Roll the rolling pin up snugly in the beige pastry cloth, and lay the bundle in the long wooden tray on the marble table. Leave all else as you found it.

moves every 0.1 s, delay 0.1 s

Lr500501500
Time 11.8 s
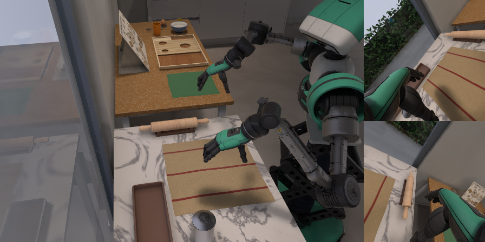C538 R535667518500600500402500521096t515488623i521606624m504606625r487607622l472604602e590635591 L538668419500600500598500479096t515512623i521394624m504394625r487393622l472396602e619678393

R503502511t500506501i500494501m500494500r500494500l500496502 L495502511500504500500t500496501i500505501m500505500r500505500l500503502
R508506528t500511501i500489501m500488500r500488500l500491504 L487506528500510500500
R511509543t500511501i500488501m500488500r500488500 L481508543500515500500t500496501i500505501m500505500r500505500l500503502
R512510549t500512500i500488500m500488500r500488500 L478508549500517500500t500494500i500504500m500505500r500505500l500504502
R512509545t500512500i500489500m500488500r500488500l501494503 L479508546501517501500t500494501m500501500l500504502
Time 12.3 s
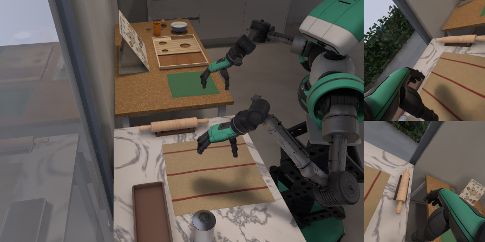C538 R539670533499600500402499522076t515501624i521592626m504593625r488593622l472596606e597638605 L531671435501600499592499461091t515506624i521401626m504400625r488400622l472400604e613670391

R510508538t500512500i500489500m500488500r500488500l501490503 L482508539501515501500t500482502i500508501m500504500
R509507533t500513500i500489500m500488500r500488500l501485502 L484507534501512501500t500495501i500502500m500502500e484475499
R509507534t500501500i500498500m500497500r500495500l500490501 L484507533501512501500t500488501i500506501m500505500e475499510
R510509539t500510499i500495499m500498499r500495500l500493500 L481508539501514501500t500508498i500497499m500501500e465523523
R511510544t500501500i500496500m500496500r500497500l500498500 L479509545501516501500
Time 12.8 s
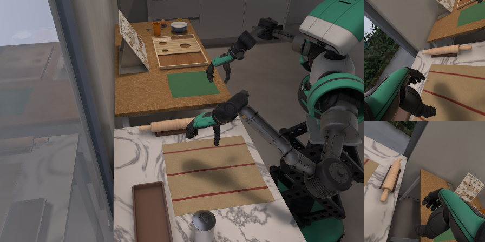C538 R544675552499600500402500521051t515514624i521580625m504580625r488579622l473580609e611642621 L522676453500600500580499440072t515494626i521407626m504405625r488402622l472402606e601664394

R512510547t500503500i500495500r500496500l500496500 L478508548501517501500m500498500
R513510548t500502500m500496500r500498500l500498500 L478509549501518501500m500499500
R513510549t501513498i500494499 L478510550500518501500
R513510549t500501500i500499500m500499500 L478510549500518501500
R513511549t500499500 L477510549500518501500
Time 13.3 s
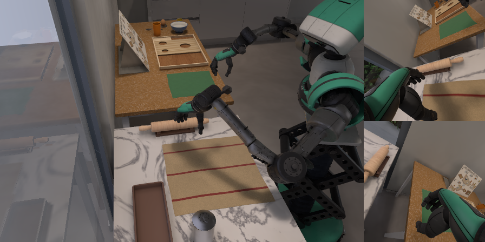C538 R551680578500600500402500521034t516524623i521572625m504575625r488575622l473577609e634645634 L510681479500600500556500417084t515503624i521404625m504403625r488402622l472402606e581672415

R513511548 L477510549501517501500
R512510545500499500500i500501500 L477510549501517501500
R510508536 L478511547501517501500
R505503520 L479512545500517501500
R502501506 L482514538500514501500
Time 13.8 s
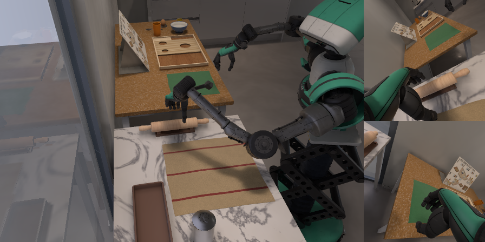C538 R556685598500600500402500520039t515520624i521574625m504575625r488575622l473577609e653645638 L498686504501600500527499404084t515503624i521404625m504403625r488402622l472402606e567669441

L487518525501509501500
L493518512501504501500
L498511503
hold
L500500498500500500500
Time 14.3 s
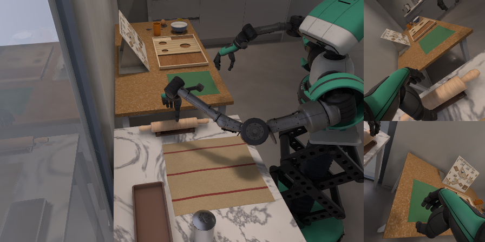C538 R556685598500600500402500520039t515520624i521574625m504575625r488575622l473577609e653645638 L494693512500600500519500402084t515503624i521404625m504403625r488402622l472402606e565668449

hold
hold
L500508501t500494500i500506500m500504500r500504500l500501501
L499516501t500493500m500510500r500510500l500506503
L499521501t500493500i500506500m500505500r500510500l501509503
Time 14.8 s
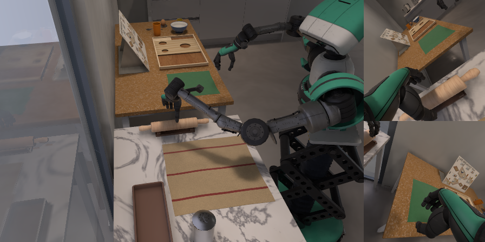C538 R556685598500600500402500521039t515520624i521574625m504575625r488575622l473577609e653645638 L494696512500600500518500402075t515498624i521408625m504408625r488407622l472404607e566669449

L499521501t500495500i500506500m500505500r500505500l500504502
L499520502t500495501i500504501m500501500r500502500l500503501
L499520502t500487500i500507500m500504500r500501500
L500520502t500498500i500502500m500501500
L500519502t500493500i500504500m500503500
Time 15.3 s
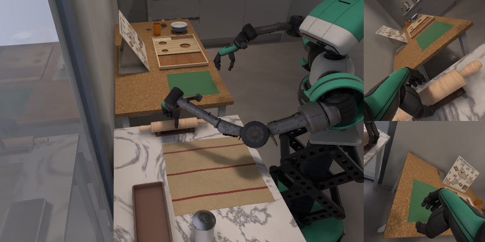C538 R556685598500600500402500521039t515520624i521574625m504575625r488575622l473577609e653645638 L493707513500600500518500402057t515487624i521416625m504413625r488413622l472411609e567673450

L500512501t500506500i500497500m500501500
hold
Li500497500
hold
hold
hold
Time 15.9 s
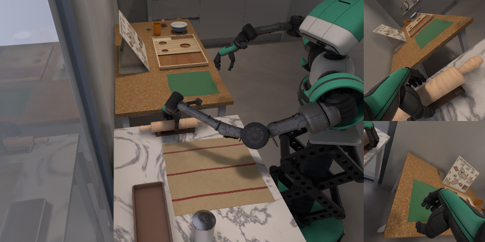C538 R556685598500600500402500521039t515520624i521574625m504575625r488575622l473577609e653645638 L493710513500600500518500402064t515492624i521413625m504414625r488413622l472411609e568674451

Lt500495500i500505500m500505500r500505500l500505500
hold
Lt500495500i500505500m500505500r500505500l500504500
Lt500496500i500505500m500505500r500505500l500504500
Lt500496500i500505500m500505500r500505500l500504500
Lt500501500i500505500m500505500r500505500l500504500
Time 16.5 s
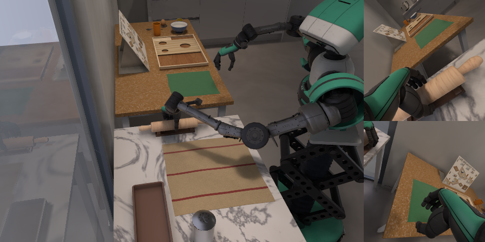C538 R556685598500600500402500521039t515520624i521574625m504575625r488575622l473577609e653645638 L493710513500600500518500402050t515486624i521422626m504422625r488421622l473419609e568674451

Li500505500m500505500r500505500l500504500
Li500505500m500505500r500505500l500504500
Li500505500m499500500r500505500l500504500
Li500505500m500498500r500505500l500504500
Li500506500r500505500l500504500
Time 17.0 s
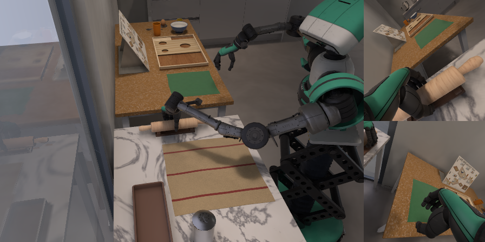C538 R556685598500600500402500521039t515520624i521574625m504575625r488575622l473577609e653645638 L493710513500600500518500402046t515489624i521429626m504426625r488429622l473425609e568674451

Lt500498500i500501500m500501500r500505500l500505500
Lt501483498i500507498m500505499r500502499l500505500
Lt502468494i500514496m500509498r500504499
Lt503458488i499521493m500511497r500506498
Lt503461488
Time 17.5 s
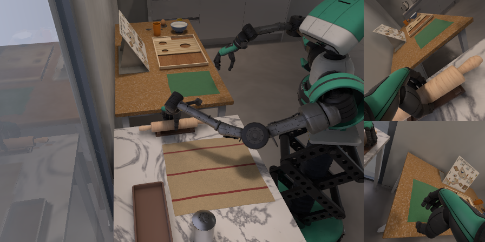C538 R556685598500600500402500520039t515520624i521574625m504575625r488575622l473577609e653645638 L493710513500600500518500402040t516484624i521430625m504429625r487430622l473431609e568674451

Lt503460487i499525492m500511497l500504500
Lm501511497
L500491500l500502500
L501479500500499500500l500503499
R500500500 L503469503501495500500
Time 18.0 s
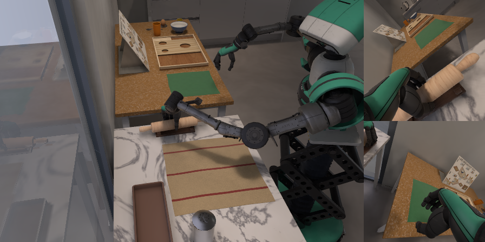C538 R556685598500600500402500520039t515520624i521574625m504575625r488575622l473577609e653645638 L493707513500600500519500402039t517484624i521430626m504430625r487431621l472433609e567673450

L508467508500489500500
L511472511500485500500t499460487r501506498l501501500
L512482512500483500500e503503489
R500499499 L512490513500482500500
L512494513500482500500
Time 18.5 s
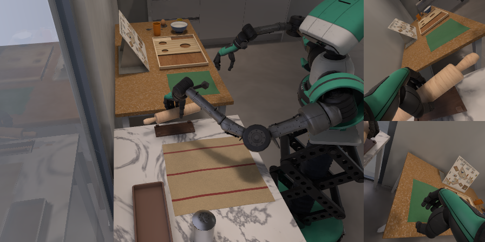C538 R556685598500600500402500520039t515520624i521574625m504575625r488575622l473577609e653645638 L498696518500600500544500410039t517484625i521430626m504430625r488431621l473434609e568674446

L512496513500483499500
L513498513500483499500
L513498513500482500500
L512498513500482500500t498460487l500501500
L512498513500482500500
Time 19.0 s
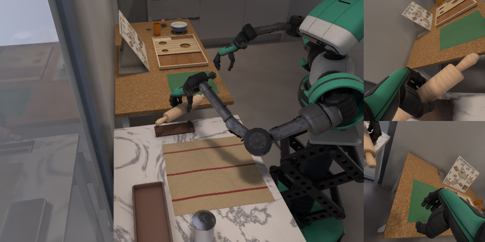C538 R556685598500600500402500521039t515520624i521574625m504575625r488575622l473577609e652645638 L504695525500600500570500429039t517484625i521430626m504430625r488431621l473433609e570677446

L513498513500483500500
L513498513500483500500
L512498513500482500500
L512497513500482500500
L512498513499482499500
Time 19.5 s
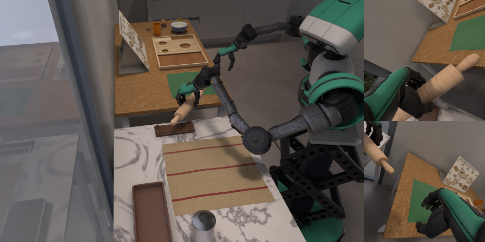C538 R556685598500600500402500521039t515520624i521574625m504575625r488575622l473577609e652645638 L511694532500600501589501455039t516484624i521430626m504430625r487431621l473433609e570679451

L513498513499483499500
L513498513500483500500
L510498510500486500500
hold
L501499501
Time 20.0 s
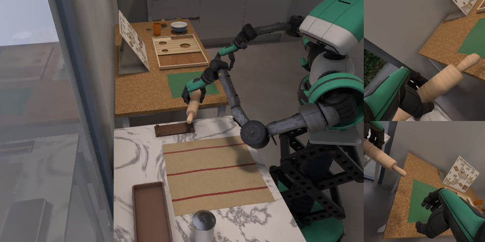C538 R556685598500600500402500521039t515520624i521574625m504575625r488575622l473577609e652645638 L516694537500600501598500479039t516484624i521430626m504430625r487431621l473433609e570680459

Lt498460487r501506499l501502500
hold
B498502504
B493508516
R501499499 B486517532
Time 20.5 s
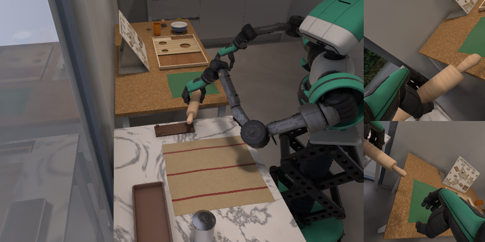C538 R555686595500600499402500519039t515520624i521574625m504575625r488575622l473577609e651645636 L516694534500600500598500481039t515484624i521430626m504430625r488430622l473432610e572679456

B479525547
B474530559
B470534567
B469535570
B469534567
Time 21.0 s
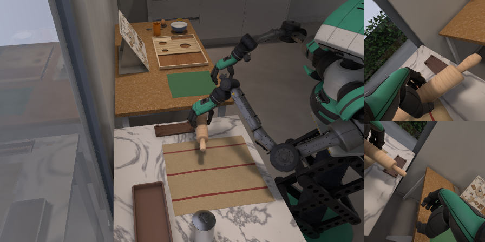C538 R550685553500600500400500497039t515520624i521574625m504575625r488575622l473577609e635645614 L525694484500600501600500502039t515484624i521430626m504430625r488430622l473432610e596679421

B473530561
B478525549
B485517534
L498500503499499500500 B493509517
hold
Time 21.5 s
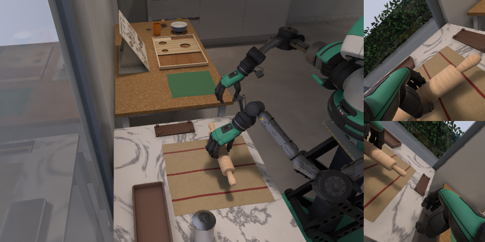C538 R553684522499600500402499482039t515520624i521574625m504575625r488575622l473577609e626645597 L538694451500600501598500518039t515484624i521430626m504430625r488430622l473432610e618680400

L498500504499500500500
hold
hold
L502497498
hold
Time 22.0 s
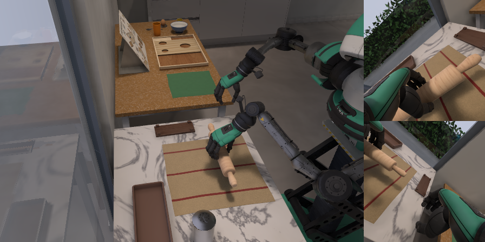C538 R552685523500600500402500482039t515520624i521574625m504575625r488575622l473577609e626645596 L538694452499600500598501518039t515484624i521430626m504430625r488430622l473432610e618680400

hold
L500510503500501500500
L501521504500502500500
L501528503
L500528502500501500500
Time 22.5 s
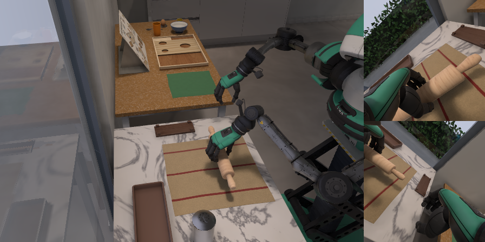C538 R552685523500600500402500482039t515520624i521574625m504575625r488575622l473577609e626645597 L537702453500600500599500516039t515484624i521430626m504430625r488430622l473432610e619683400

L500525502
L501521501
L501511500
hold
hold
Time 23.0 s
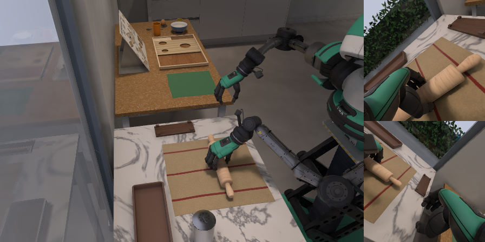C538 R552685523500600500402500482039t515520624i521574625m504575625r488575622l473577609e626645597 L537711453500600500599500516039t515484624i521430626m504430625r488430622l473432610e622686400

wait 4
L501498499
hold
hold
hold
L500500500
L500501500
L501503500
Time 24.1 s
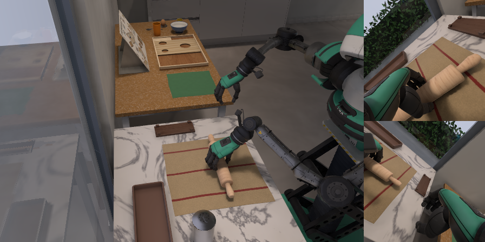C538 R552685523500600500402500482039t515520624i521574625m504575625r488575622l473577609e626645597 L537711453500600500599500516039t515484624i521430626m504430625r488430622l473432610e622686400

L501503500
L501504500
L501504500
L501504500
L500499500
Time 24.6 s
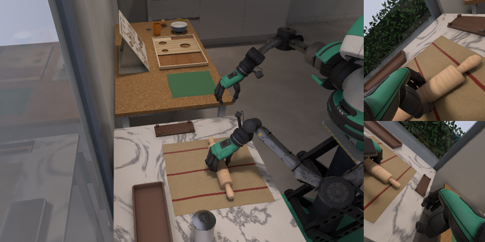C538 R552685523500600500402500482039t515520624i521574625m504575625r488575622l473577609e626645597 L538713453500600500599501515039t515484624i521430626m504430625r488430622l473432610e623687400

hold
hold
L501499500
hold
hold
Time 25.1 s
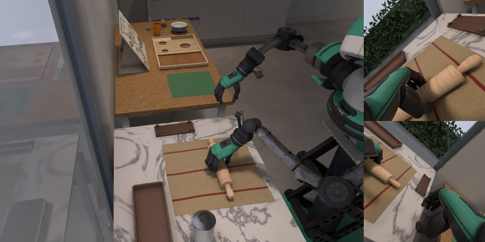C538 R552685523500600500402500482039t515520624i521574625m504575625r488575622l473577609e626645597 L538713453500600500599500516039t515484624i521430626m504430625r488430622l473432610e622687400

Lt499464490i500522493l500502499
L500500499t499483497i500510498m500505499r500503499l500501500
Lt500501500i499500500m500499500r500499500l500499500
Li499499500
Lt500501500i500498500m500498500r500498500l500498500
Lt499501500i500498500m500498500r500497500l500497500
Lt500503500i500496500m500496500r500495500l500495500
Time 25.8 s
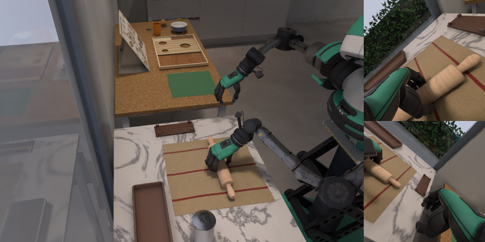C538 R552685523500600500402500482039t515520624i521574625m504575625r488575622l473577609e626645597 L538713453500600500599500516045t515487625i521428626m504428625r488428622l473430609e623687400

Lt500505499i500490499m500491500r500490500l500487500
Lt500503500r500491500l500489500
Lt499500500i500494500m500494500l500492500
L501499500t500498500l500496500
L501490500
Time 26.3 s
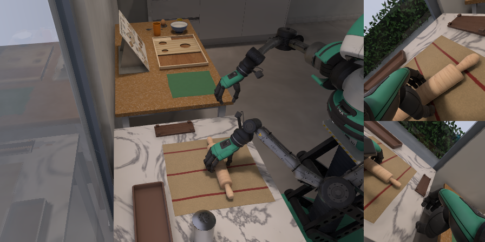C538 R552685523500600500402500482039t515520624i521574625m504575625r488575622l473577609e626645597 L538713453500600500599500516057t515490624i521418626m504418625r488418622l473417610e623687400

L501478499t500498500
L507471492
L516470482500499500500
L521476476500498500500
L520484477500498500500
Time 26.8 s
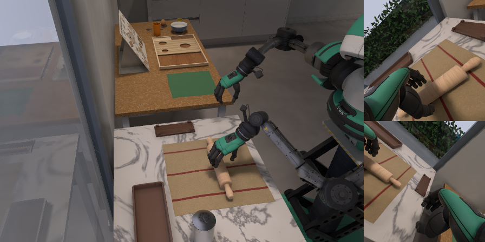C538 R552685523500600500402500482039t515520624i521574625m504575625r488575622l473577609e626645597 L543700447499600500599501517055t515488624i521418626m504418625r488418622l473415610e623685395

L514493484
hold
L501500499
hold
hold
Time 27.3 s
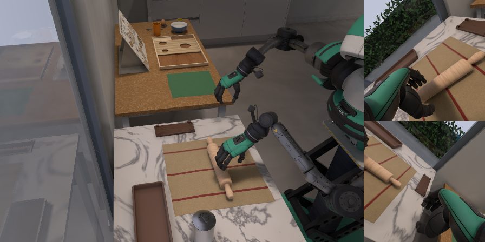C538 R552685523500600500402500482039t515520624i521574625m504575625r488575622l473577609e626645597 L547698443499600500598501518055t515488624i521418626m504418625r488418622l473415610e626686391

hold
R504506486 L513501491t500496500i500503500m500504500r500504500l499502500
R508513472 L526504482t500495500i500504500m500505500r500505500l499503500
R511518460 L537506474t500495500i500505500m500505500r500505500l500503500
R512520455 L542506470t500496500i500505500m500504500r500505500l500503500e535505466
R513522453 L542508471t500496500i500503500m500501500l500505500e538502465
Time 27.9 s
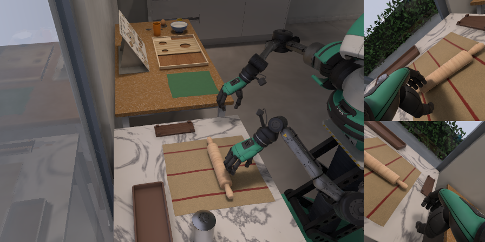C538 R555691511500600500402500482039t515520624i521574625m504574625r488575622l473577609e617649591 L558700435499600500598501518046t515483624i521422626m504423625r488423622l473419610e637689380

R512522454 L538512474t501485498i500508499m500504499
R511522458 L525517483t500499500i500502500m500501500l500502500
R510523464 L513520492
R507524477 L504514498
R503523489
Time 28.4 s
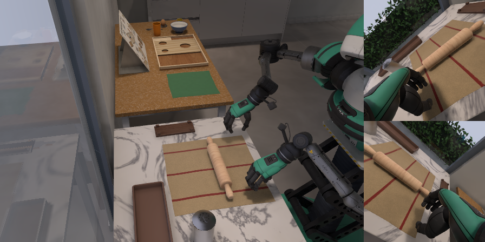C538 R561703489500600500402500482039t515520624i521574625m504574625r488575622l473577609e603656577 L572708426499600500598501518038t515479624i521427626m504426625r488425622l473423610e651690371

R501515497 L500500500
hold
hold
hold
R500502499500501500500 L499503498
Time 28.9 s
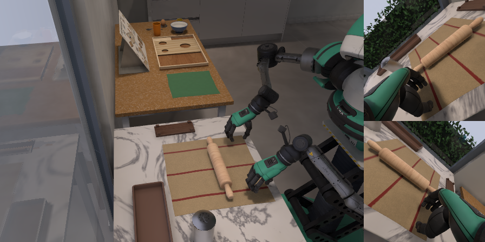C538 R561708488500600500402500482039t515520624i521574625m504574625r488575622l473577609e603657577 L572708426499600500598501518039t515481624i521427626m504426625r488425622l473423610e651690371

R501508497500502500500 L496508496500502500500
R502512496500502500500 L495511495
R501512497 L496512496
R500509498 L498510497
R501507499 L499507499
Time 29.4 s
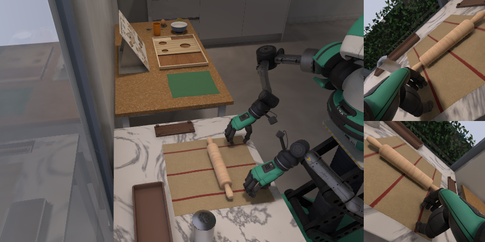C538 R562713486500600500401500484039t515520624i521574625m504574625r488575622l473577609e602660575 L570713424500600500599500516039t515481624i521426626m504426625r488425622l473423610e653690370

R501505500 L500504500
R500504500 L500503500
R500503500 L500503500
R500503500 L500504500
Li500499500
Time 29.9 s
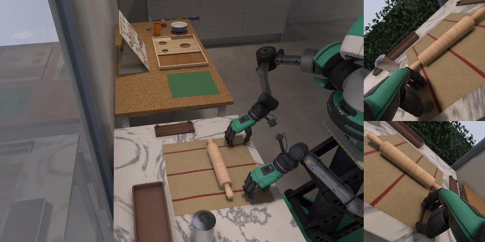C538 R562715486500600500401500484039t515520624i521574625m504574625r488575622l473577609e602661574 L570715424499600500599501516040t515481624i521427626m504426625r488425622l473423610e654691370

Li501499500
hold
Li501499500
Rt500499501
R500501500
R500502500 L500503500i500499500
hold
R500503500
Li500498500
hold
Rt500498500
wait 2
Rt500505500i500495500m500495500r500495500l500495500 Lt500496500i500504500m500505500r500505500l500503500
R499503500 L499503500
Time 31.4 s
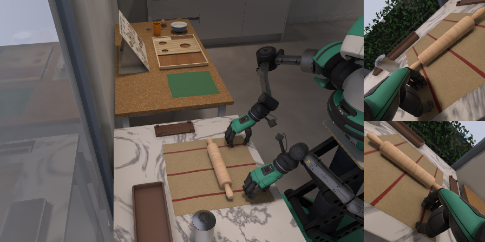C538 R562715486500600500401500484038t515520624i521573625m504573625r488574622l473576609e602661574 L570715424499600500599501516039t515480624i521426625m504426625r488426622l473423610e654691370

R498503500i500495500m500495500r500495500 L498503500t500495500i500505500m500505500r500505500l500503500
R497504500t500505500i500495500m500495500r500495500l500495500 L497503499t500496500i500505500m500505500r500505500l500504500
R497503500t500505500i500495500m500495500r500495500l500495500 L497503499t500496500i500505500m500505500r500505500
R497503500t500505500i500495500m500495500r500495500l500495500 L497503499t500496500i500505500m500505500r500505500l500504500
R497504500t500506500i500494500m500495500r500495500l500495500 L497503500t500495500i500505500m500505500r500506500l500505500
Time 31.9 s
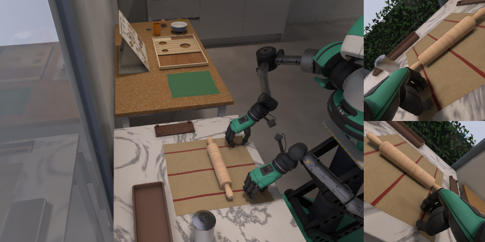C538 R561715486500600500401500484025t515526625i521566626m504565625r488566622l473568609e602661574 L569715424499600500599501516027t515476624i521433625m504434625r488435622l473429610e653691371

R497503500t500506500i500494500m500495500r500495500l500495500 L498503500t500495500i500505500m500505500r500506500
R497503500t500506500i500494500m500495500r500494500l500495500 L498503500t500495500i500505500m500505500r500506500l500505500
R497504500t500506500i500493500m500495500r500494500l500495500 L497504499t500495500i500505500m500505500r500506500l500506500
R497504500t500506500i500493500m500495500r500494500l500495500 L497504499t500495500i500506500m500505500r500506500l500506500
R498503500t500506500i500493500m500495500r500494500l500495500 L498503499t500495500i500506500m500505500r500506500l500506500
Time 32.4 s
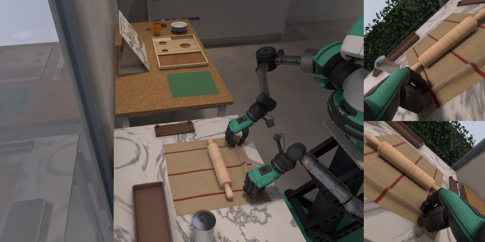C538 R559715486499600500401499484009t515534625i521558626m504558625r488557622l472560609e602661574 L568715424499600500599501516014t515470625i521440626m504442625r488444622l473437610e652691371

Rt500506500i500492499m500495500r500494500l500495500 L498504499t500494500i500506500m500505500r500506500l500506500
R499504500t500506500i500492499m500495500r500494500l500495500 Lt500494500i500507500m500505500r500506500l500506500
Rt500506500i500492498m500495500r500494500l500494500 L500503500t500494500i500507500m500505500r500505499l500506499
Rt500507499m500494499l500494500 Lt500494500i500508499m500506500l500506499
Rt500504499i499496499m500498499 Lt500494500m500506500l500506500
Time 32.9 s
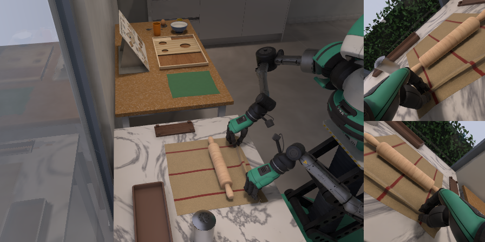C538 R559715485499600500401499484000t515539626i522552626m504551626r487548622l472551610e602661573 L567715424499600500599501516000t515463625i522448626m504449626r488453621l473447609e652691371

Rt501514495i498491497m500497498 L500504500t500496500i499504499m500502500
R500504501t502524491i498486495m501495497 Lt501487496i498509497m500503498
Rt504530486i498482492m501493496 Lt502477491i498514494m501506496
Lt504470486i498518492m501508495
R499502501 L500503499
R497496501 L499496499t503471487
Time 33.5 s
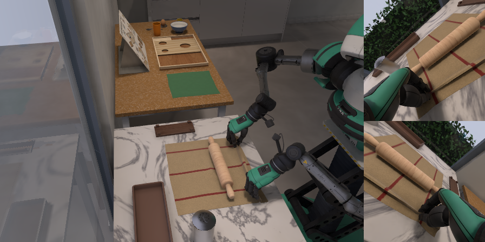C538 R559715486500600500401499484000t515540625i522552626m505550625r488547622l472549609e602661574 L567715424499600500599501516000t515462625i522449626m505451626r488453621l473451610e652691371

R494487500t503529487 L497488499m500508496
R493481500 L495481499
R494480500 L496480499
R496487501 L498487500
L499494500
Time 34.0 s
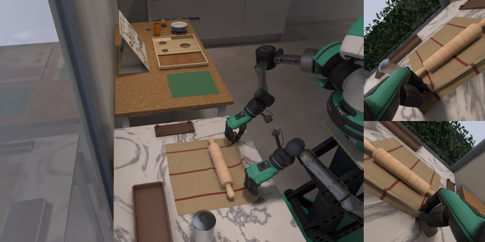C538 R556708486500600500401500484000t515540625i522552626m505550625r488547622l472549609e601658573 L565708423499600500599501516000t515462625i522449626m504451626r488453621l473451610e648689372

hold
R500500500
hold
hold
hold
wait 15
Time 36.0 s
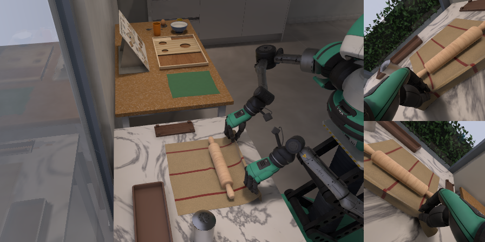C538 R556708486500600500401500484000t515540625i522552626m505550625r488547622l472549609e601658573 L565707423499600500599501516000t515462625i522449626m504451626r488453621l473451610e648689372

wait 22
R506503501 L506503500
R512506501 L512506501
R516506502 L515506502
R516504502 L515504503
R515502503 L515502502
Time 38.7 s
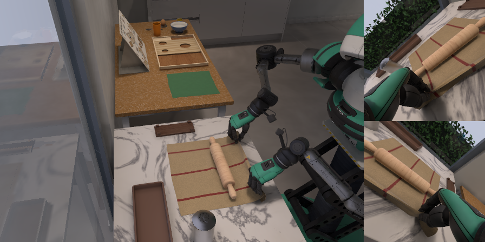C538 R562710486500600500401499484000t515540625i522552626m505550625r488547622l472549609e602659575 L571710424499600500599501516000t515461625i522449626m504451626r488453621l473451610e652690370

R515501503 L515500502
R516500502 L515500502
R515499502 L515500502
R515499503 L515500502
R515500503 L515499502
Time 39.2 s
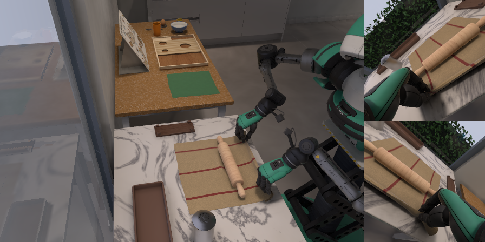C538 R570710487500600500401499484000t515540625i522552626m505550625r488547622l472549609e604659577 L578710425499600500599501516000t515461625i522449626m504451626r488453621l473451610e657690368

R515500502 L515499502
R514500502 L514500502
R509500502 L509500501
L504500501
L501500500
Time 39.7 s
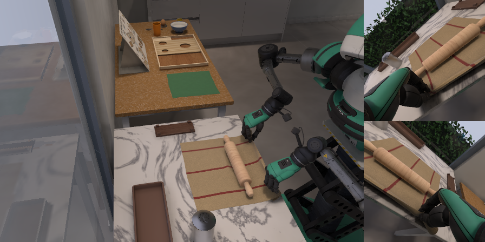C538 R575710488500600500401500484000t515540625i522552626m505550625r488547622l472549609e605660578 L584710426499600500599501516000t515461625i522449626m504451626r488453621l473451610e660689367

hold
R500499500
hold
R499498500 L498499500
R490493498 L490493498
R480487497 L480487497
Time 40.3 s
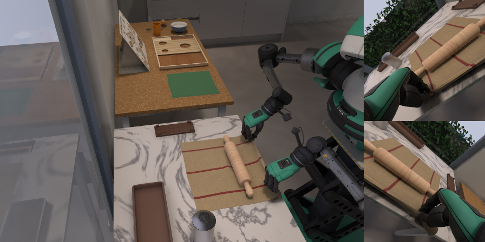C538 R573709488500600500401500484000t515540625i522552626m505550625r488547622l472549609e604659578 L582709426499600500599501516000t515461625i522449626m504451626r488453621l473451610e658690367

R473484496 L473483496e478495505
R470483496 L471483495
R470483495 L470484495
R471486495 L470486495
R470489495 L470488495
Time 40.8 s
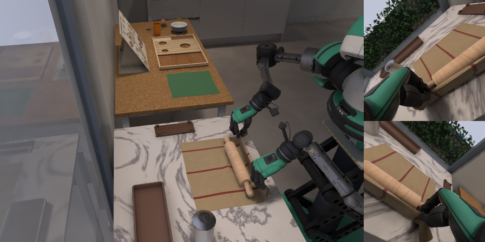C538 R558701486500600500401500484000t515540625i522552626m505550625r488547622l472549609e600656574 L567701423500600500599500516000t515461625i522449626m504451626r488453621l473451610e646687371

R470492496 L471491496
R471496496 L471497496
R472500496 L472501496
R474506496 L474506496
R477511496 L477510496
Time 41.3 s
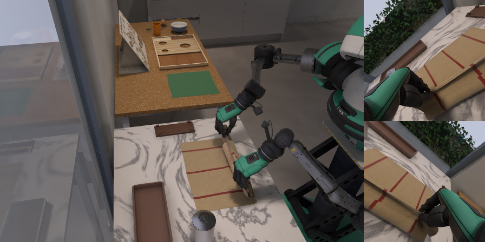C538 R543700483500600500401500484000t515540625i522552626m505550625r488547622l472549609e597656568 L552700421500600500599500516000t515461625i522449626m504451626r488453621l473451610e638686376

R483515497 L482515497
R487516498 L487516498
R492516499 L492516499
R495514499 L495514499
R498509500 L498509499
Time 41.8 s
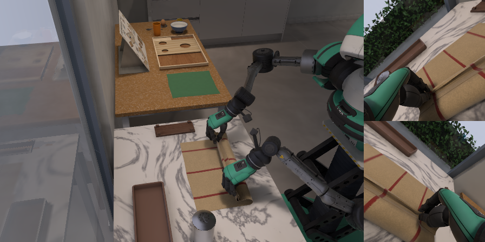C538 R537708482500600500401500484000t515540625i522552626m505550625r488547622l472549609e595659565 L545708420500600500599500516000t515461625i522449626m504451626r488453621l473451610e637687379

R499503500
hold
hold
L500500500
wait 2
R499499500 L499499500
R498499500t503524490i498486494m500496497r500502500l500502500 L497499499t503477490i498514494m501504497r499498501l499498500
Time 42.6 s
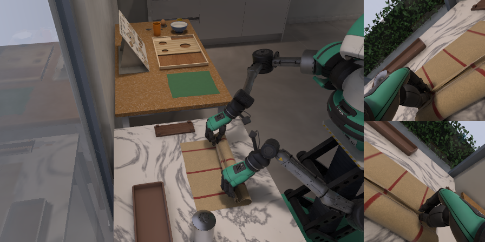C538 R536709482500600500401500484000t515540625i522552626m505550625r488547622l472549609e595659565 L545709420499600500599501516000t515461625i522449626m504451626r488453621l473451610e637688379

R497499499t501508496i499498498m499504499r500508500l499508501 L496499499t501491496i499500499m500496499r499491501l498492500
R496499499t500494499i499510500m499511500r500511500l500514500 L497499500t500505499i500492499m500489499r500487500l499488500
R496498500t500489499i499511499m500512500r500513500l500511500 L497497500t500509500i500488500m500488500l500487500
R497494500t500487500i499511499r500510500 L497494499t500511500i500488499m500488500r501491500
R501484498500500501500t500493501i500505500l501505500 L500482497t500506500i500493500m500494500r500495500l501495500
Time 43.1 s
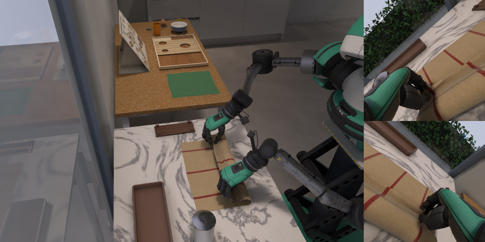C538 R534708482500600500401500484012t515534624i521561625m504562625r488560622l472562610e595658564 L543708420500600500599500516012t515467624i521440625m504440625r488440621l472438609e636687379

R505474494499500503500i500501500 L504470493i500499500m500498500
R516475484497500508500i500499500 L511465481
R526483474496501513500t500501500 L519467469e513485477
R532494467496501516500 L525473459
R533502465495501517500 L527478455
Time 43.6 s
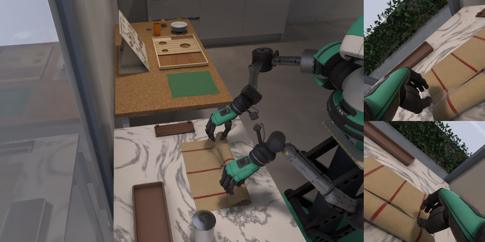C538 R541698474486599496402485485019t515530625i521564625m504564625r488564622l473566610e594658562 L549693410499600500599501516019t515470624i521437625m504436625r487436621l473435609e640681371

R532507466495500516500 L526483456
R530507468495500515500e490501476 L524484458
R528506470496500513500e483469467 L522486462
R525505474496501512500e481447458 L520487465
R516503484498501509500e488456466 L514490475
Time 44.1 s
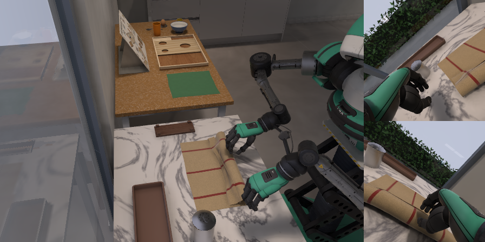C538 R556701457459591488410458488018t515530625i521564625m504564625r488564622l473566610e588649547 L562684389499600500599501516019t515470624i521437625m504436625r487436621l473435609e656675359

R507502494e496481483 L507496489
R501501500500500500500
hold
R499500501
hold
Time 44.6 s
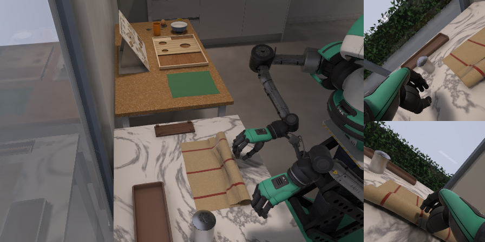C538 R559702454454588486412453489018t515530625i521564625m504564625r488564622l473566610e587645543 L564683384499600500599501516019t515470624i521437625m504436625r487436621l473435609e658674358

hold
R500499499 L500500499
L500500500
R500499500
R501499500
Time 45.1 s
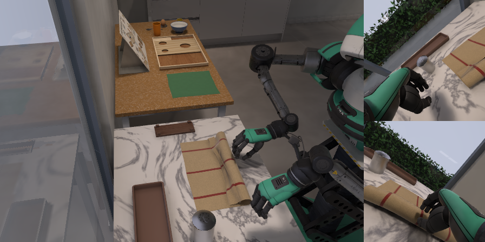C538 R559701453454588486412453489018t515530625i521564625m504564625r488564622l473566610e587645542 L564683384500600500599500516019t515470624i521437625m504436625r487436621l473435609e658674358

L500500500
Rt501500500i500501501
Rt520509499i501512502m499508503r500502500
Rt542526489i503545496m499526506r499516503l497507500
Rt548544473i504563484m500567494r497545499l492524497
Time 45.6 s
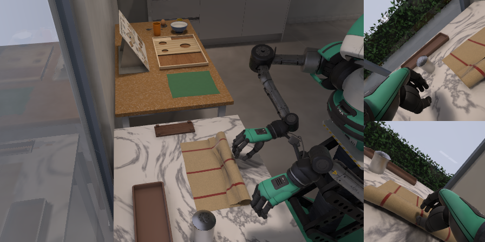C538 R559701453454588486412453489023t536539623i522580627m504574629r487568623l472568610e587645542 L564683384500600500599500516019t515470624i521437625m504436625r487436621l473435609e658674358

Rt530554459i504558475m501577476r495569482l489541489
Rt498552458i503536476r496561473l490545479
Rt489532473i502517484l494529482
Rt490514489m500508492l499515487
Rt495504498i500503497r500504496l500506493
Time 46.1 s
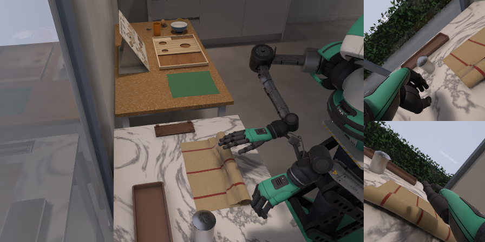C538 R559701453454588486412453489029t558603574i527642598m504651604r482643599l460619589e587645542 L564683384499600500599501516019t515470624i521437625m504436625r487436621l473435609e658674358

R501503500
R503512501t498500501e499496493
R505523501t499500500l500501499e498491486
R506531501e498489479
R507533502e498489477
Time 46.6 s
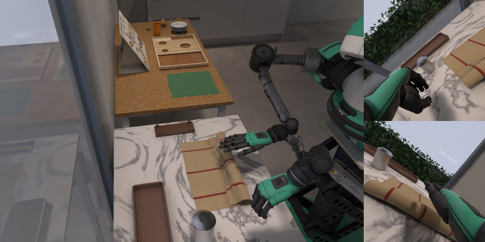C538 R561710454454588486412453489029t555604574i527643597m504653602r482645597l460623585e586642537 L564683384499600500599501516019t515470624i521437625m504436625r487436621l473435609e658674358

R504527502e499492479
R502519501e500497484
R500509500e500498492
hold
hold
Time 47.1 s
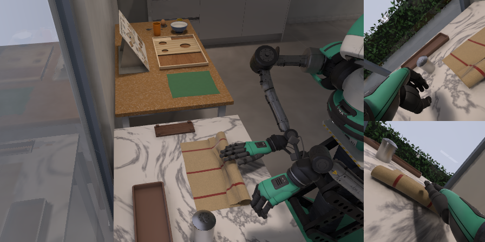C538 R562719454454588486412453489029t555604574i527643597m504653602r482645597l460623585e586640530 L564683384500600500599500516019t515470624i521437625m504436625r487436621l473435609e658674358

hold
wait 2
R501500501
R501501501
hold
hold
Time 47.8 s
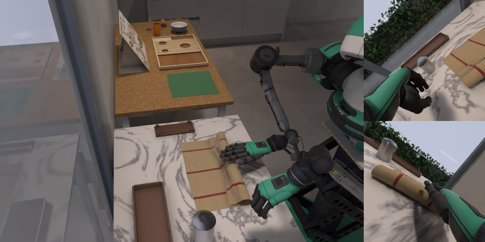C538 R562719454455588486412453489029t555604574i527643597m504653602r482645597l460623585e586640531 L564683384500600500599501516019t515470624i521437625m504436625r487436621l473435609e658674358

hold
R501500500
R501504500
R501507499
R500507499
R500505499
R500503500
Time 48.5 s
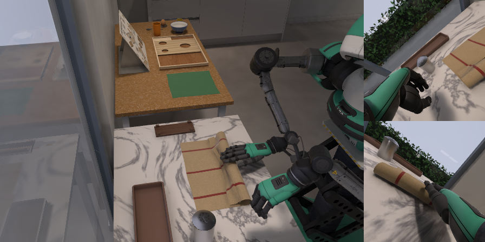C538 R562722454455588486412453489029t555604574i527643597m504653602r482645597l460623584e586642529 L564683384500600500599500516019t515470624i521437625m504436625r487436621l473435609e658674358

R502503500
R508502501
R513502502l500498503
R516501502l500497503
R513501502l501497504
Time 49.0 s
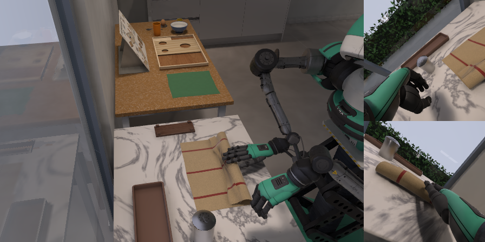C538 R566722454454588487413453489029t555604574i527643597m504653602r482645597l460625583e586643528 L564683384499600500599501516019t515470624i521437625m504436625r487436621l473435609e658674358

R503502500l501497503
R493502499
R486502498l500497503
R481502497r500499501
R479502496l500496505
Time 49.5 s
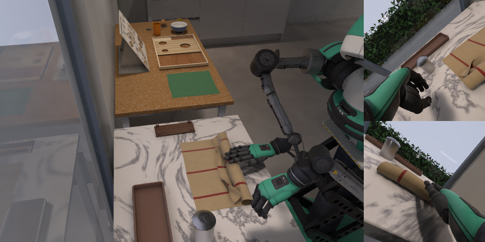C538 R564723454454588487413452489029t555604574i527643597m504653602r482645597l460625583e586642528 L564683384499600500599501516019t515470624i521437625m504436625r487436621l473435609e658674358

R478502497
R479502497l501495506
R479502497l501494507
R479502496
R477502496l501494506
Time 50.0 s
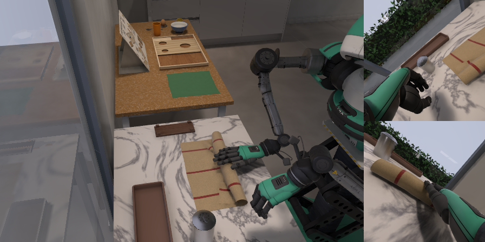C538 R553723452453588487413452489029t556604574i527643597m504653602r482645597l460623585e586642528 L564683384499600500599501516019t515470624i521437625m504436625r487436621l473435609e658674358

R473502496t500500501
R469502495
R467502495l500499501
R467502495t499499502l499502498
R467502496t500498503l499504496
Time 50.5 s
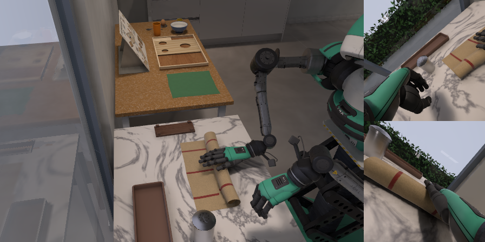C538 R538722450454588486413453489029t557605573i527643597m504653602r482645597l461618589e586642528 L564683384499600500599501516019t515470624i521437625m504436625r487436621l473435609e658674358

R467503496t499499503
R467503495
R467503495l500501499
R466504496t500500501
R466503496
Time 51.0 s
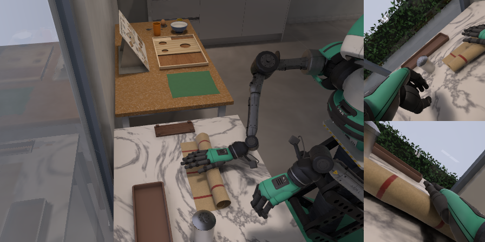C538 R521722447455588486412453489030t556603576i527643597m504653602r482645597l460622585e586645524 L564683384499600500599501516019t515470624i521437625m504436625r487436621l473435609e658674358

R467503496t499500500
R467503496t497501500
R469503496t500500499
R475502496t500500499
R486502498t501500499
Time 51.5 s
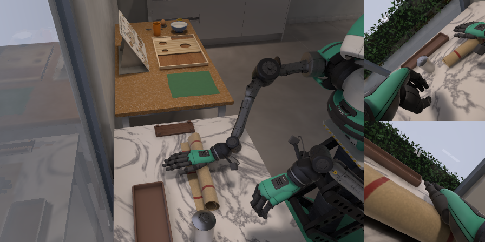C538 R504722445456589487412454489030t555603575i527643597m504653602r482645597l460623585e587650516 L564683384499600500599501516019t515470624i521437625m504436625r487436621l473435609e658674358

hold
Rt501501499
hold
R500500500500500500500
R500492500500500501500t499500500
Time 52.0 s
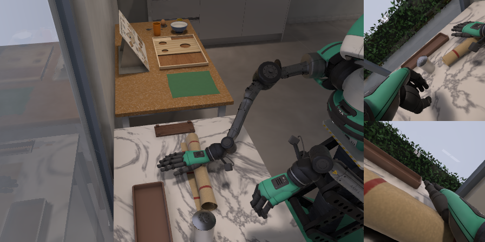C538 R502722444455588487412454489029t556604574i527643597m504653602r482645597l460623585e587650516 L564683384499600500599501516019t515470624i521437625m504436625r487436621l473435609e658674358

R500481500t500500501
R512478503
R531484506
R545492508
R551498509
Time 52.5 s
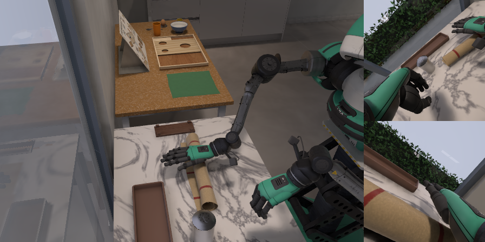C538 R510714446454588486413453489030t557603574i527643597m504653602r482645597l460623585e586641524 L564683384500600500599500516019t515470624i521437625m504436625r487436621l473435609e658674358

R552501510t498501500
R551503509
R541507507
R527512505
R514511503t501499500
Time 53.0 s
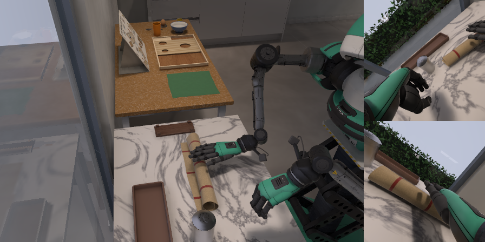C538 R534716450454588486413452489029t555604574i527643597m504653602r482645597l460623585e586639530 L564683384499600500599501516019t515470624i521437625m504436625r487436621l473435609e658674358

R506506501
Rt500499500
Rt500501500
hold
hold
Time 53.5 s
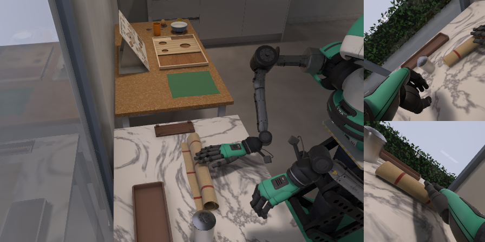C538 R537718450454588487412453489030t556604574i527643597m504653602r482645597l460623585e586640530 L564683384499600500599501516019t515470624i521437625m504436625r487436621l473435609e658674358

R499501500
R499505499
R499508499
R500508499
R499506499
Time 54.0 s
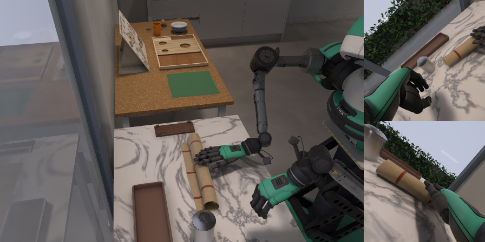C538 R536721450455588487412453489029t556604574i527643597m504653602r482645597l460623585e586642529 L564683384500600500599501516019t515470624i521437625m504436625r487436621l473435609e658674358

R500504499
R498503499
R495503499
R490502498
R485502498l501498503
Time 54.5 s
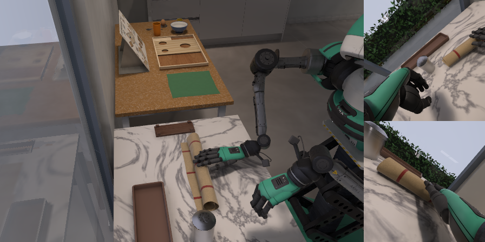C538 R535722450454588487413452489029t556604574i527643597m504653602r482645597l460625583e586643528 L564683384499600500599501516019t515470624i521437625m504436625r487436621l473435609e658674358

R480502497l501497504
R475502496l501496505
R472501495
R470502495l501495506
R469502495
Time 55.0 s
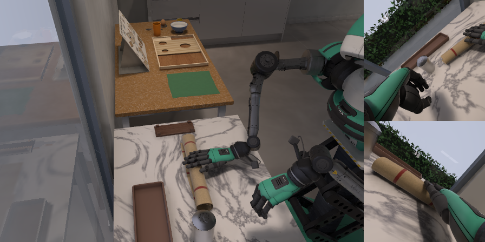C538 R523722448454588487413453489029t556604574i527643597m504653602r482645597l460624584e586645524 L564683384499600500599501516019t515470624i521437625m504436625r487436621l473435609e658674358

R468501495
R468501495l500497503
R468502495t500499501l500499501
R470502495t500499502l500501498
R474503496l499503497
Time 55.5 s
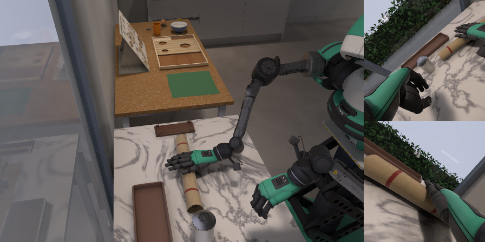C538 R506722445454588486412453489028t555605573i527643597m504653602r482645597l461620589e587650517 L564683384499600500599501516019t515470624i521437625m504436625r487436621l473435609e658674358

R482503497t501498503
R491503499
hold
hold
hold
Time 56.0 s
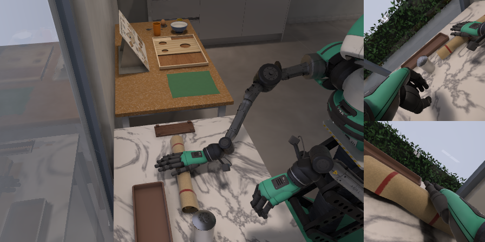C538 R500722444455588486412453489030t556604575i527643597m504653602r482645597l460623586e588652515 L564683384499600500599501516019t515470624i521437625m504436625r487436621l473435609e658674358

hold
hold
hold
R500492501 Lt500505500i500494500m500494500r500494500l500494500
R502481504 Lt500511500i500488500m500489500r500489500l500489500
R506476519t500500499 Lt500516500i500484500m500484500r500488500l500487500
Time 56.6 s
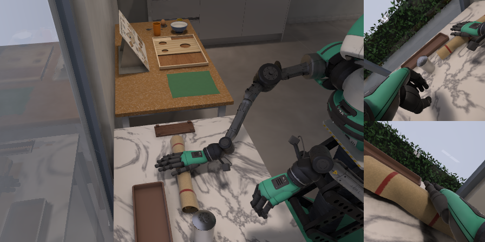C538 R500720444455588486412453489030t556603576i527643597m504653602r482645597l460623586e587649516 L564683384500600500599500516024t515473624i521434625m504433625r487433621l473431610e658674358

R513479535t500501499e494477544 Lt500518500i500483500m500483500r500487501l500482500
R518483546e497483556 Lt500518500i500483500m500482500r500484501l500482498
R520485549 L500500504t500518500i500483500m500483500r500482500l500484496
R519486550 L495502520t500512500r500485499
R519488548 L491504537
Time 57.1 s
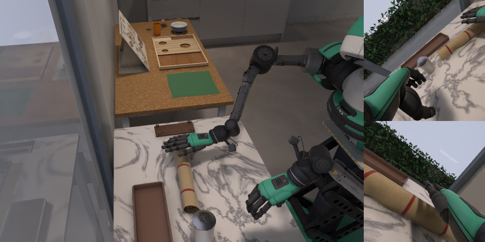C538 R508710464454588486413452489029t556604575i527643597m504653602r482645597l460623586e587639543 L564683385499600500599501516078t515500624i521406626m504406625r487409622l473405607e656675359

R516490542e511480537 L490505542
R514492535e511456512 L490505539
R511493527e510441484 L491504534
R505494516e507457480 L495502520
R501498507e503483489 L499502507
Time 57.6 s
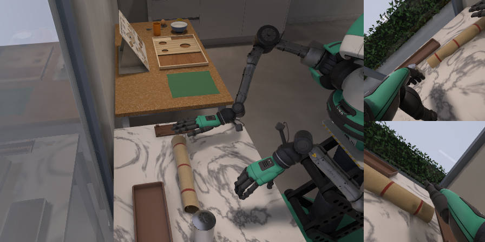C538 R515706482454588486413452489029t556604575i527643597m504653602r482645597l460623586e592620548 L559685405500600500599501516085t515503624i521403626m504403625r487403622l473403606e644679366

hold
hold
hold
hold
R507492513501500496500e507493515 L495502518
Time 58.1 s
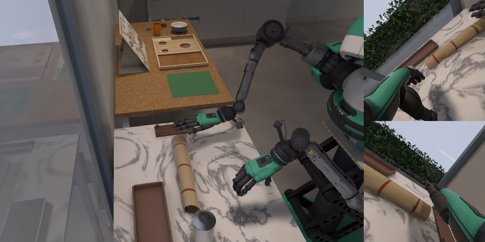C538 R515705483454588486412453489029t556604575i527643597m504653602r482645597l460623586e592619547 L559686406499600500599501516085t515504624i521403626m504403625r487403622l473403606e644679367

R513485527502500492500e516486532 L490505538
R517479537503500490500e523485543 L487506553500501500500
R518479540504500489500e526491546 L486506557
R519477539504500488500e529495546 L485506556500501500500
R520477538503499488500e531498543 L486507555
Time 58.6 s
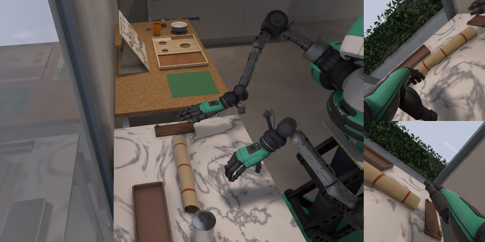C538 R523697499468594491406467488029t556604575i527643597m504653602r482645597l460623586e603614568 L552688428500600500599500515085t515503624i521403626m504403625r487403621l473403606e630681381

R520477539503499488500e533501540 L486507555500501501500
R519477540504499487500e532508538 L486506555500501501500
R519478539504500487500e530518537 L486507555
R519478538504499488500e528525533 L485506555e479489537
R518481536504499489500e524527527 L486507552500501501500e481485532
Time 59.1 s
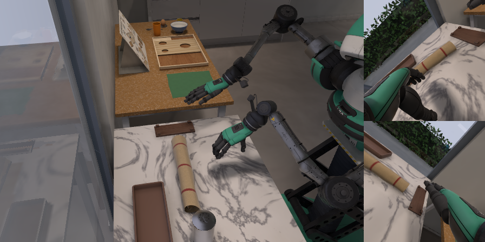C538 R534686519488599496402488486029t556604575i527643597m504653602r482645597l460623586e620620588 L545692456500600500599500514085t515503624i521403626m504403625r487403621l473403606e617679401

R516483531503499490500e518524519 L489505545e485487530
R510489518502500493500e510513510 L493503527
R504496507
L500500499501500500500
hold
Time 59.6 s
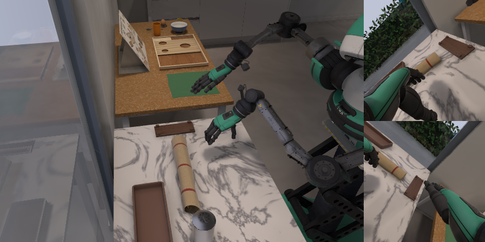C538 R539680530500600500401500484029t556604575i527643597m504653602r482645597l460623586e625627593 L540694472499600499599501513085t515503624i521403626m504403625r487403621l473403606e613676410

hold
hold
R500500501 L500499501
R500500501 L500499501
hold
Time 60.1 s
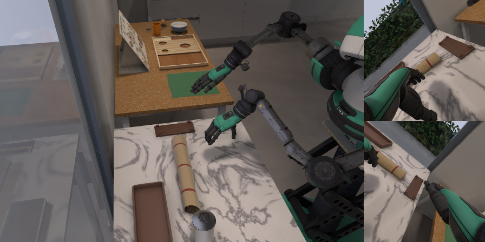C538 R539680530500600500401500485029t556604575i527643597m504653602r482645597l460623586e625627593 L540694472500600500599500513085t515503624i521403626m504403625r487403621l473403606e613676410

hold
hold
B504501500
B510504500
B518507500
L497502498 B524510501
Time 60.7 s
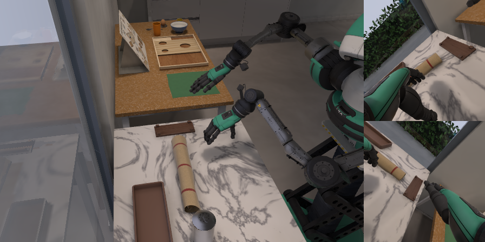C538 R536680528500600500401500485029t556604575i527643597m504653602r482645597l460623586e621627591 L538694470499600500599501513085t515503624i521403626m504403625r487403621l473403606e609676408

R497501498 B530512501
B534514501
B536514501
B537515501
B537515501
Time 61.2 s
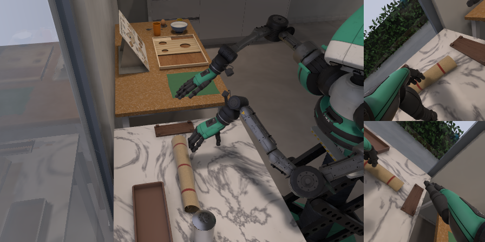C538 R519680517500600500401500484029t556604575i527643597m504653602r482645597l460623586e605627581 L521694459500600500599500514085t515503624i521403626m504403625r487403621l473403606e593676398

B536514501
B532512501
B527511501
B520509500
B514506500
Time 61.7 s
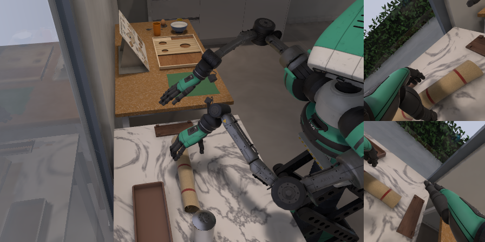C538 R504681508500600500401500484029t556604575i527643597m504653602r482645597l460623586e590627572 L506695450500600500599500514085t515503624i521403626m504403625r487403621l473403606e579676389

hold
hold
hold
hold
hold
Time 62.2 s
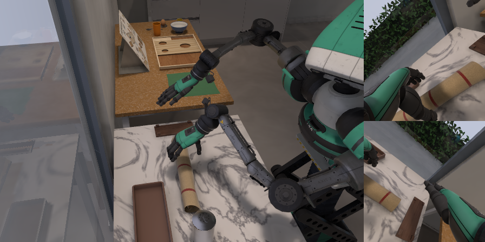C538 R504680507500600500401500484029t556604575i527643597m504653602r482645597l460623586e589627571 L505694449499600500599501514085t515503624i521403626m504403625r487403621l473403606e578676388

hold
L500507499t500494500i500504500m500505500r500505500l500504502
L500514499
L500518499i500504500m500505500
L500518499t500497500i500501500m500501500r500502500
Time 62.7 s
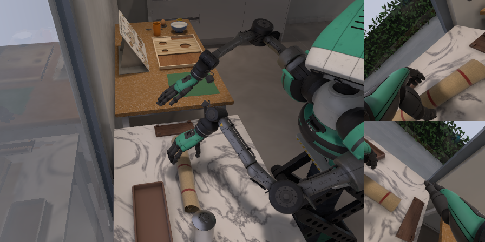C538 R504680507500600500401500484029t556604575i527643597m504653602r482645597l460623586e589627571 L505699449500600500599500514075t515498624i521407626m504408625r487408621l473406608e579678387

L500518498t500490500i500505500m500503500
L500518498t501500500i500501500m500501500
L499517498t500502500
L499517499i500499500
L500518499
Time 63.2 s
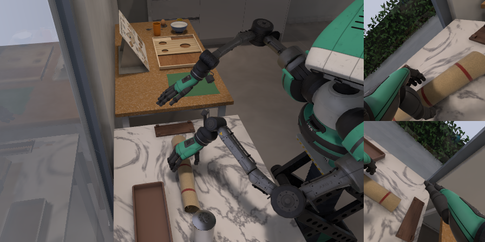C538 R504680507500600500401500484029t556604575i527643597m504653602r482645597l460623586e589627571 L505708448500600500599500514072t515496624i521409626m504410625r487409621l473407608e581682386

L500517499
L500510499
L500503499
hold
hold
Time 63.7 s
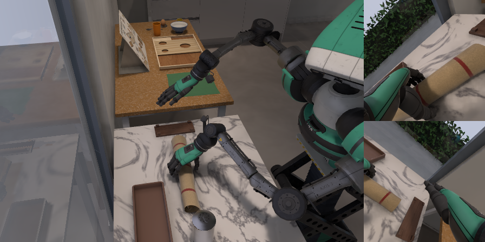C538 R504680507500600500401500484029t556604575i527643597m504653602r482645597l460623586e589627571 L505713447500600500599500514072t515497624i521409626m504410625r487409621l473407608e583684386

Lt500497500i500502500m500503500r500503500l500502501
Lt500492500i500507500m500508500r500509500l500507502
Lt500488500i500511500m500512500r500512500l500511501
Lt500489500i500511500m500512500r500512500l500512500
Lt500489500i500511500m500512500r500512500l500510500
Lt500490500i500511500m500510500r500510500l500510500
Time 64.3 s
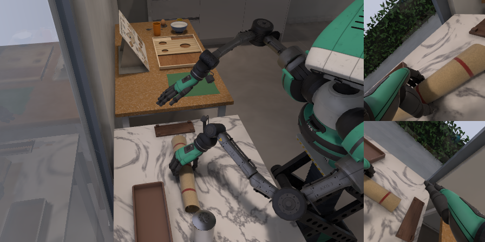C538 R504680507500600500401500484029t556604575i527643597m504653602r482645597l460623586e589627571 L505713447500600500599500514046t515484625i521423626m504424625r487423622l473421609e583684386

Lt500491500i500506500m500505500r500505500l500505500
Lt500501500i500506500m500505500r500505500l500504500
Lt500487498i500508498m500504499r500507500l500504500
Lt501474494i500515496m500508497l500505500
Lt502463490i500518495m500509497
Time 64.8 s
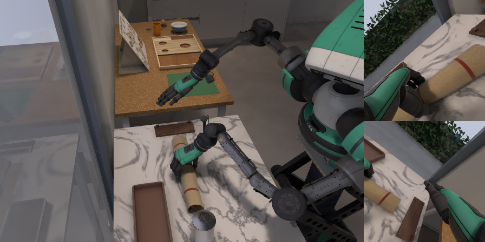C538 R504680507500600500401500484029t556604575i527643597m504653602r482645597l460623586e589627571 L505713447500600500599500514044t516487625i521428625m504428625r487429623l473430609e583684386

Lr501507498
hold
L501495501i499519495m500510497l500502500
L501488502t501465490i499520495l500502500
L501475502t500464490r501506498l500502500
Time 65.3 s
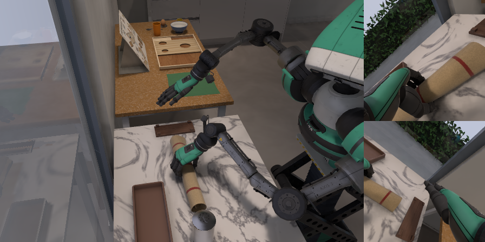C538 R503680507500600500401500484029t556604575i527643597m504653602r482645597l460623586e589627571 L505711448500600500599500514043t518485625i521427626m504428625r487430622l473432609e582683386

L501465501m501511497l500502500e491485500
L501462500i500521495
L500465499r500505499l500502500
L500478500
L500491500t499464490
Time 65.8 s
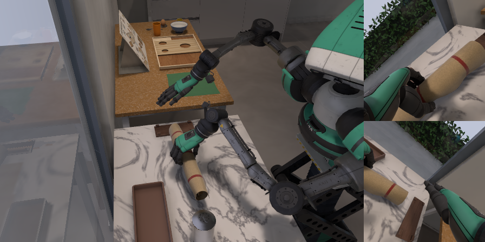C538 R504680507500600500401500484029t556604575i527643597m504653602r482645597l460623586e589627571 L505696448499600500599501514043t519485625i521426626m504428625r487430622l472433609e578677387

hold
hold
hold
Lt499465491
hold
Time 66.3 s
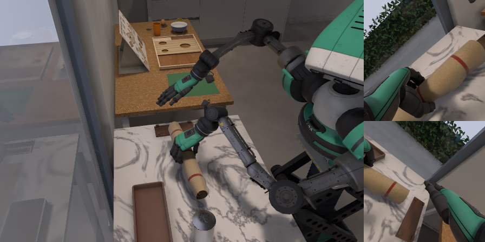C538 R503680507500600500401500484029t556604575i527643597m504653602r482645597l460623586e589627571 L505695448500600500599500514043t519485625i521426626m504428626r487430622l472433609e578677387

hold
hold
Lt499466491
Li500520495
hold
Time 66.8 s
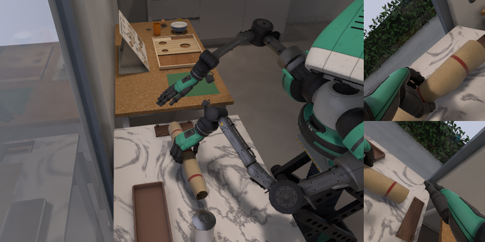C538 R503680507500600500401500484029t556604575i527643597m504653602r482645597l460623586e589627571 L505696448500600500599500514043t519486625i521426626m504428626r487430622l472434609e578677387

hold
Lm500511497
hold
hold
hold
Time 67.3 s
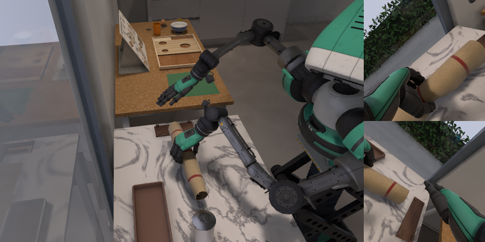C538 R503680507500600500401500484029t556604575i527643597m504653602r482645597l460623586e589627571 L505696448500600500599500514044t519486625i521426626m504428626r487430622l472434609e578677387

hold
hold
hold
hold
hold
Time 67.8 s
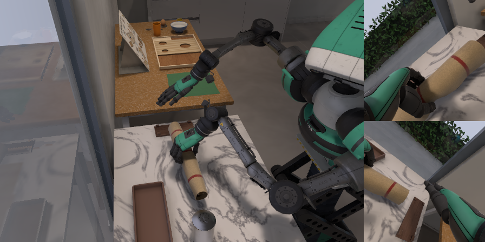C538 R503680507500600500401500484029t556604575i527643597m504653602r482645597l460623586e589627571 L505696448500600500599500514044t519486625i521426626m504428626r487430622l472434609e578677387

Ll500501500
hold
hold
hold
hold
hold
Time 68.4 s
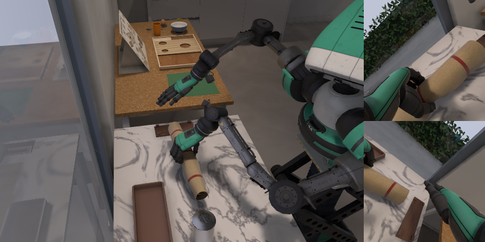C538 R503680507500600500401500484029t556604575i527643597m504653602r482645597l460623586e589627571 L505696448500600500599500514044t519486625i521426626m504428626r487430622l472434609e578677387

hold
hold
hold
hold
hold
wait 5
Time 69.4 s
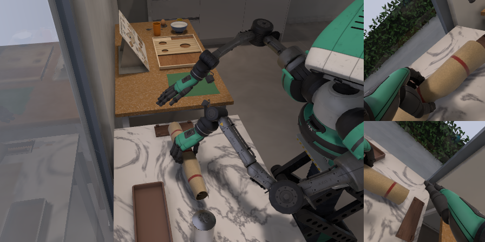C538 R503680507500600500401500484029t556604575i527643597m504653602r482645597l460623586e589627571 L505696448500600500599500514044t519486625i521426626m504428626r487430622l472434609e578677387

hold
hold
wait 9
L487497495
L473496491500501500500
L463496488
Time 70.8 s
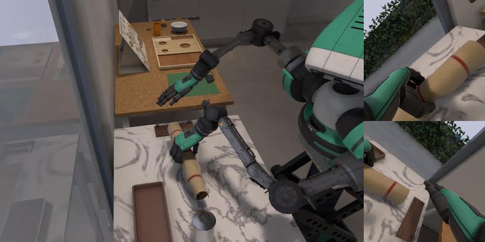C538 R504680507500600500401500484029t556604575i527643597m504653602r482645597l460623586e589627571 L501695446500600500599500514044t519486625i521426626m504428626r487430622l472434609e577675388

L460496488500501500500
L459495486500501501500
L460495483500501501500
L463495477500501501500
L466495472t499467492e493476503
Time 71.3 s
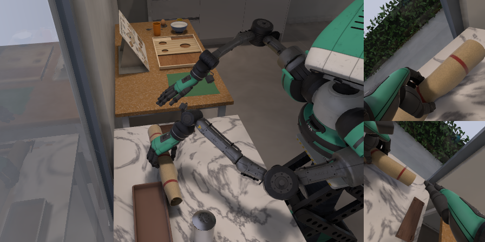C538 R503680507500600500401500484029t556604575i527643597m504653602r482645597l460623586e589627571 L481694439501600500599499512043t519486625i521426626m504428626r487430622l472434609e573665395

L471496464500501501500e495476495
L477496458e498484490
L487496454e502495482
L495498451e504502474
L500498450500500501500e507505469
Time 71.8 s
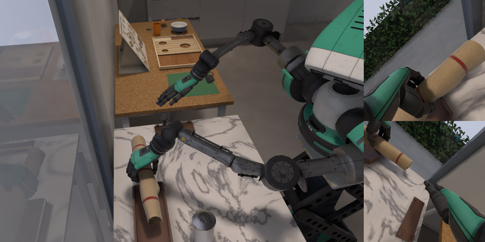C538 R503680507500600500401500484029t556604575i527643597m504653602r482645597l460623586e589627571 L469693418500600500599500510043t519486625i521426626m504429626r487431622l472434609e572658388

L503499450e509505468
L505498451e509506470
L505498450e510507474
L505499450
L505498451
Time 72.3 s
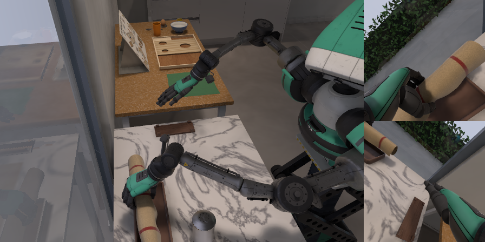C538 R503680507500600500401500484029t556604575i527643597m504653602r482645597l460623586e589627571 L471693392500600500599500510044t519486625i521426626m504429626r487431622l472434609e577662374

L505498455t499466491
L504499462
L502499478
L501498492t499465491
hold
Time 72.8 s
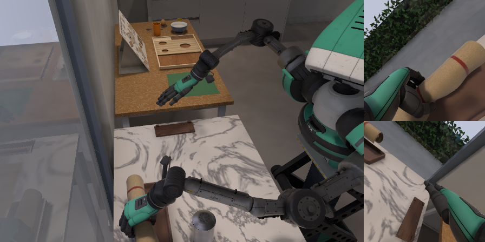C538 R503680507500600500401500484029t556604575i527643597m504653602r482645597l460623586e589627571 L473693374500600500599500510044t519486625i521426626m504429626r487431622l472434609e579662368

L501498501
hold
hold
hold
hold
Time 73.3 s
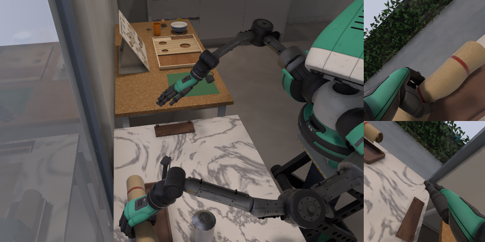C538 R503680507500600500401500484029t556604575i527643597m504653602r482645597l460623586e589627571 L473692374500600500599500510044t519486625i521426626m504428626r487431622l472434609e580662368

hold
hold
hold
hold
hold
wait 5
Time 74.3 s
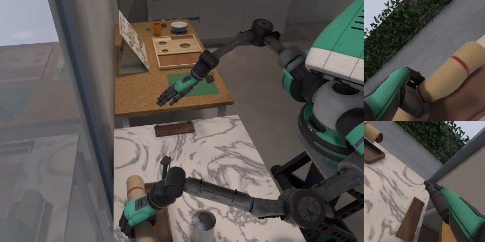C538 R503680507500600500401500484029t556604575i527643597m504653602r482645597l460623586e589627571 L473693374500600500599500510044t519486625i521426626m504428626r487431622l472434609e579662368

hold
hold
hold
hold
hold
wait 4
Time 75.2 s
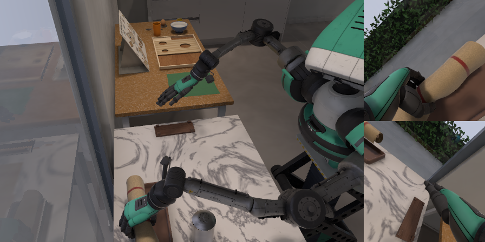C538 R503680507500600500401500484029t556604575i527643597m504653602r482645597l460623586e589627571 L473692374500600500599500510044t519486625i521426626m504428626r487431622l472434609e579662368

hold
hold
hold
hold
hold
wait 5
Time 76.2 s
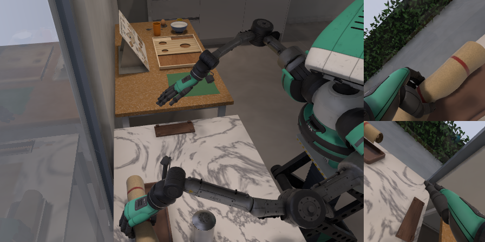C538 R503680507500600500401500484029t556604575i527643597m504653602r482645597l460623586e589627571 L473693374500600500599500510044t519486625i521426626m504428626r487431622l472434609e579662368

hold
hold
hold
hold
hold
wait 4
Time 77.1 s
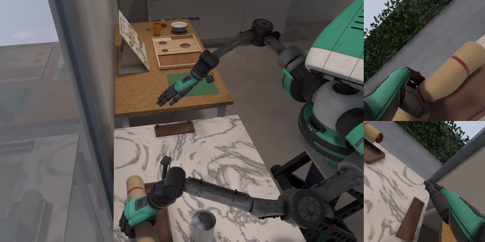C538 R503680507500600500401500484029t556604575i527643597m504653602r482645597l460623586e589627571 L473692374500600500599500510044t519486625i521426626m504428626r487431622l472434609e579662368

hold
hold
hold
hold
L497508504500502500500
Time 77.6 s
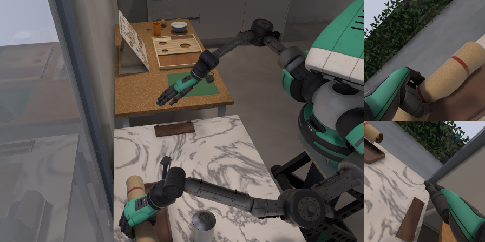C538 R503680507500600500401500484029t556604575i527643597m504653602r482645597l460623586e589627571 L473692374500600500599500510044t519486625i521426626m504428626r487431622l472434609e579662368

L494518507500503500500
L498522507500503500500
L505518504500502501500
L511512503
L514509501
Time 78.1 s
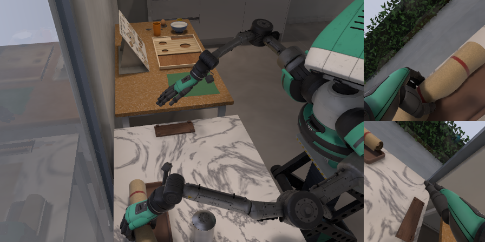C538 R503680507500600500401500484029t556604575i527643597m504653602r482645597l460623586e589627571 L473702377499600500600501506044t519486625i521426626m504428626r487431622l472434609e581667368

L513508501
L510509500
L506508500
L504507500
L502504501
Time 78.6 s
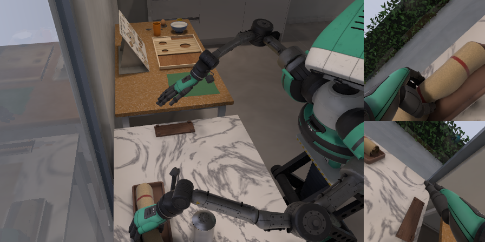C538 R503680507500600500401500484029t556604575i527643597m504653602r482645597l460623586e589627571 L478707377499600500600501506044t519486625i521426626m504428626r487431622l472434609e585672364

hold
hold
hold
hold
L501499500
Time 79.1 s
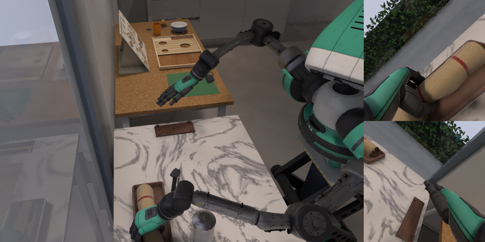C538 R503680507500600500401500484029t556604575i527643597m504653602r482645597l460623586e589627571 L478708377499600500600501506044t519486625i521426626m504429626r487431622l472434609e585672364

L502502500
L502504499
L502504499
L502503500
L503503500
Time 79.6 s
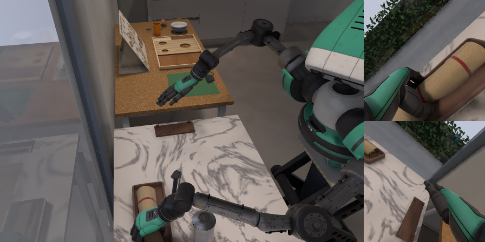C538 R503680507500600500401500484029t556604575i527643597m504653602r482645597l460623586e589627571 L478710377499600500600501506044t519486625i521426626m504429626r487431622l472434609e586673364

L503504500
L500498500
hold
hold
hold
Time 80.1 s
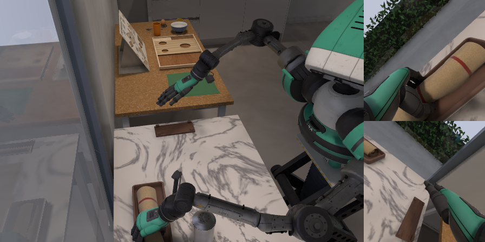C538 R503680507500600500401500484029t556604575i527643597m504653602r482645597l460623586e589627571 L479710377499600500600501506044t519486625i521426626m504429626r487431622l472434609e586673363

hold
hold
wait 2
L500501500t499469493i499517496m500508497r501502499l500498500
L500503500t497483498i500506499m500500499r501496500l500491501
L501502500t496497499i500495499m500492499r500489500l500485500
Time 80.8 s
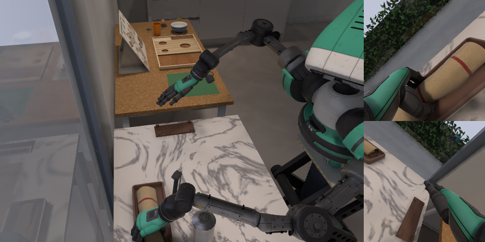C538 R504680507500600500401500484029t556604575i527643597m504653602r482645597l460623586e589627571 L479710377499600500600501506044t519486625i521426626m504428626r488430622l472431610e586673364

L502500500t496502500i500492500m500490500r500488500l500485499
L502497500i500493500m500490500r500491500l500490499
L501495500t499504500i500495500m500492500
L501494500t500501500i500499500m500496500
L501492500m501500500
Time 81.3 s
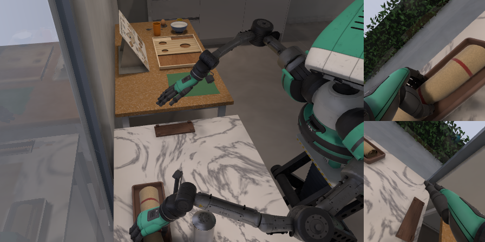C538 R503680507500600500401500484029t556604575i527643597m504653602r482645597l460623586e589627571 L479709377499600500600501506057t515489625i521417626m504416625r488418622l472416609e587673363

L501489500m500502500
L501486500
L500480500
L501474500
L503467501
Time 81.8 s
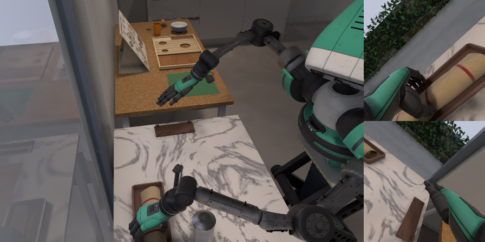C538 R503680507500600500401500484029t556604575i527643597m504653602r482645597l460623586e589627571 L480700377499600500600501506056t515488625i521418626m504418625r488417622l472416609e586670362

L506462501
L511458502
L515458502
L515464502
L512472502500501499500
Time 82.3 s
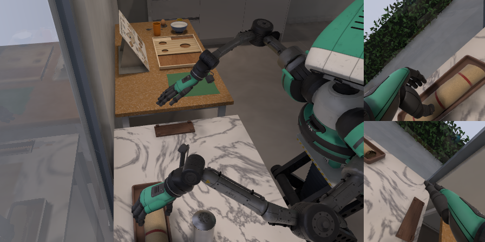C538 R504680507500600500401500484029t556604575i527643597m504653602r482645597l460623586e589627571 L485680378499600500600501506056t515488625i521418626m504418625r488417622l472416609e586665359

L507484501
hold
hold
hold
hold
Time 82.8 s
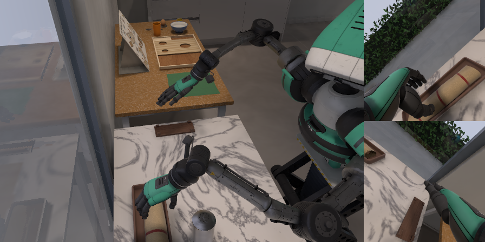C538 R503680507500600500401500484029t556604575i527643597m504653602r482645597l460623586e589627571 L487676378500600500600500506056t515488625i521418626m504418625r488417622l472416609e586663358

hold
hold
hold
hold
hold
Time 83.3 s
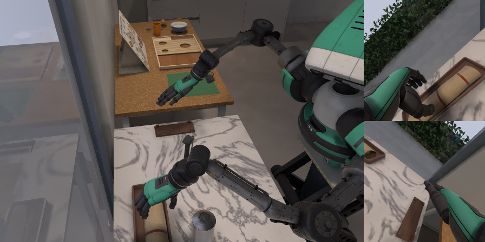C538 R504680507500600500401500484029t556604575i527643597m504653602r482645597l460623586e589627571 L487676378500600500600500506056t515488625i521418626m504418625r488417622l472416609e586663358

hold
hold
hold
hold
hold
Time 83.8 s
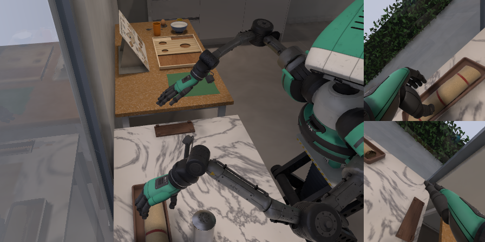C538 R504680507500600500401500484029t556604575i527643597m504653602r482645597l460623586e589627571 L487676378500600500600500506056t515488625i521418626m504418625r488417622l472416609e586663358

done
